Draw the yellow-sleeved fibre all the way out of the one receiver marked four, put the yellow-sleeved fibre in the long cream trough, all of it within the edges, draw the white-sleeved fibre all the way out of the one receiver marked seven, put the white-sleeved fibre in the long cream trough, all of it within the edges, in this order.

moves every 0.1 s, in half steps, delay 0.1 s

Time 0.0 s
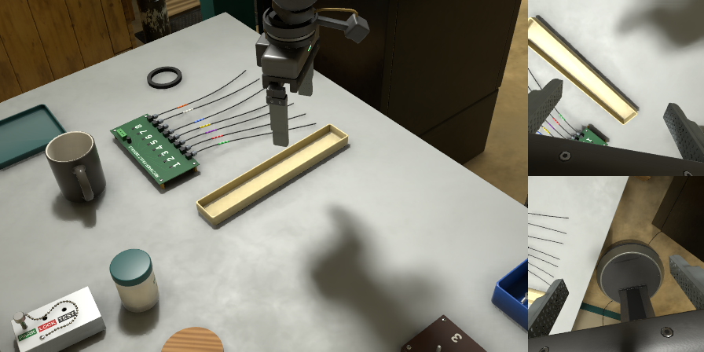C543 R504609551500600500531500595110e556505578 L507633427500600500469500405110e535527387

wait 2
L499500497
L498498493
L501498487502500501500
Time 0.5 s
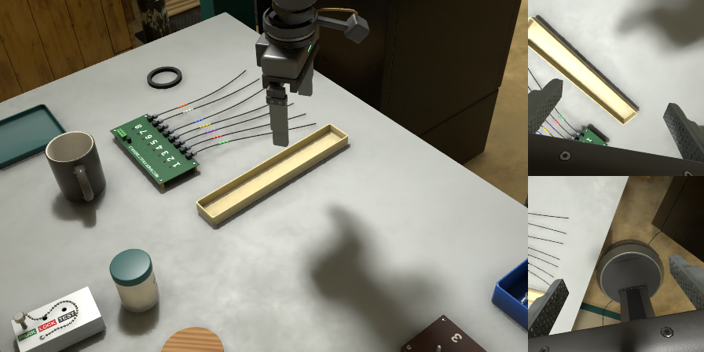C543 R504609551500600500531500595110e556505578 L507633427500600500469500405110e535527387

L500498483504500501500
L500500478506498502500
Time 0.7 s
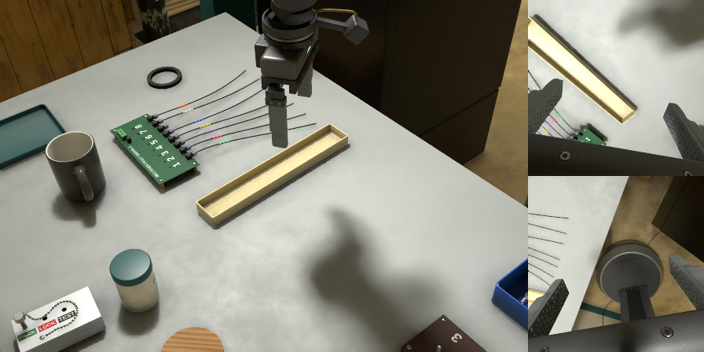C543 R504609551500600500531500595110e556506578 L507633426500600500469500405110e536527386

L501500475506498502500e531512471
L502502473506500502500e531514471
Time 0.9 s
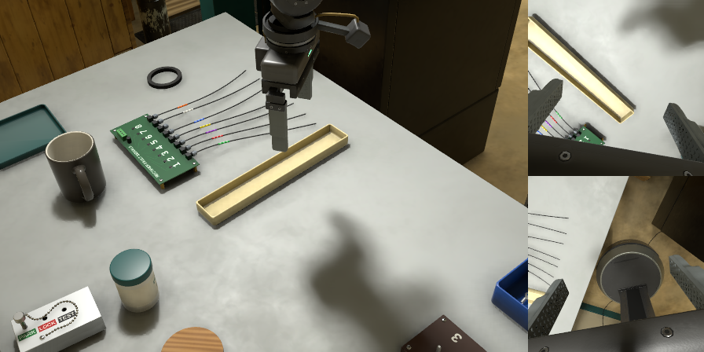C543 R504609551500600500531500595110e556506578 L507633423499600503470503405110e540529381

L502506473508500501500e534520468
L505510476510500502500
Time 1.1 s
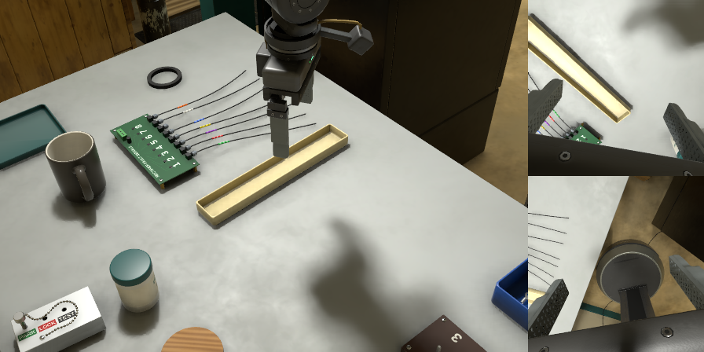C543 R504609551500600500531500595110e556506578 L507633421499600505470504405110e542530380

L506514479510502502500
L507518483513504501500
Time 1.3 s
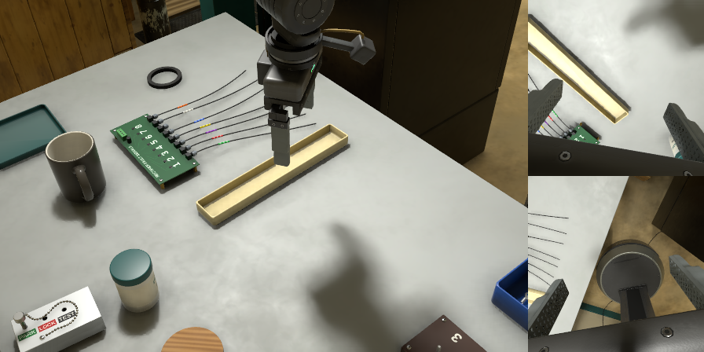C543 R504609551500600500531500595110e556506578 L507635418498600509470508405110e548535374

L508524490514506501500
L511530500519510501500e537566467
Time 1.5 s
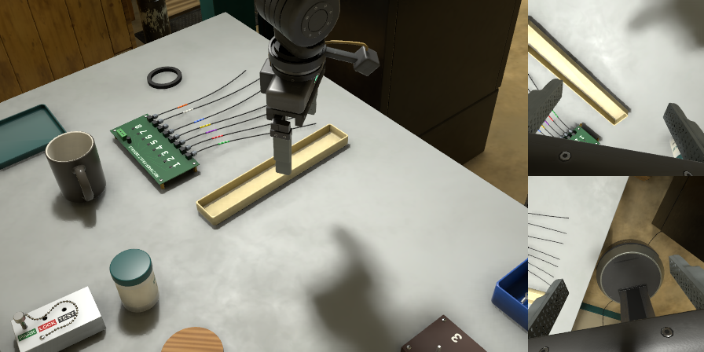C543 R504609551500600500531500595110e556506578 L508637417498599514468513406110e552540370

L510534513521512502500e530576473
L507538524521516502500e521580478
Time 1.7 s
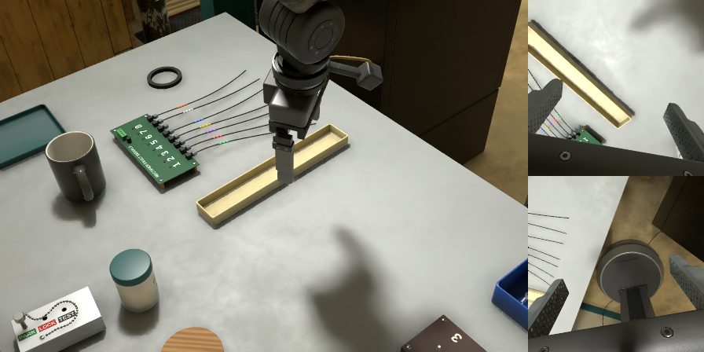C543 R504609551500600500531500595110e556506578 L509640417498598521464519408110e555548367

L504540538523520503500e515590484
L502542555525524503500
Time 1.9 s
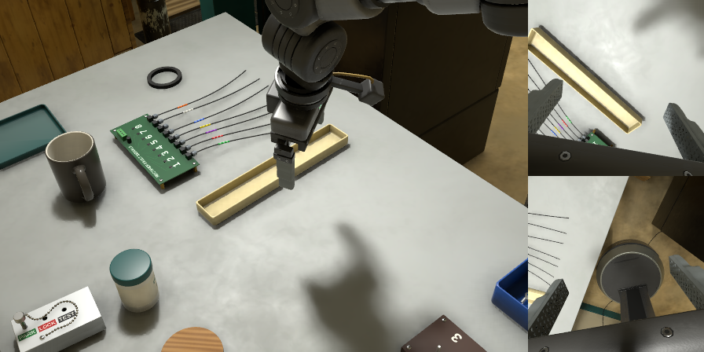C543 R504608551500600500531500595110e556505578 L510643419498596526461524411110e556552366

L500540571526526504500e492592503
L497538585526532504500e479592515
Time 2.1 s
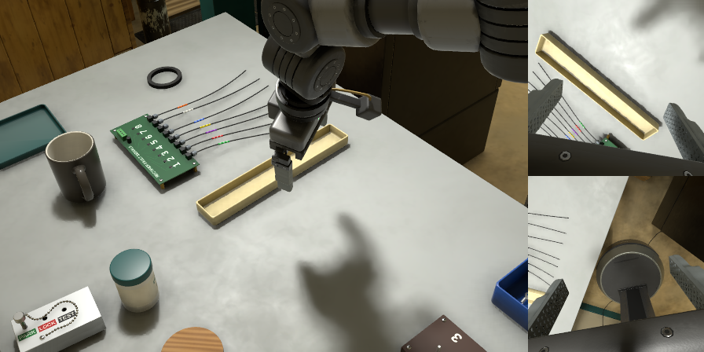C543 R504609551500600500531500595110e556506578 L510647424500594535453531417110e557562366

L491532598528536507500e468590526
L491528610527540508500e457588537
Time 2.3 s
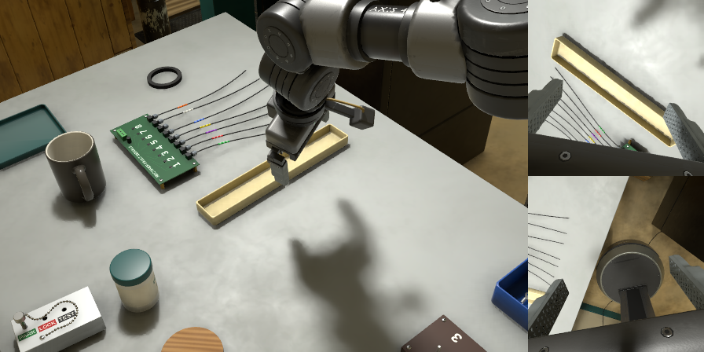C543 R504608551500600500531500595110e556506578 L510651432503590543444537426110e555571367

L490518617525544512500e447576546
L488510627525550514500e434568558
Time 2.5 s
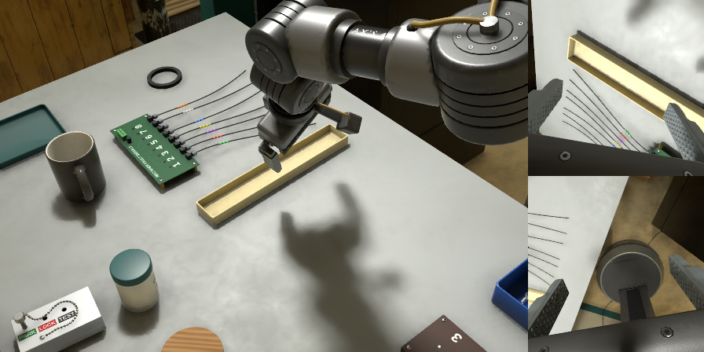C543 R504608551500600500531500595110e556505578 L509654442507586551434542438110e551580370

L488500629523552518500e427554566
L489492631520554519500e421540574
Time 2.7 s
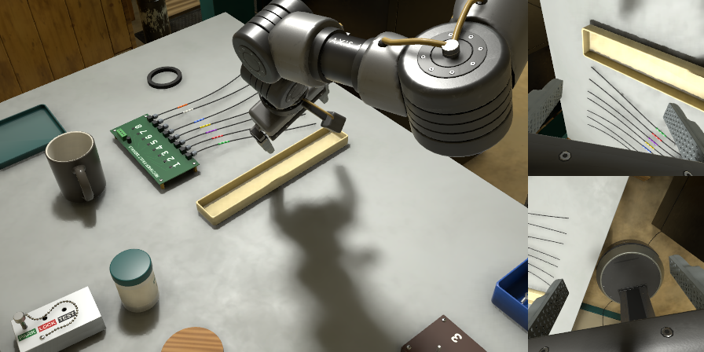C543 R504609551500600500531500595110e556506578 L507655458513580558420543459110e540590379

L489484625518556520500e416524581
L488482616515556523500e414508586
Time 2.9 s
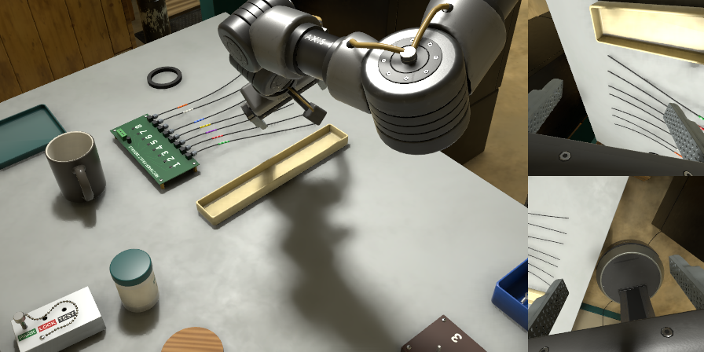C543 R504609551500600500531500595110e556506578 L506655468518578560413541473110e536591383

L488490596507556526500e419492584
L485500576499552530500e424476582
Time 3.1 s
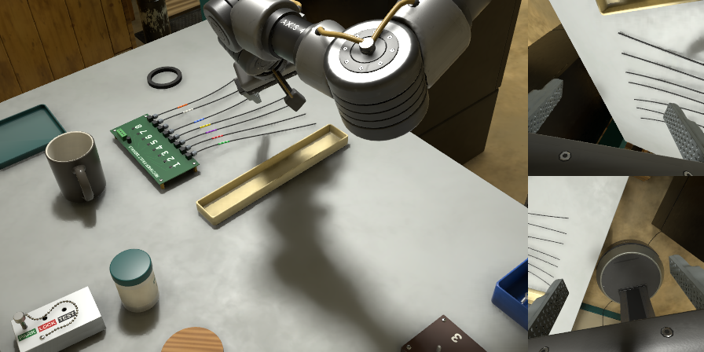C543 R504609551500600500531500595110e556506578 L504653483525576560405532498110e523592396

L478508551490550530500e432464579
L468512532486548531500e438452574
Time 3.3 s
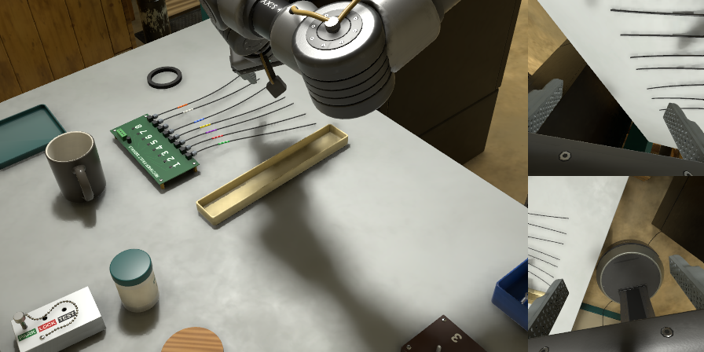C543 R504609551500600500531500595110e556506578 L503653488527579555404525512110e520591400

L462514515483546532500e445444569
L454512501480544533500e450438566
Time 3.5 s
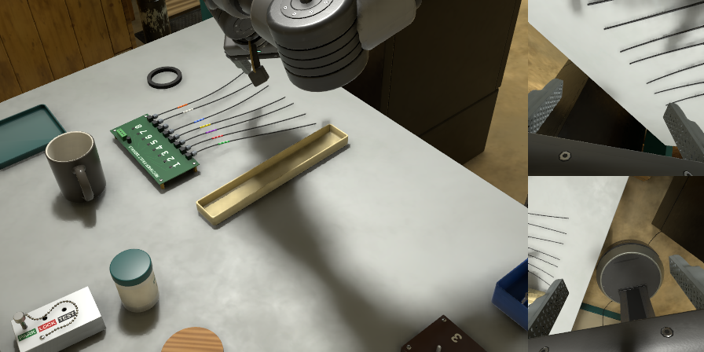C543 R504609551500600500531500595110e556506578 L499655492527585545406513531110e510583411

L448504490476540534500e462436558
L440498483474538533500e466432560
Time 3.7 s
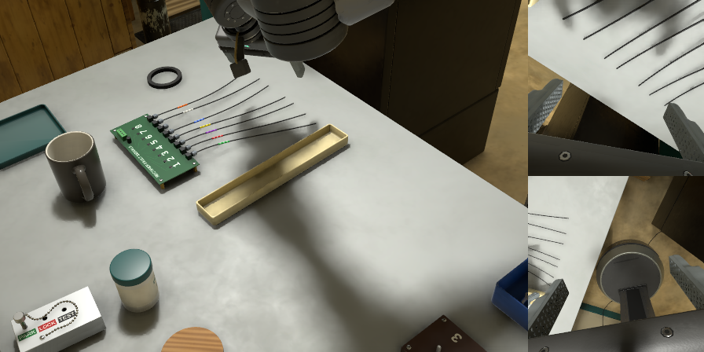C543 R504609551500600500531500595110e556506578 L496656492524590537409507541110e508580414

L437492475475536531500e473432552
L436486470476532529500e477432547
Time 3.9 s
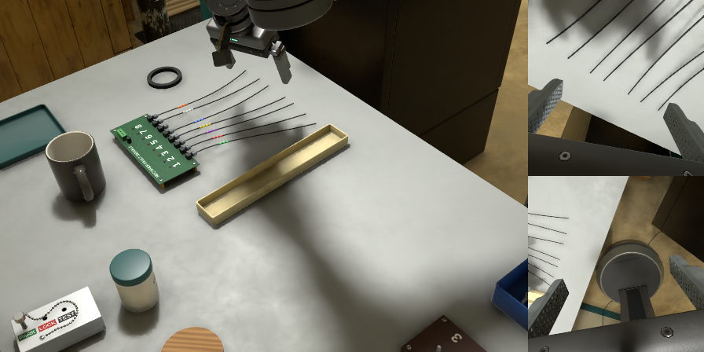C543 R504609551500600500531500595110e556506578 L488655490516596524417500556110e503570423

L437478469474530526500e482438545
L438474467475526525500e486440540
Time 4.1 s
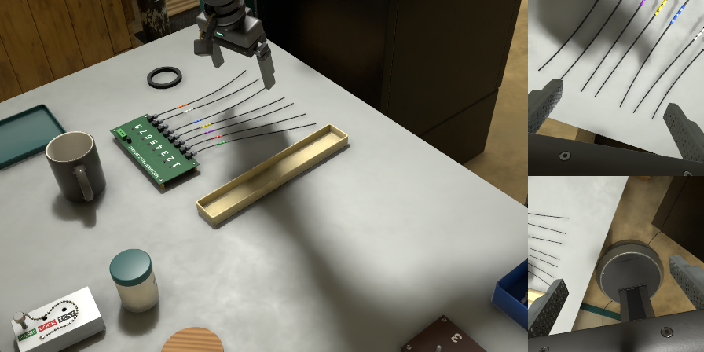C543 R504609551500600500531500595110e556506578 L483654488511598517422498563110e502567425

L442472466479522522500e493448534
L446470468480518518500e495448528
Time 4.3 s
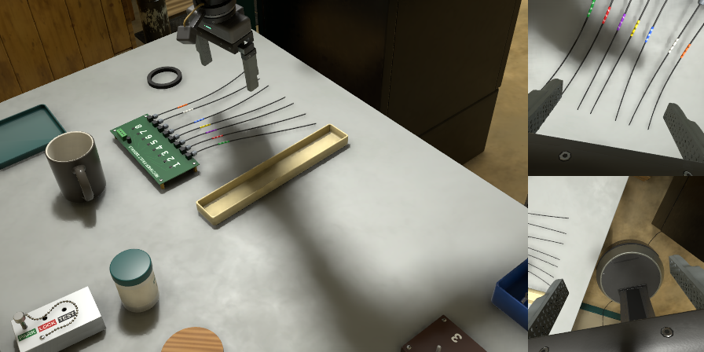C543 R504609551500600500531500595110e556506578 L477652484504600508429497570110e501561429

L453472471483516517500e497460523
L460472476486514514500e498464521
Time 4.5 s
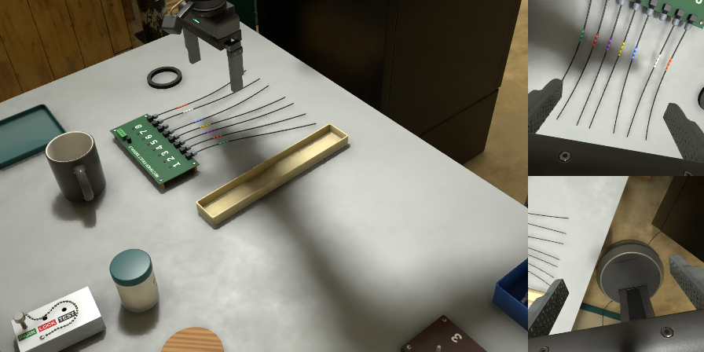C543 R504609551500600500531500595110e556506578 L472649481498600501434498575110e501556432

L472480483487510510500e500472517
L479484487491506507500
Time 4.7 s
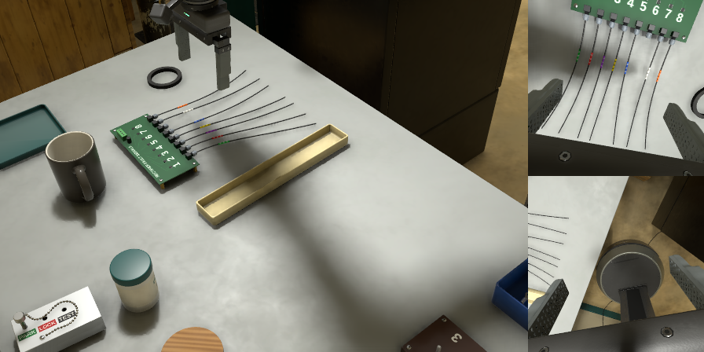C543 R504608551500600500531500595110e556505578 L467646478493600496438499578110e500552433

L488490493
L495494496
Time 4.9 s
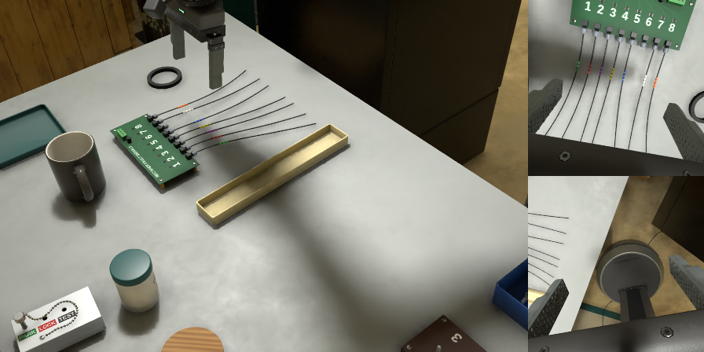C543 R504609551500600500531500595110e556506578 L465644477490599492440500580110e500549435

L500498500499500502500
hold
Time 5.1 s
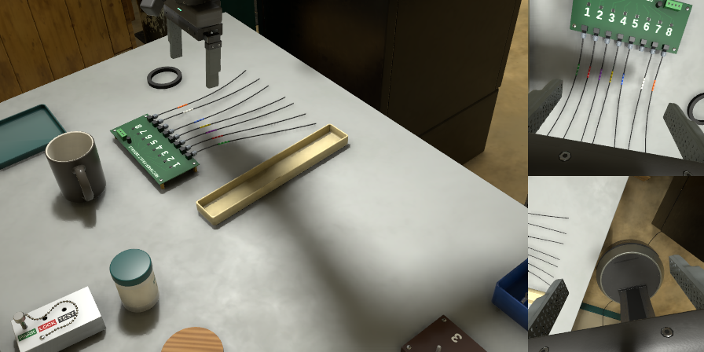C543 R504609551500600500531500595110e556506578 L464644476489599492440500580110e500549435

hold
hold
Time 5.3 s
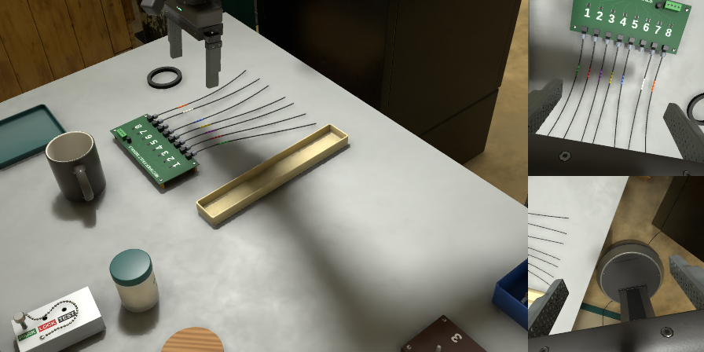C543 R504609551500600500531500595110e556506578 L464644476489599492440500580110e500549435

L503518499500500500460
L503534499500500500460
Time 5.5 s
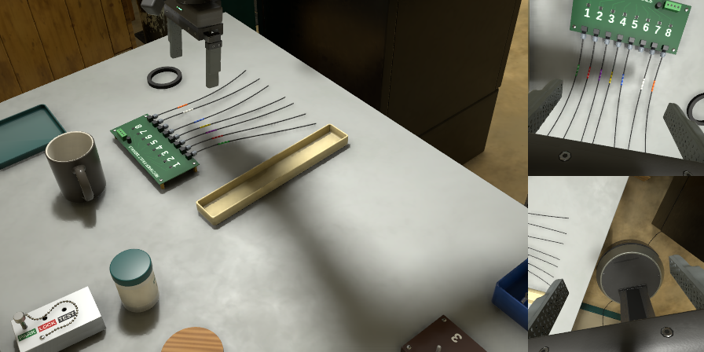C543 R504609551500600500531500595110e556506578 L464644477489599492440500580110e500549435

L505548498500500500460
L502550501500500500460
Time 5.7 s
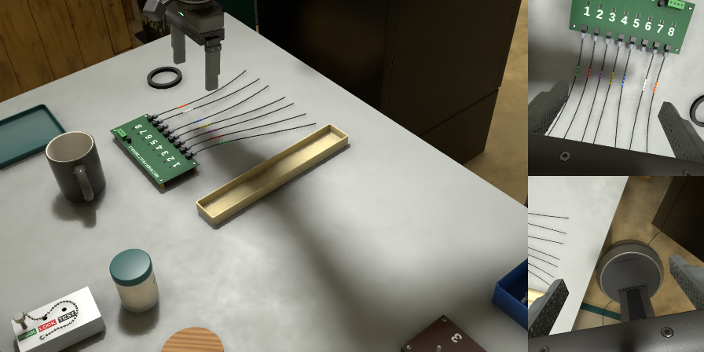C543 R504609551500600500531500595110e556506578 L465647476489599492440500580090e500552435

L504554500500500500460
L504554500500500500460
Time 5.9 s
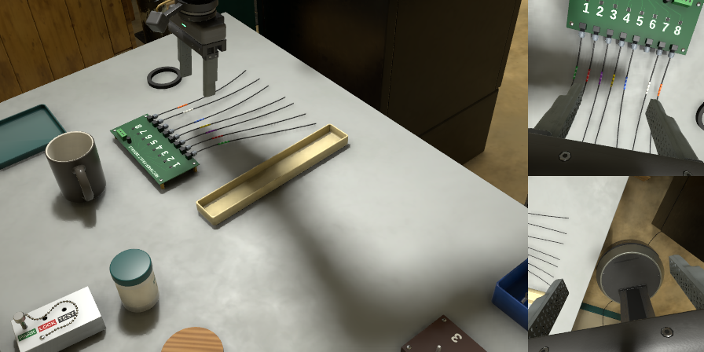C543 R504609551500600500531500595110e556506578 L465654476489599492440500580054e499557436

L504554500500500500465
L504552500
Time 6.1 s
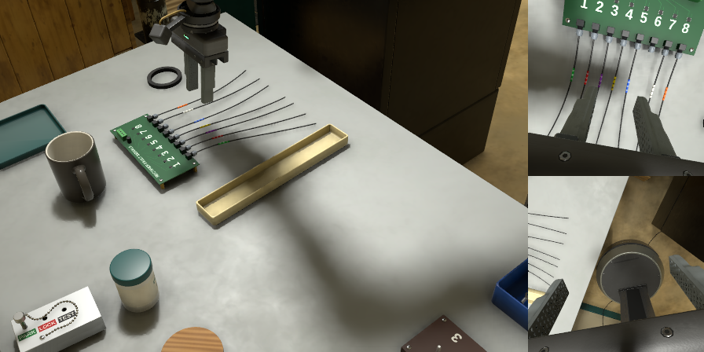C543 R504609551500600500531500595110e556506578 L465658476489599492440500580032e499559437

L504546500
L502536501
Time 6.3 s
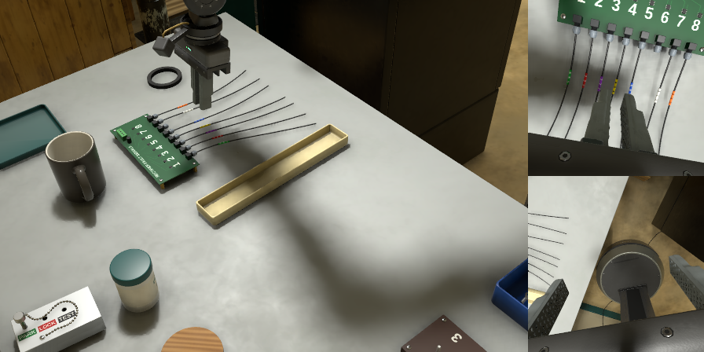C543 R504609551500600500531500595110e556506578 L466663476489599491440500580012e499562438

L502522501
hold
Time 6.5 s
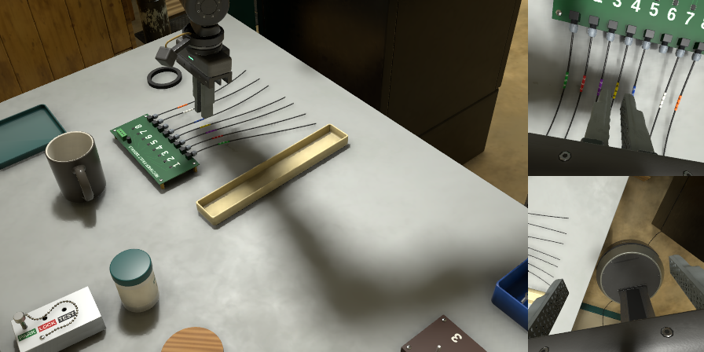C543 R504609551500600500531500595110e556506578 L466668476489599491440500580012e499566438

hold
hold
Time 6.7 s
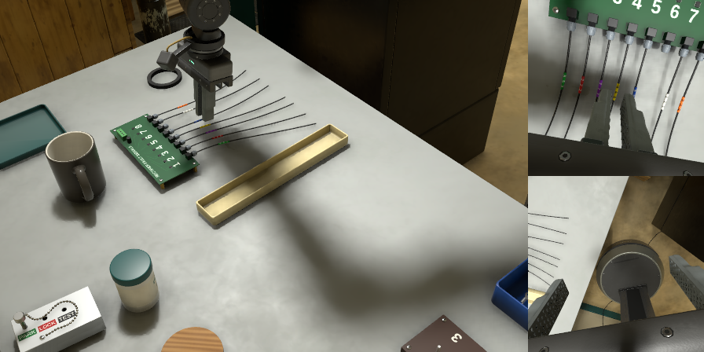C543 R504609551500600500531500595110e556506578 L466669476489599491440500580012e499566438

hold
L500518500
L500534500e501516509
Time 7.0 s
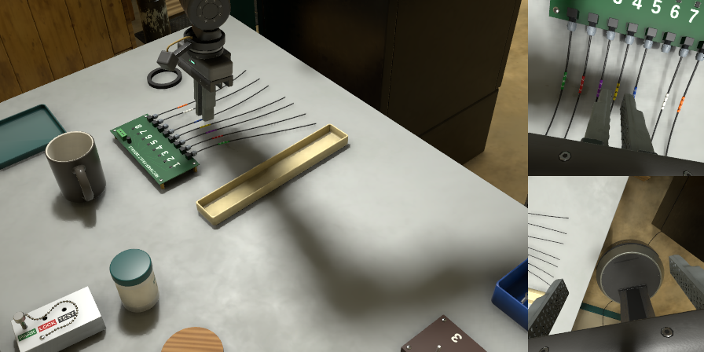C543 R504609551500600500531500595110e556506578 L466669476489599492440500580012e499566438

L500542500
L499534502
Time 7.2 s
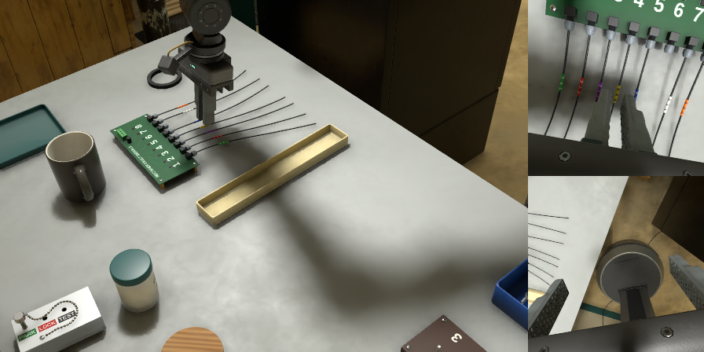C543 R504608551500600500531500595110e556505578 L466673476489599492440500580012e499569440

L500520500
hold
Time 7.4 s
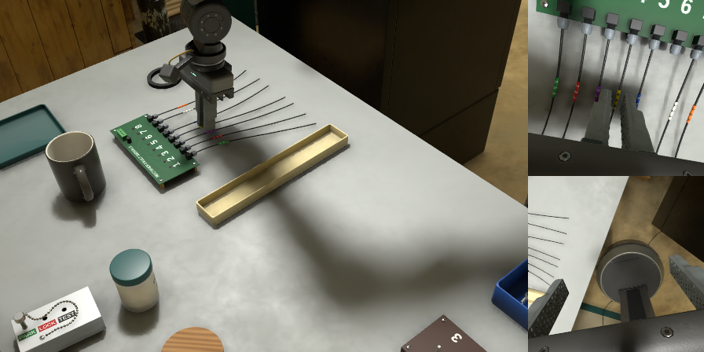C543 R504609551500600500531500595110e556506578 L466676476489599491440500580012e499570441

hold
L502500501500500500488
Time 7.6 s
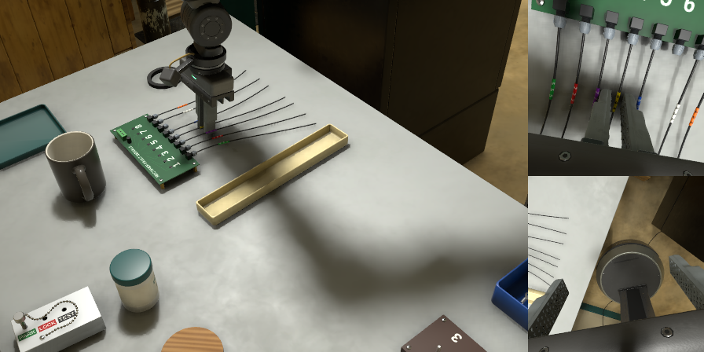C543 R504609551500600500531500595110e556506578 L466676476489599491440500580012e499571441

L500500500
hold
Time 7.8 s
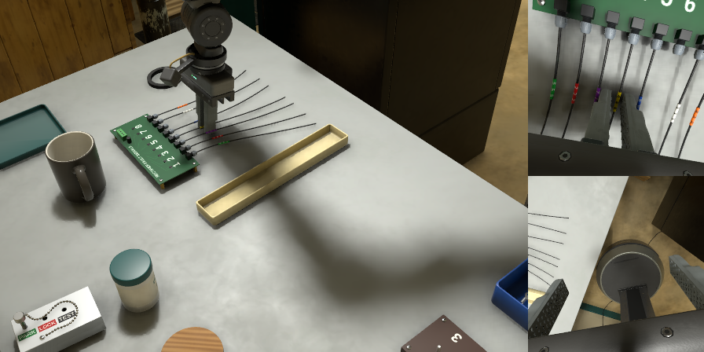C543 R504609551500600500531500595110e556506578 L466676476489599492440500580012e499571441

hold
hold
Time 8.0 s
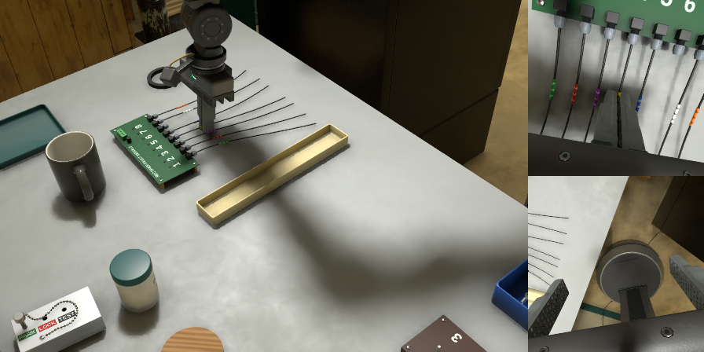C543 R504609551500600500531500595110e556506578 L466676476489599492440500580000e499571441

hold
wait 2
L507496505
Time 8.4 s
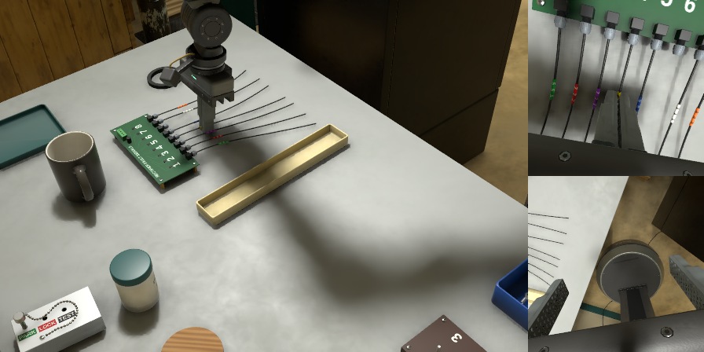C543 R504609551500600500531500595110e556506578 L466676476489599492440500580000e499571441

L513494510
L516494513
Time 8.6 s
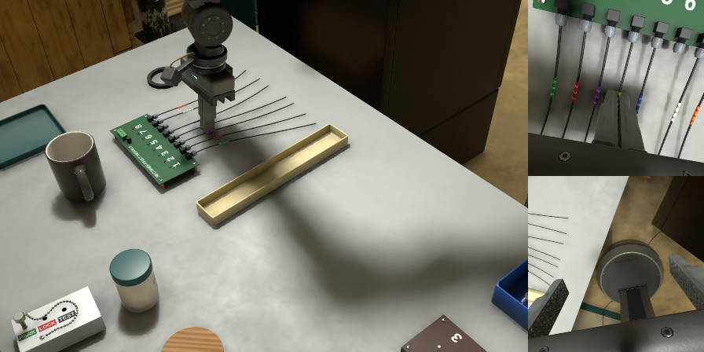C543 R504609551500600500531500595110e556506578 L467676477489599491440500580000e499570441

L516498513
L516498513
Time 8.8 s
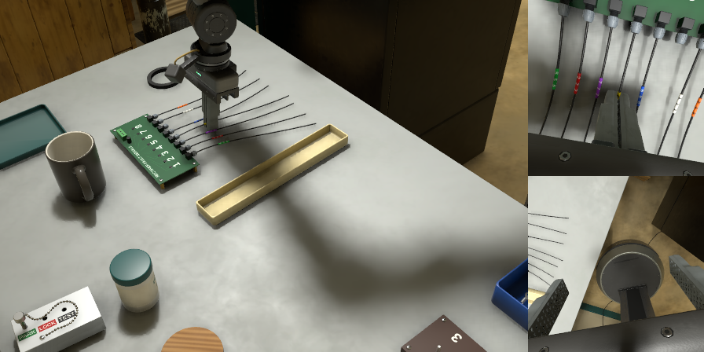C543 R504609551500600500531500595110e556506578 L468676478489599491440500580000e499570441

L516500513
hold
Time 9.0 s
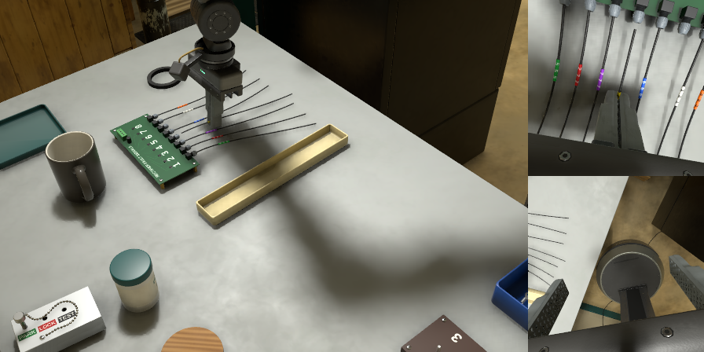C543 R504609551500600500531500595110e556506578 L470675479489599492440500580000e499570441

hold
hold
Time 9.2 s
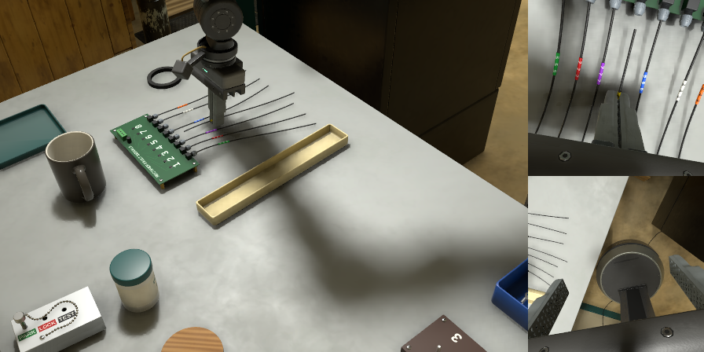C543 R504609551500600500531500595110e556506578 L471676480489599492440500580000e499570441

L503476499501498498500
L504452495503498497500
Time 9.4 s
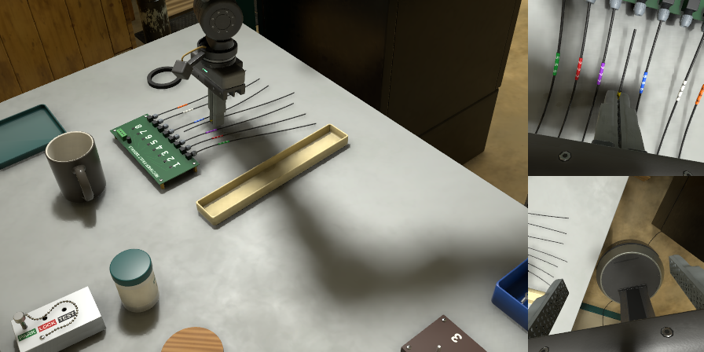C543 R504609551500600500531500595110e556506578 L471675480489599491440500580000e499570441

L511428478507496494500
L521426452508494490500
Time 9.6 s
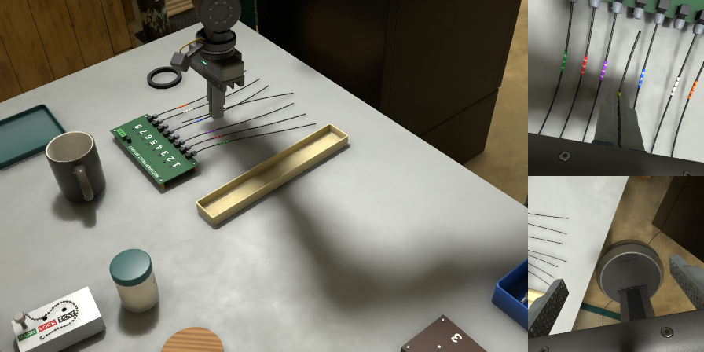C543 R504609551500600500531500595110e556506578 L471669479490599493439500580000e499567440

L531450422509492488500e521460403
L540482400509492488500
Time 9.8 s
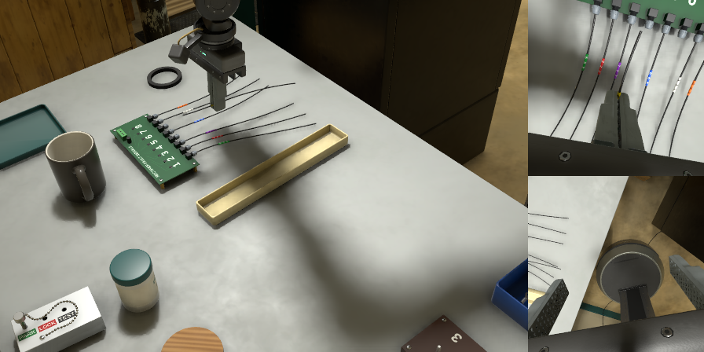C543 R504609551500600500531500595110e556505578 L475661472495600496437499578000e501561427

L543504390506492490500
L541508391505496493500
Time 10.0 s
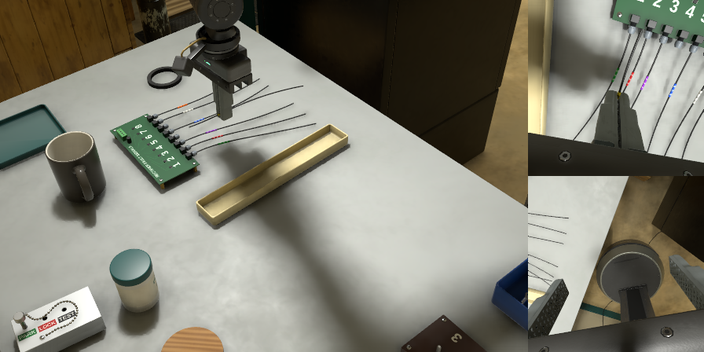C543 R504609551500600500531500595110e556505578 L479662460498600499435500576000e506560416

L541508391502498494500
L541508398
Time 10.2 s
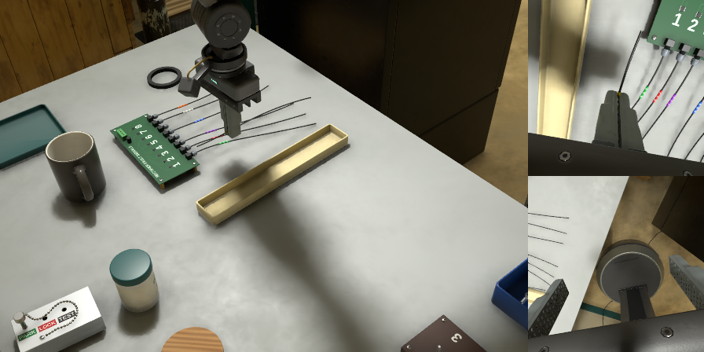C543 R504609551500600500531500595110e556505578 L482662452500600500434500575000e508560411

L532506418
L521504442
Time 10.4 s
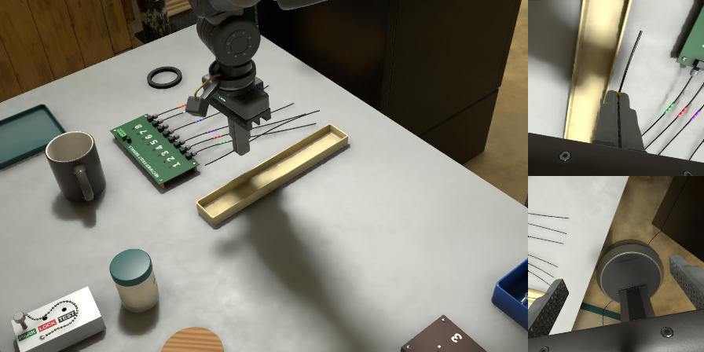C543 R504609551500600500531500595110e556505578 L487663441501600500434500575000e516561398

L510502470
hold
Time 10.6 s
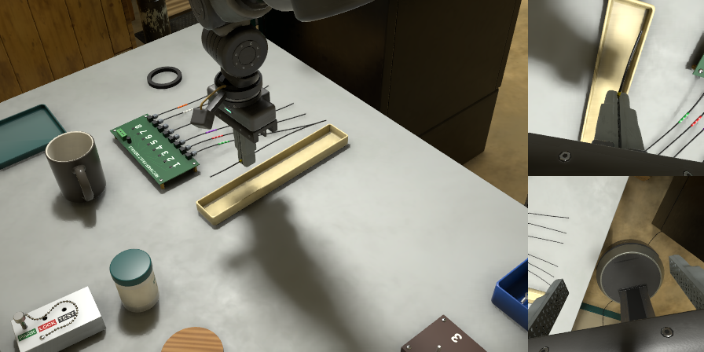C543 R504608551500600500531500595110e556505578 L488663436501600500434500575000e518561395

hold
hold
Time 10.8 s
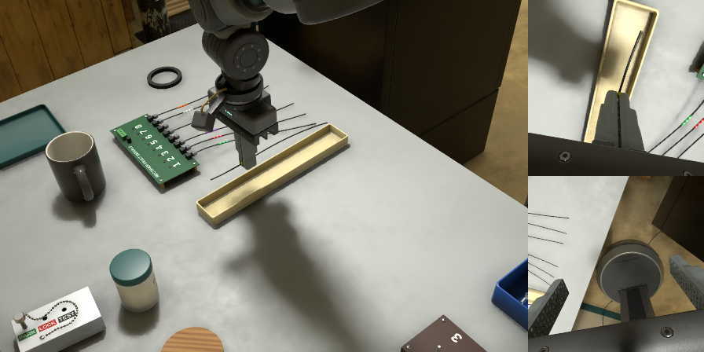C543 R504609551500600500531500595110e556505578 L488663437501600500434500575000e518561395

L502500501
L501512498
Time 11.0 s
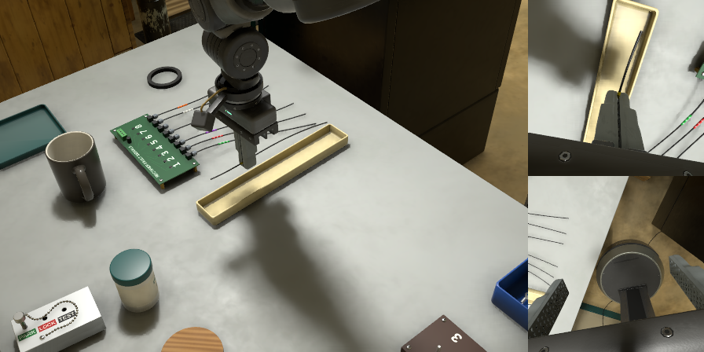C543 R504609551500600500531500595110e556505578 L488663437501600500434501575000e518561395

L501532496501500503500
L500548496
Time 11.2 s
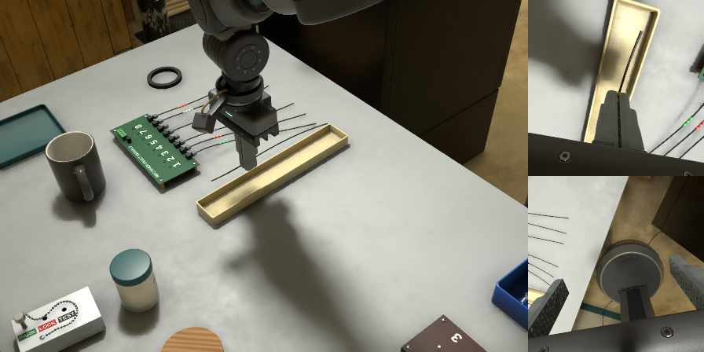C543 R504608551500600500531500595110e556505578 L488665436501600500434500575000e518562395

L501552498500502500500e490522513
L500544500
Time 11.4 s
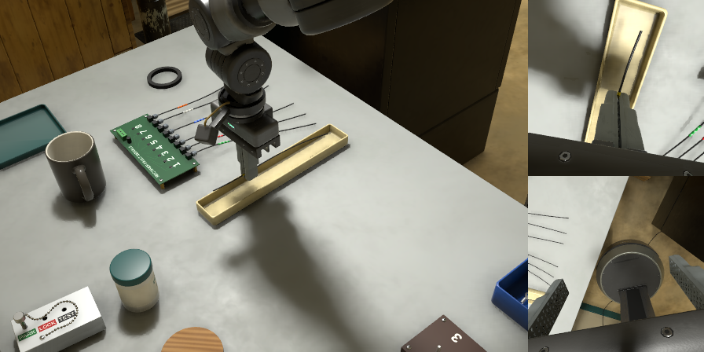C543 R504609551500600500531500595110e556505578 L488670436500600500434500575000e518564395

L500534500
L500520500
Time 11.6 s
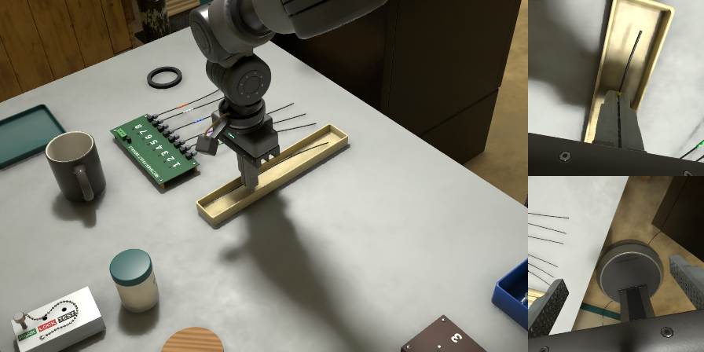C543 R504609551500600500531500595110e556506578 L488675436501600500435500576000e516567398

L500510500
hold
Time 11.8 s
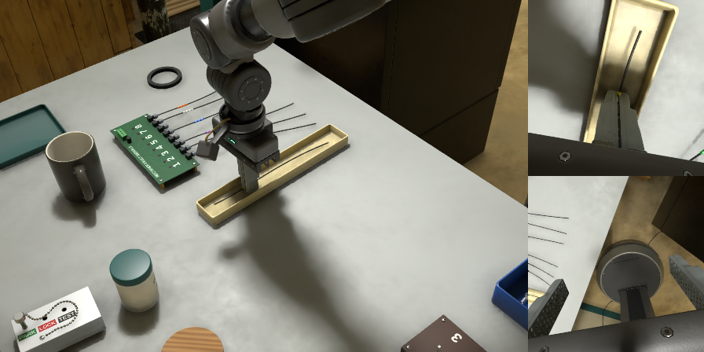C543 R504608551500600500531500595110e556506578 L488677436500600500435500576000e516568398

hold
hold
L502498501500500500510
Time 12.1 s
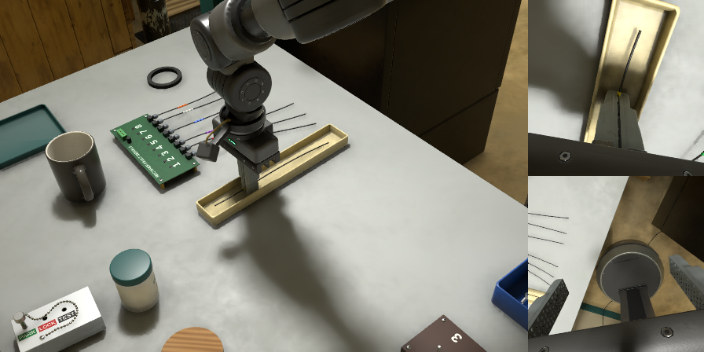C543 R504609551500600500531500595110e556506578 L488677436500600500435500576000e516568398

L502498501500500500509
hold
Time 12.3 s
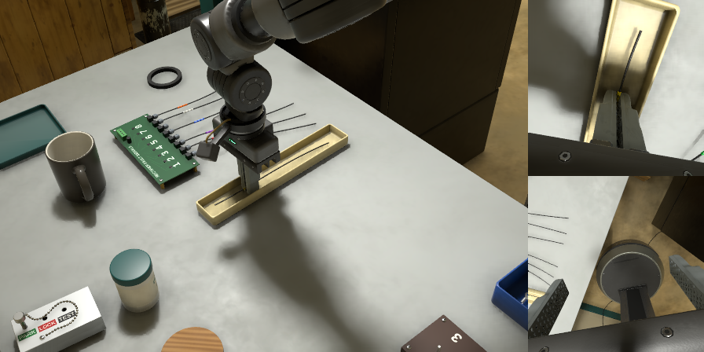C543 R504609551500600500531500595110e556506578 L488677436500600500435500576009e516568398

L500500500
hold
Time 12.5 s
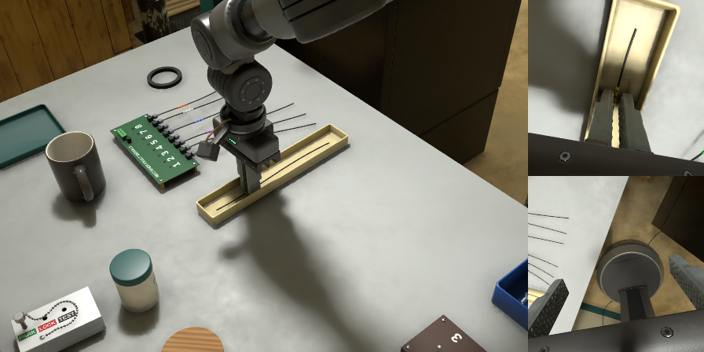C543 R504609551500600500531500595110e556506578 L488677436500600500435500576008e516568398

hold
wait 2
L499482502
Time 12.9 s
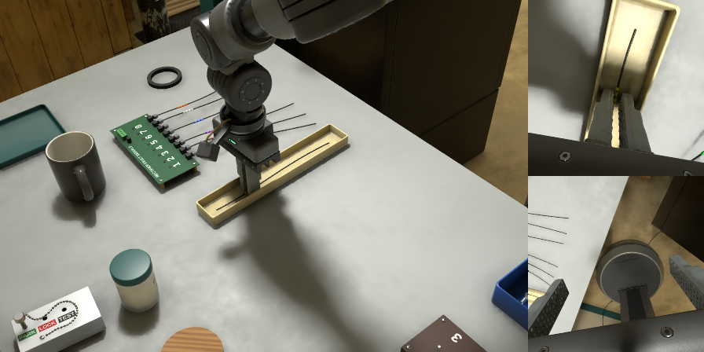C543 R504609551500600500531500595110e556506578 L488677436500600500435500576008e516568398

L498464506499500502504
L490444520
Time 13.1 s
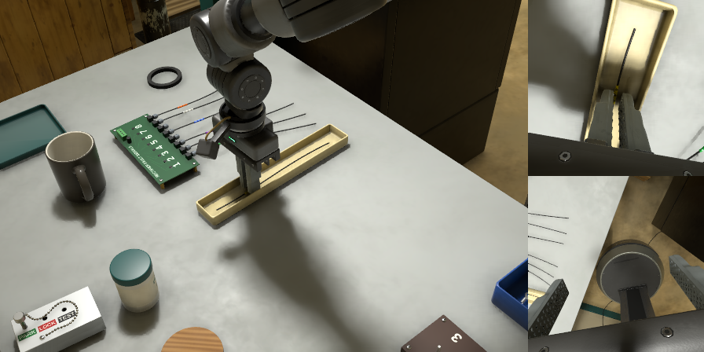C543 R504609551500600500531500595110e556506578 L488673436500600500435500576008e516566397

L477438541499500502500
L460454568497500503500
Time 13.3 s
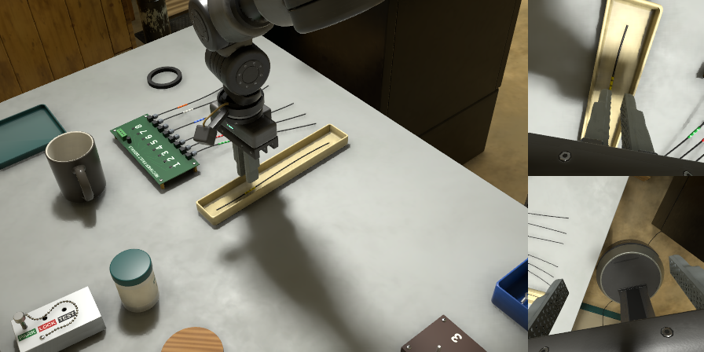C543 R504609551500600500531500595110e556506578 L487669438499600500435500576012e516565397

L449480585496500505500
L442494597496498505500
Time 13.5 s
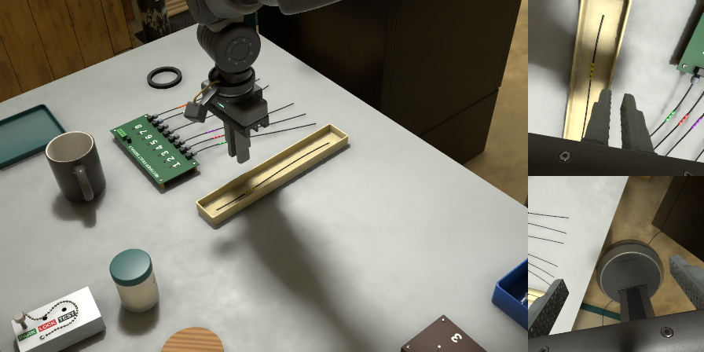C543 R504608551500600500531500595110e556506578 L481664448497600499435499576012e510562406

L442498597496498505500
L445498596495500507500
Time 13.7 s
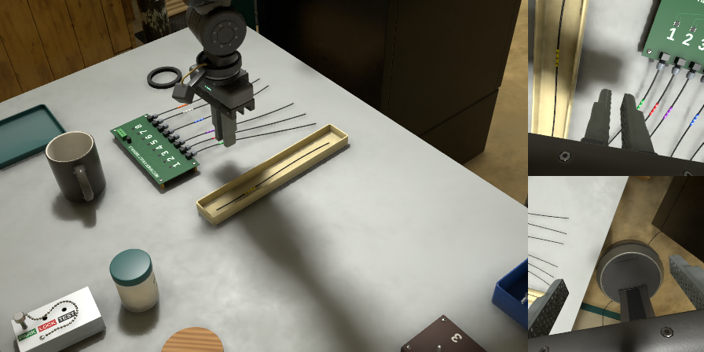C543 R504609551500600500531500595110e556506578 L475664458496600497434500575012e506563416

L445498596495500507500
L445498596495500507500
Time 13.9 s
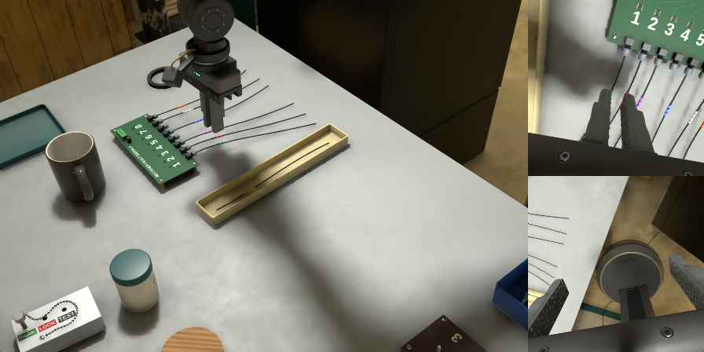C543 R504609551500600500531500595110e556506578 L469664467494600495434500575012e502564427

L445500594495500507500
L449504590495500507500
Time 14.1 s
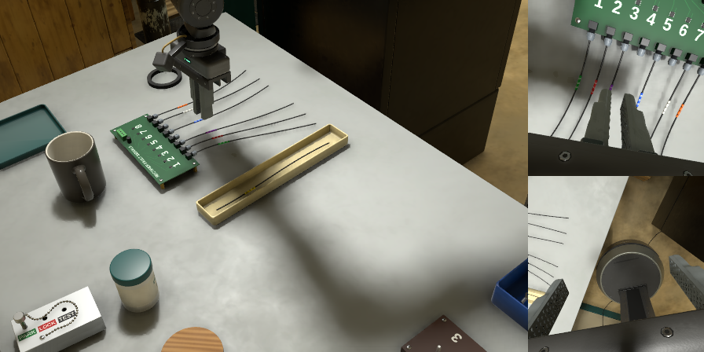C543 R504609551500600500531500595110e556506578 L464664477492599494434500575012e499565438

L457510576496500505500
L471516551497500503500
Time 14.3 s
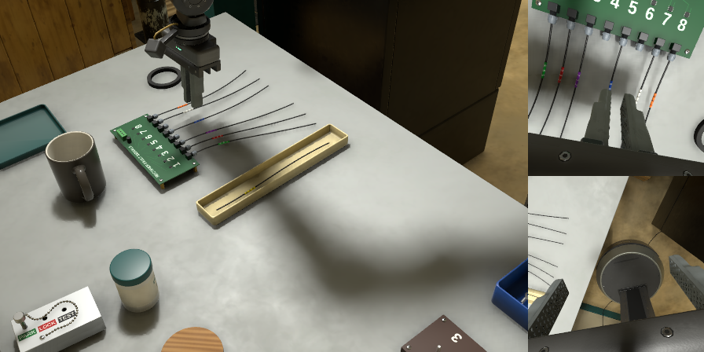C543 R504609551500600500531500595110e556506578 L459665485491599492434500575012e498567448

L483520526499500504500
L494516509
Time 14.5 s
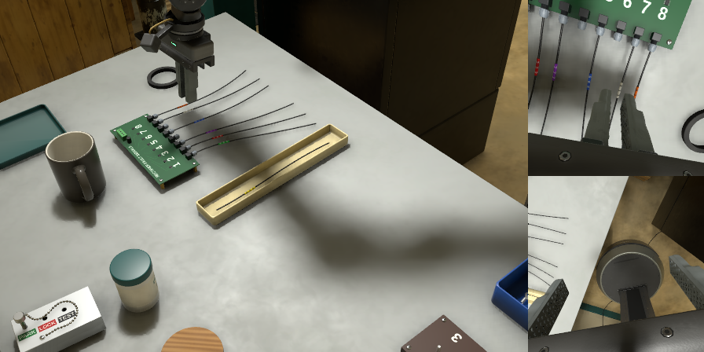C543 R504609552500600500531500595110e556506578 L457667488490599491434500575012e498569454

hold
hold
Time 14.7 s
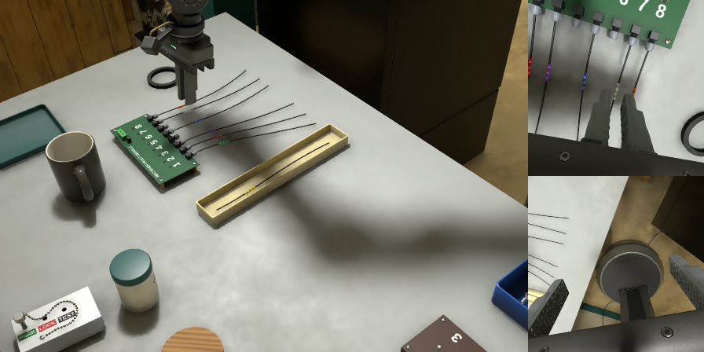C543 R504609551500600500531500595110e556506578 L457668488490599491434500575012e498569454

hold
L499500502
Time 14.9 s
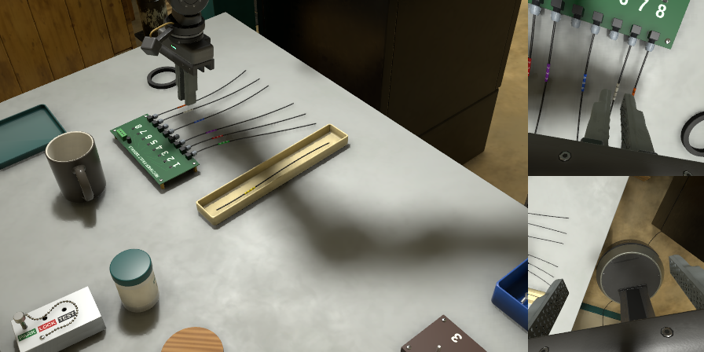C543 R504609551500600500531500595110e556506578 L457668488489599491434499575012e498569454

hold
hold
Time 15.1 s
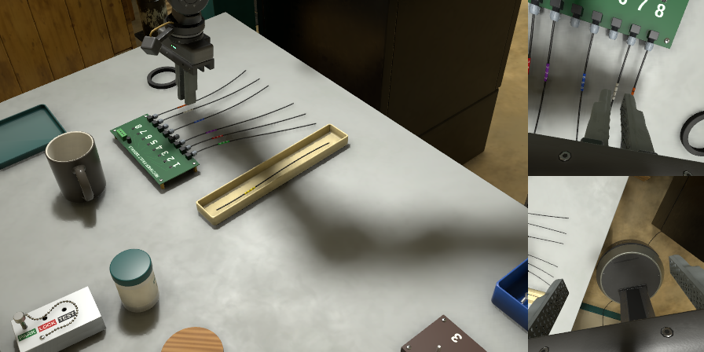C543 R504609551500600500531500595110e556506578 L457668489489599491434499575012e498569454

L501518498
L501536498498500499500
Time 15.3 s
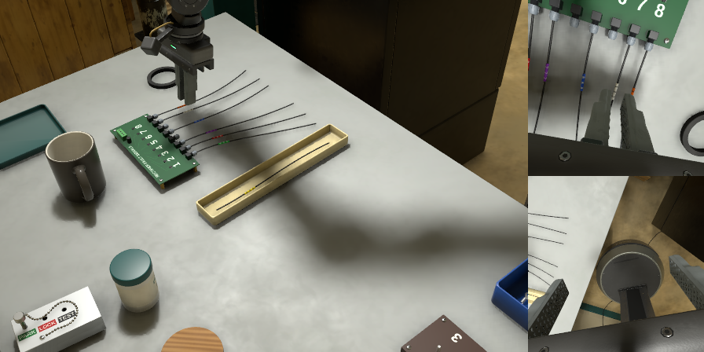C543 R504609551500600500531500595110e556506578 L457668489489599492434499575012e498569454

L501542498
L498534499
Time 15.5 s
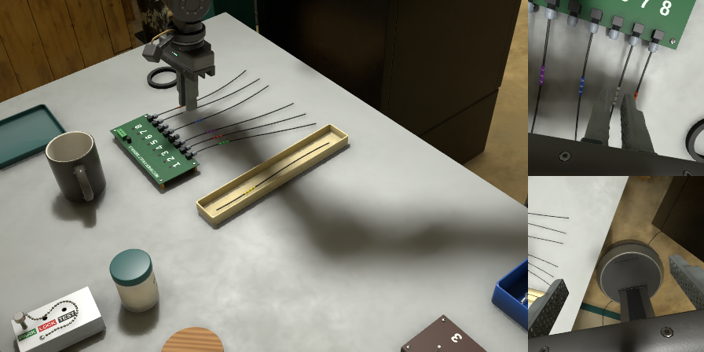C543 R504609551500600500531500595110e556506578 L457674488490599491434500575012e499573456

L500520500
hold
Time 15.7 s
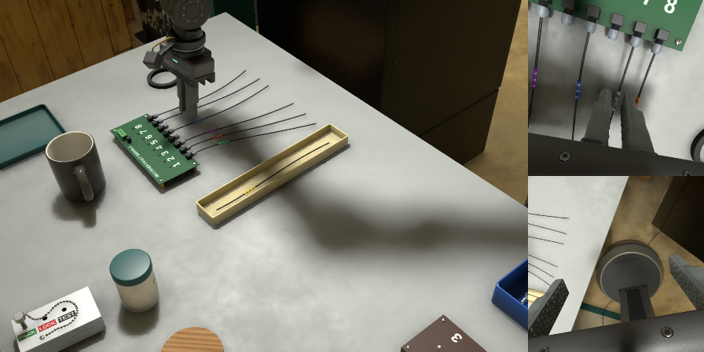C543 R504609551500600500531500595110e556506578 L456676488490599491434500575012e499575457

hold
hold
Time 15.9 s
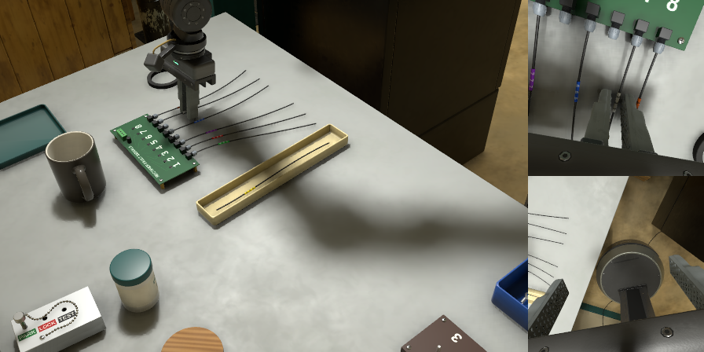C543 R504609551500600500531500595110e556506578 L457676488490599491434500575012e499575457

L500500500500500500488
hold
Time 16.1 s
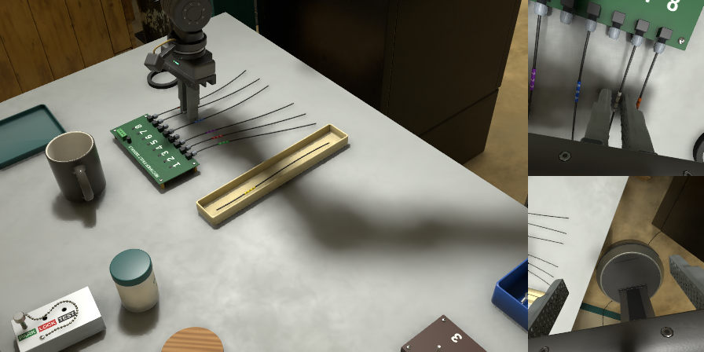C543 R504609551500600500531500595110e556506578 L457676488490599491434500575012e499575457

hold
L500498500
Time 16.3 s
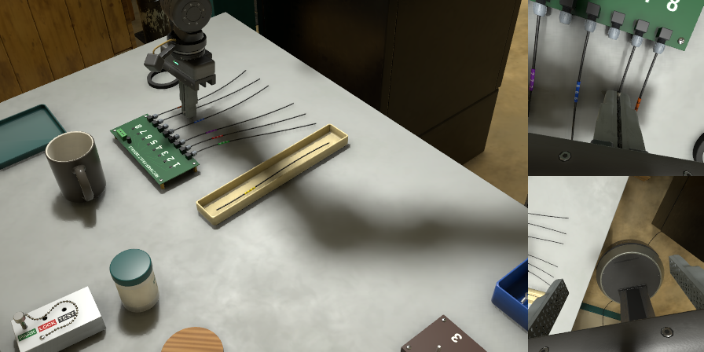C543 R504609551500600500531500595110e556506578 L457676488490599491434500575001e499575457

hold
hold
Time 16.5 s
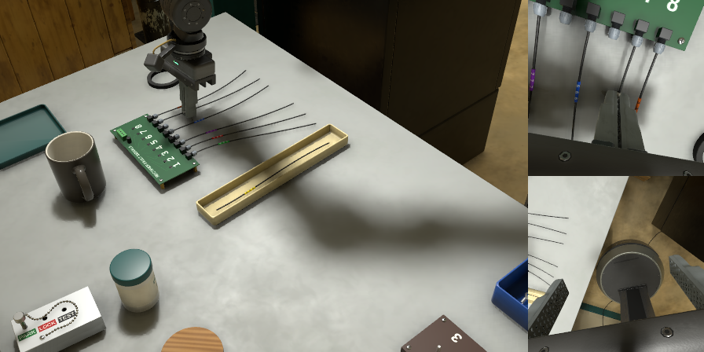C543 R504609551500600500531500595110e556506578 L457676488490599491434500575001e499575457

hold
L507498505
L512496509
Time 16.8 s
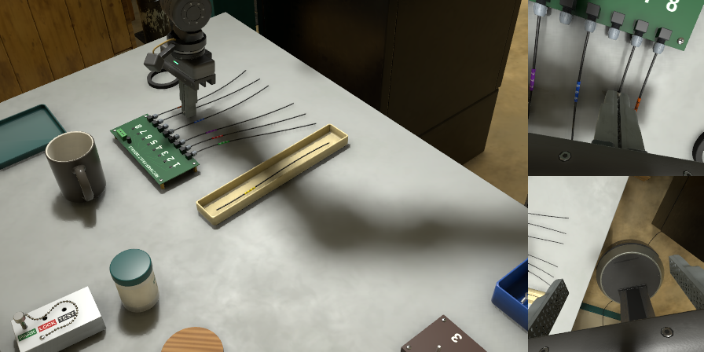C543 R504609551500600500531500595110e556506578 L457676488490599491434500575001e499575457

L515494512
L516496513e499492504
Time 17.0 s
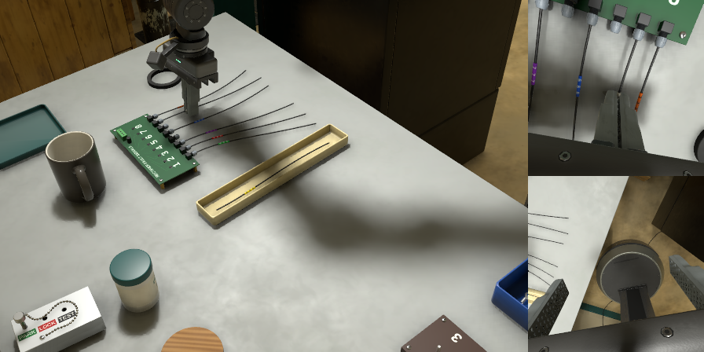C543 R504609551500600500531500595110e556506578 L458676490490599491434500575001e499575457

L516498513e499494504
L516500513e501492503
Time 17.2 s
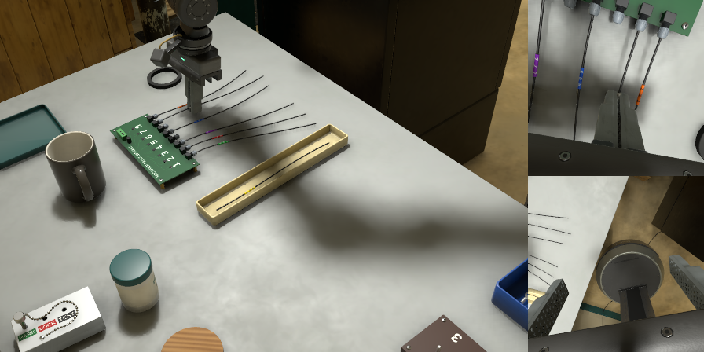C543 R504609551500600500531500595110e556506578 L460675491490599491434500575001e499574457

L510500506e499500502
Le500502500
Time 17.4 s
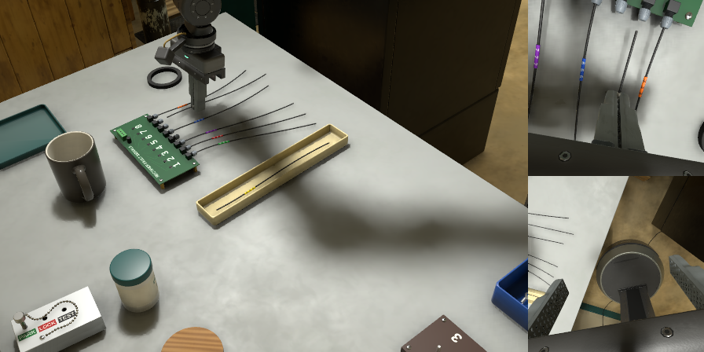C543 R504608551500600500531500595110e556506578 L461675492490599491434500575001e499574457

hold
hold
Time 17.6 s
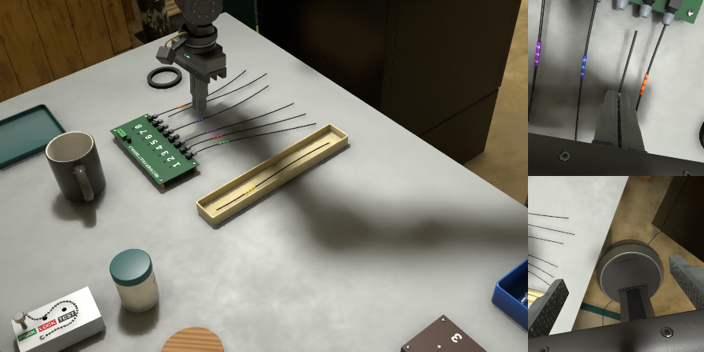C543 R504609551500600500531500595110e556506578 L461675492490599491434500575001e499574457

hold
L502480501
L503458499503500499500
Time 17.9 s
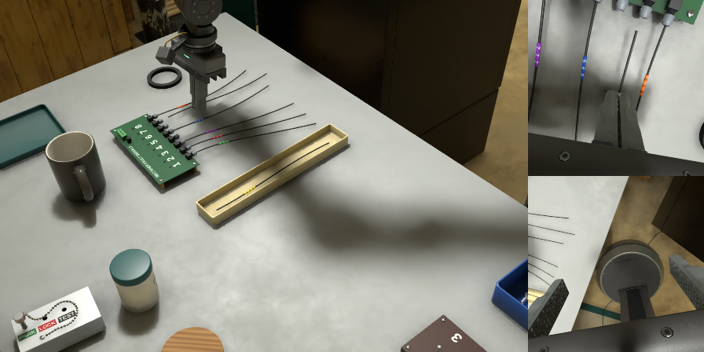C543 R504609551500600500531500595110e556506578 L461675492490599491434500575001e499573457

L508432486503500497500
L518426466505500493500
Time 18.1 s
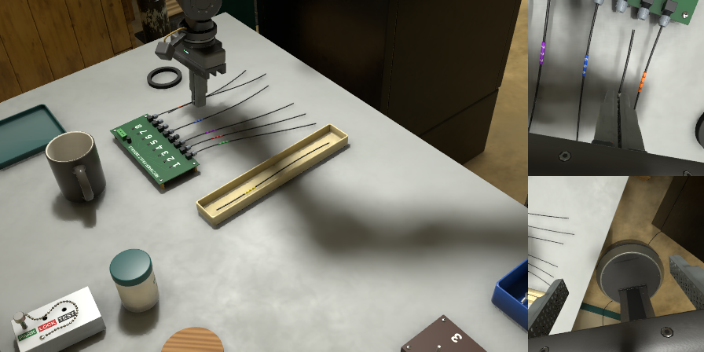C543 R504609551500600500531500595110e556506578 L461672492490599491434500575001e498571455

L531446439507500492500
L539474417508500490500e510472394
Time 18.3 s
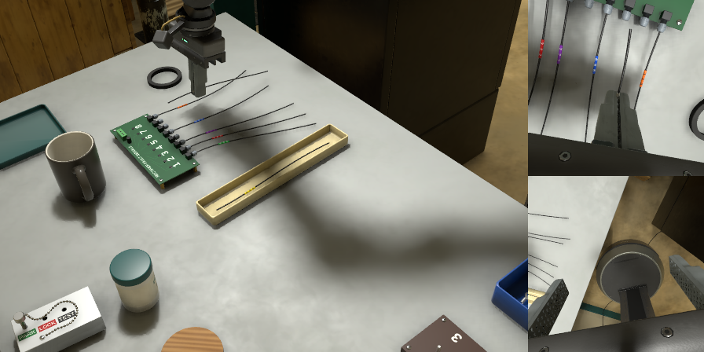C543 R504609551500600500531500595110e556506578 L463664489491599493434500575001e498566450

L545496404506500490500
L548504401506500491500
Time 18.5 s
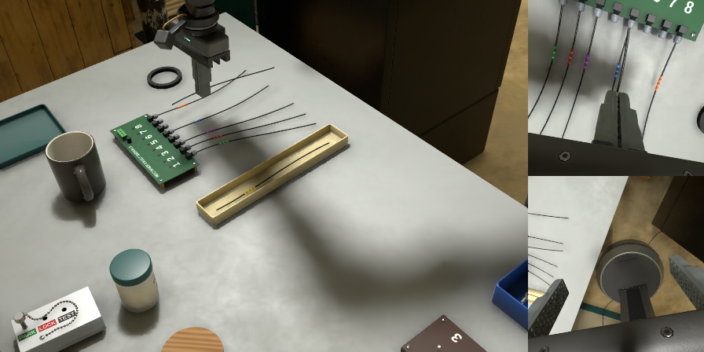C543 R504609551500600500531500595110e556506578 L467661481494600496434500575001e499563439

L549506403505500493500
L547506404505500493500
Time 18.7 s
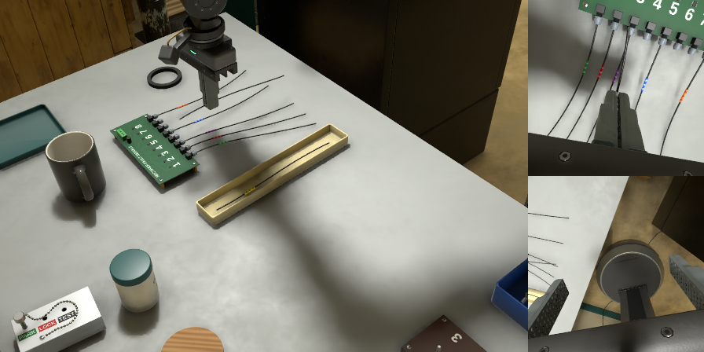C543 R504609551500600500531500595110e556506578 L471661471497600498434500575001e501562428

L545506402
L545506404
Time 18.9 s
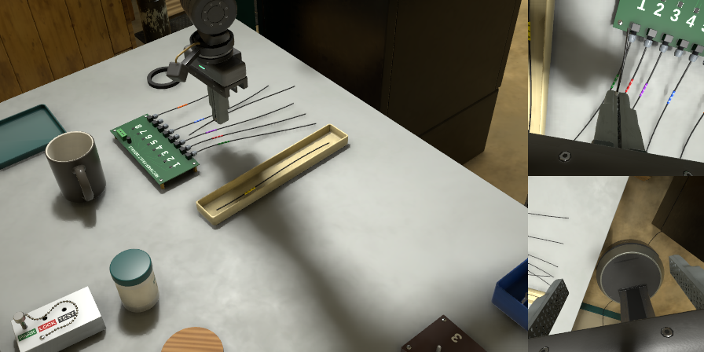C543 R504609551500600500531500595110e556506578 L477662459500600500434500575001e507563412

L544506406
L541506413e545496425
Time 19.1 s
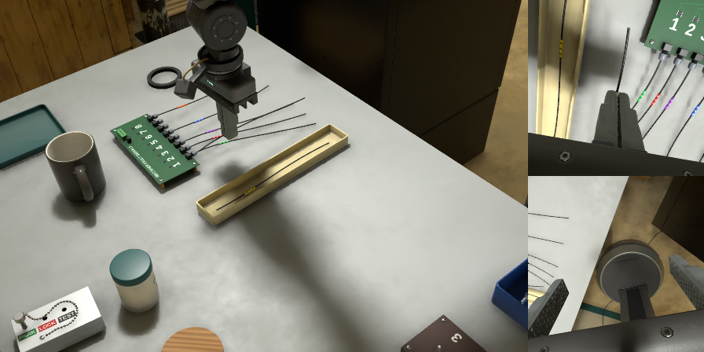C543 R504609551500600500531500595110e556506578 L482663450500600500434500575001e512563404

L532506429
L524502451
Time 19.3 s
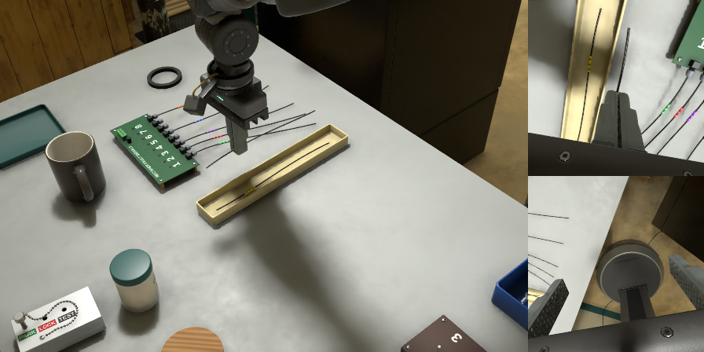C543 R504609551500600500531500595110e556506578 L485663443500600500434500575001e514563400

L511500477
hold
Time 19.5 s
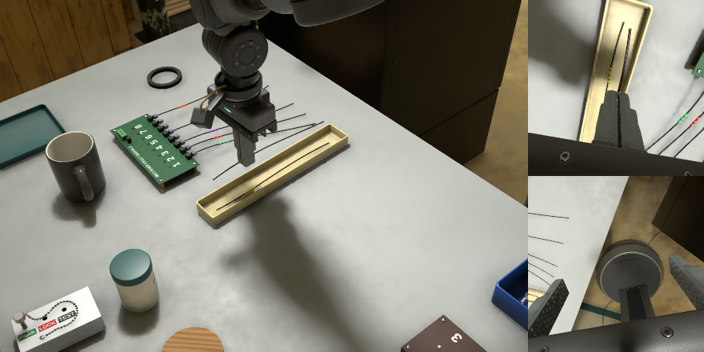C543 R504608551500600500531500595110e556506578 L488664437500600500434500575001e518562395

hold
hold
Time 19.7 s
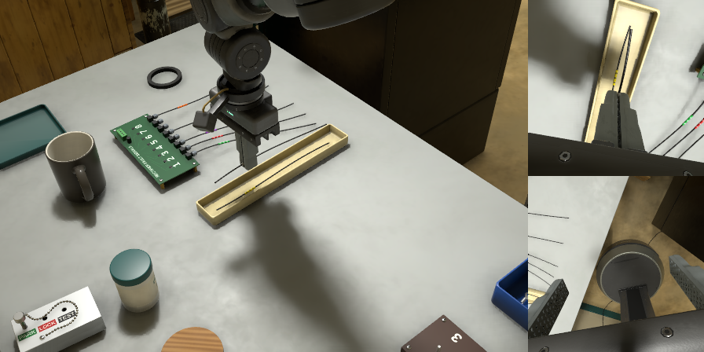C543 R504609551500600500531500595110e556506578 L488664436500600500434500575001e518562394

hold
hold
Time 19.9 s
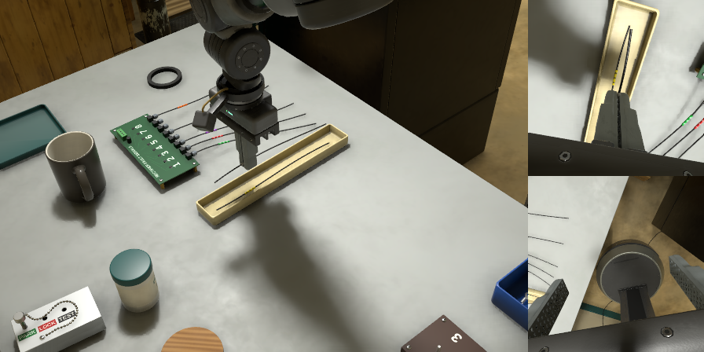C543 R504609551500600500531500595110e556506578 L488664436500600500434500575001e518562394

L499520497
L497542497
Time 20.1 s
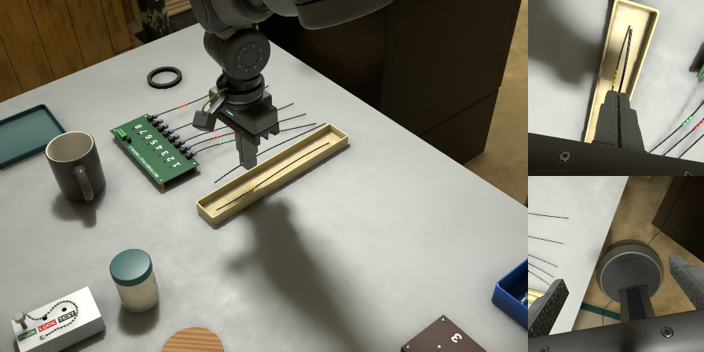C543 R504609551500600500531500595110e556506578 L488664436500600500434500575001e518563395

L499552497
L498548499
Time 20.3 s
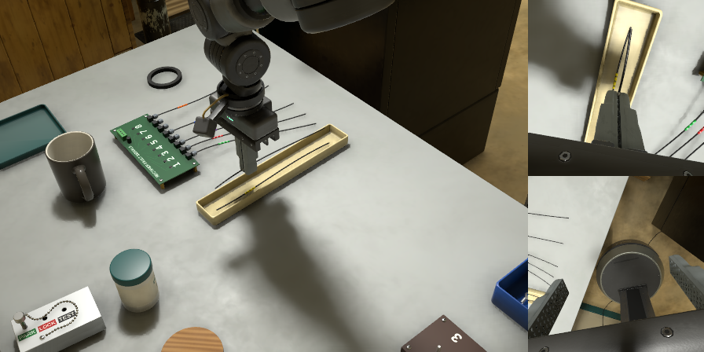C543 R504609551500600500531500595110e556506578 L488669436500600500434500575001e517566396

L500538500
L502528501
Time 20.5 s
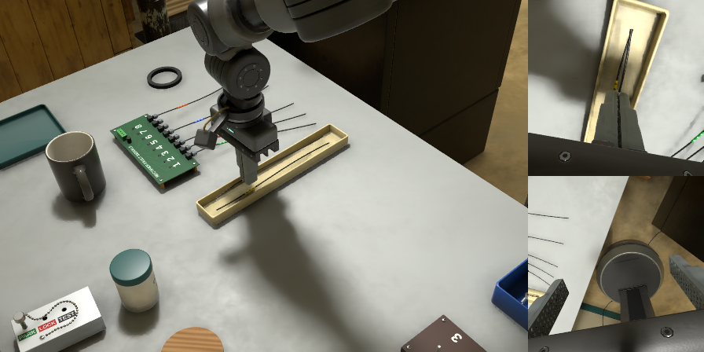C543 R504609551500600500531500595110e556506578 L488672436500600500434500575001e517567396

L502514501
hold
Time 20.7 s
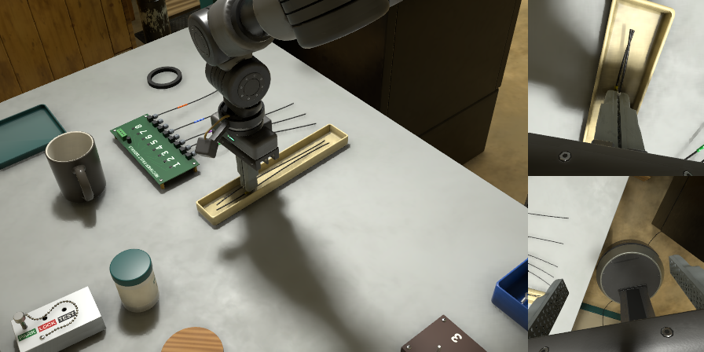C543 R504609551500600500531500595110e556506578 L488676436500600500434500575001e517569397

hold
hold
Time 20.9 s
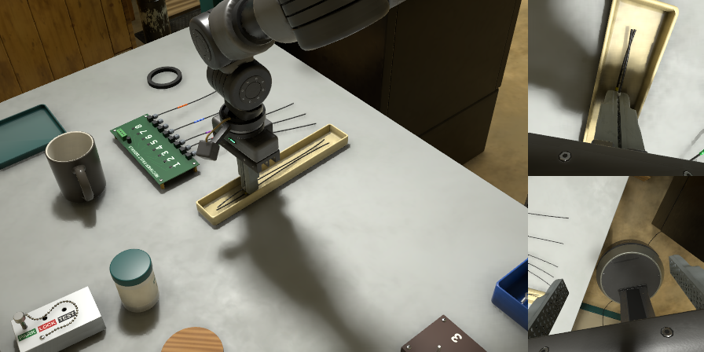C543 R504609551500600500531500595110e556506578 L488676436500600500434500575001e517569397

L500498500500500500510
L500498500500500500508
hold
L500500500
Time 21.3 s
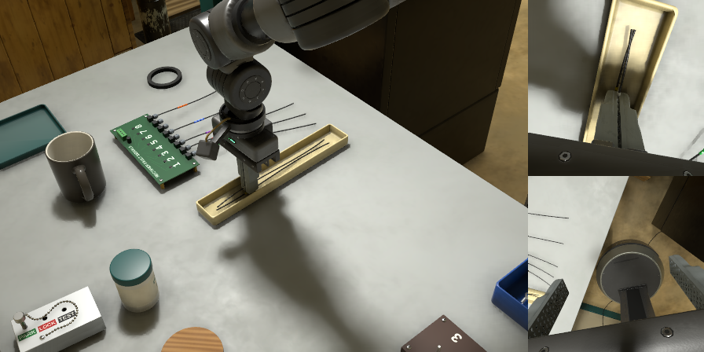C543 R504609551500600500531500595110e556506578 L488676436500600500434500575007e517569397

hold
hold
L500488500
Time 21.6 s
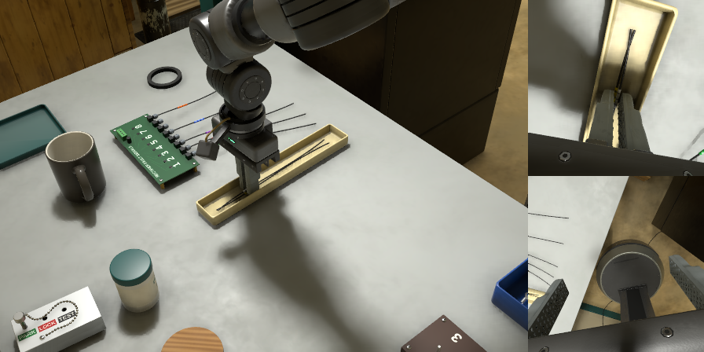C543 R504609551500600500531500595110e556506578 L488676436500600500434500575007e517569397

L500470500
L500444500
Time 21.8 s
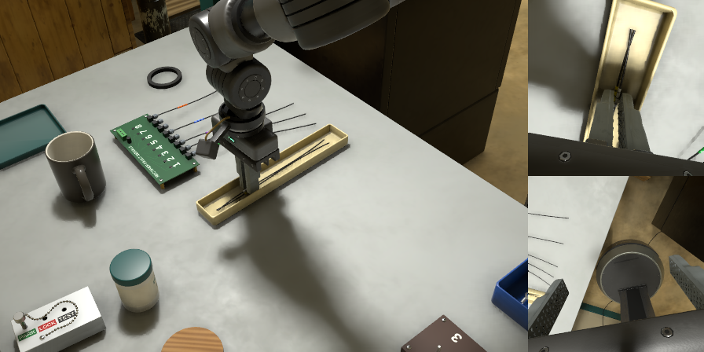C543 R504609551500600500531500595110e556506578 L488675436500600500434500575007e517569397

L502418501e512454481
L502404501502502501540e516446481
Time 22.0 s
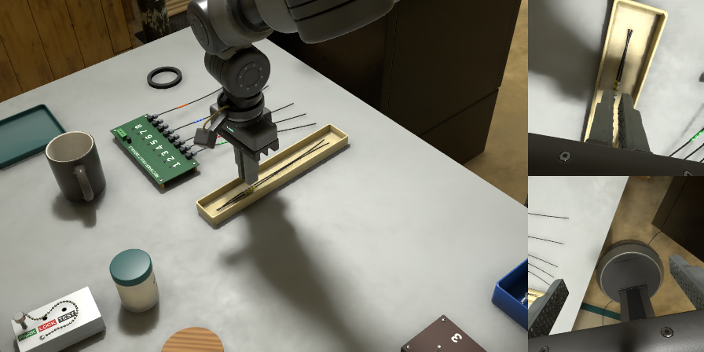C543 R504609551500600500531500595110e556506578 L488669436500600500434500575007e518567395

L502398501500502500540
L500412500500500500540
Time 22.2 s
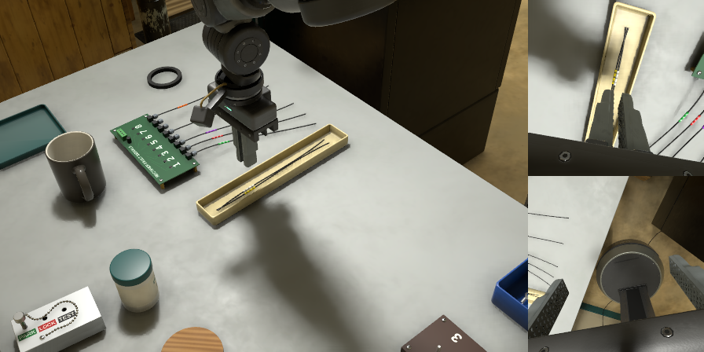C543 R504608551500600500531500595110e556506578 L488658436499600501435499576007e519561393

L500434500498500499540
L501460498499500497540
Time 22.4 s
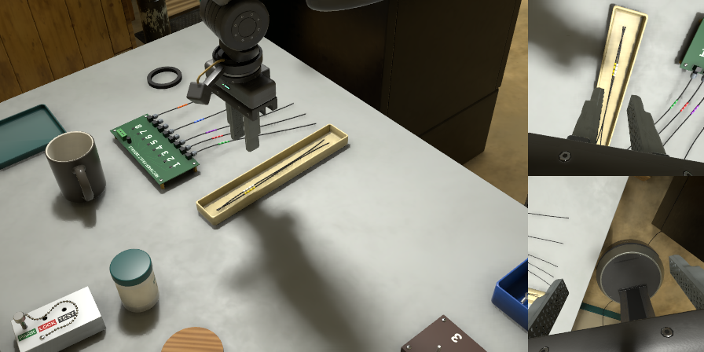C543 R504609551500600500531500595110e556506578 L488649436499600500435499576041e521555391

L500482500501500498540
L500496500501500498540
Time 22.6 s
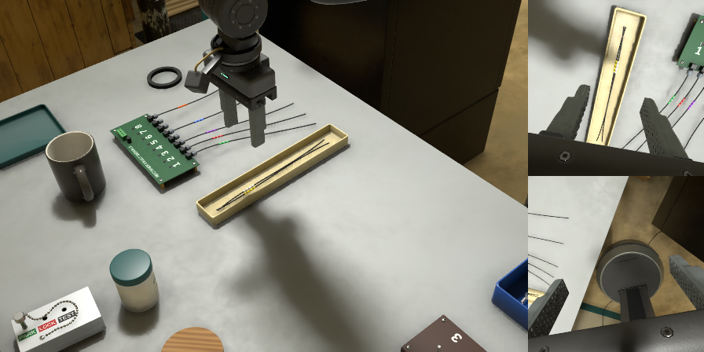C543 R504609551500600500531500595110e556506578 L488646436500600500435500576063e522555391

L500500500500500500540
hold
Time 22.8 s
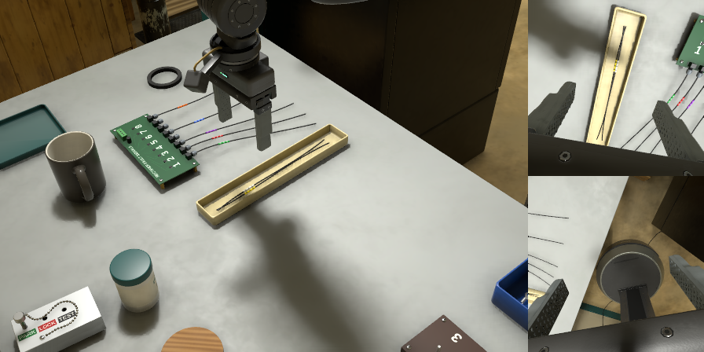C543 R504609551500600500531500595110e556506578 L488646436500600501435500576091e522554391

hold
hold
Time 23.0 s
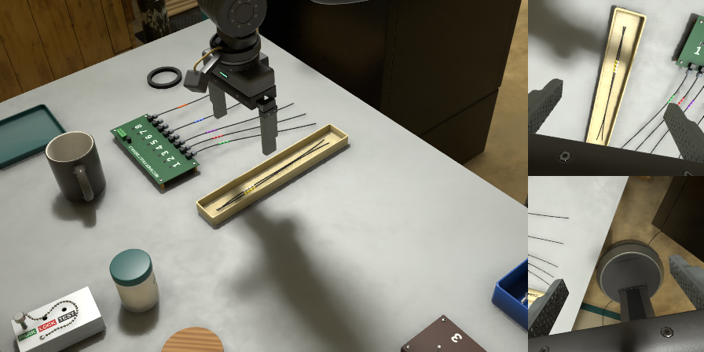C543 R504609551500600500531500595110e556505578 L488646436500600500435499576110e522554391

hold
hold
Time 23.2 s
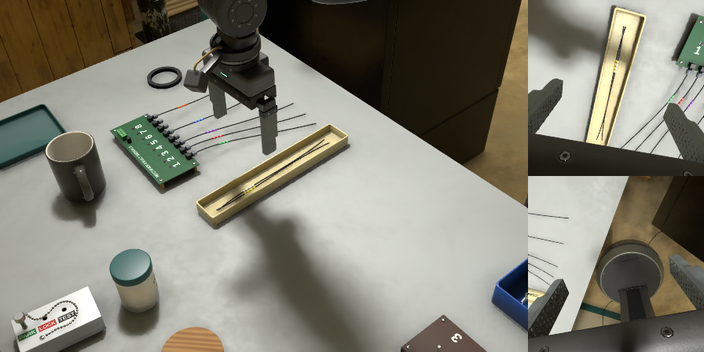C543 R504609551500600500531500595110e556505578 L488646436500600500435499576110e522554391

hold
hold
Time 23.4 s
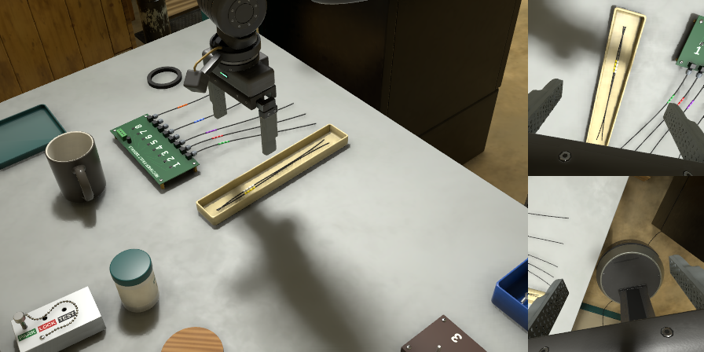C543 R504609551500600500531500595110e556505578 L488646436500600500435499576110e522554391

hold
hold
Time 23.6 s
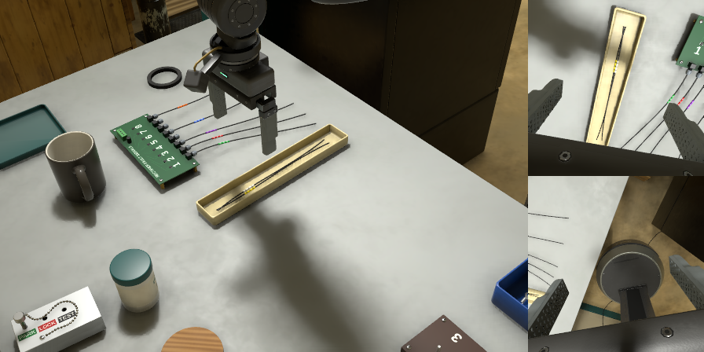C543 R504609551500600500531500595110e556505578 L488646436500600500435499576110e522554391

hold
hold
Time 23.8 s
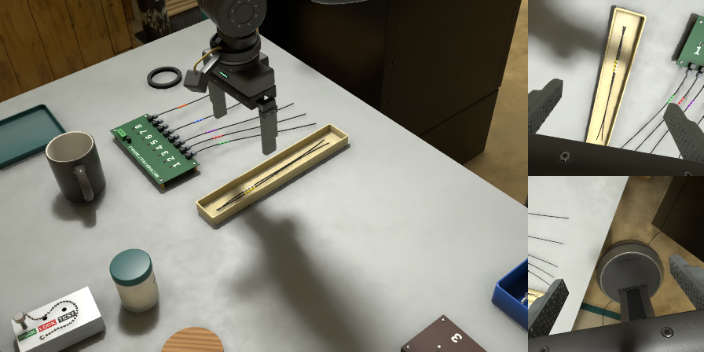C543 R504609551500600500531500595110e556505578 L488646436500600500435499576110e522554391

done
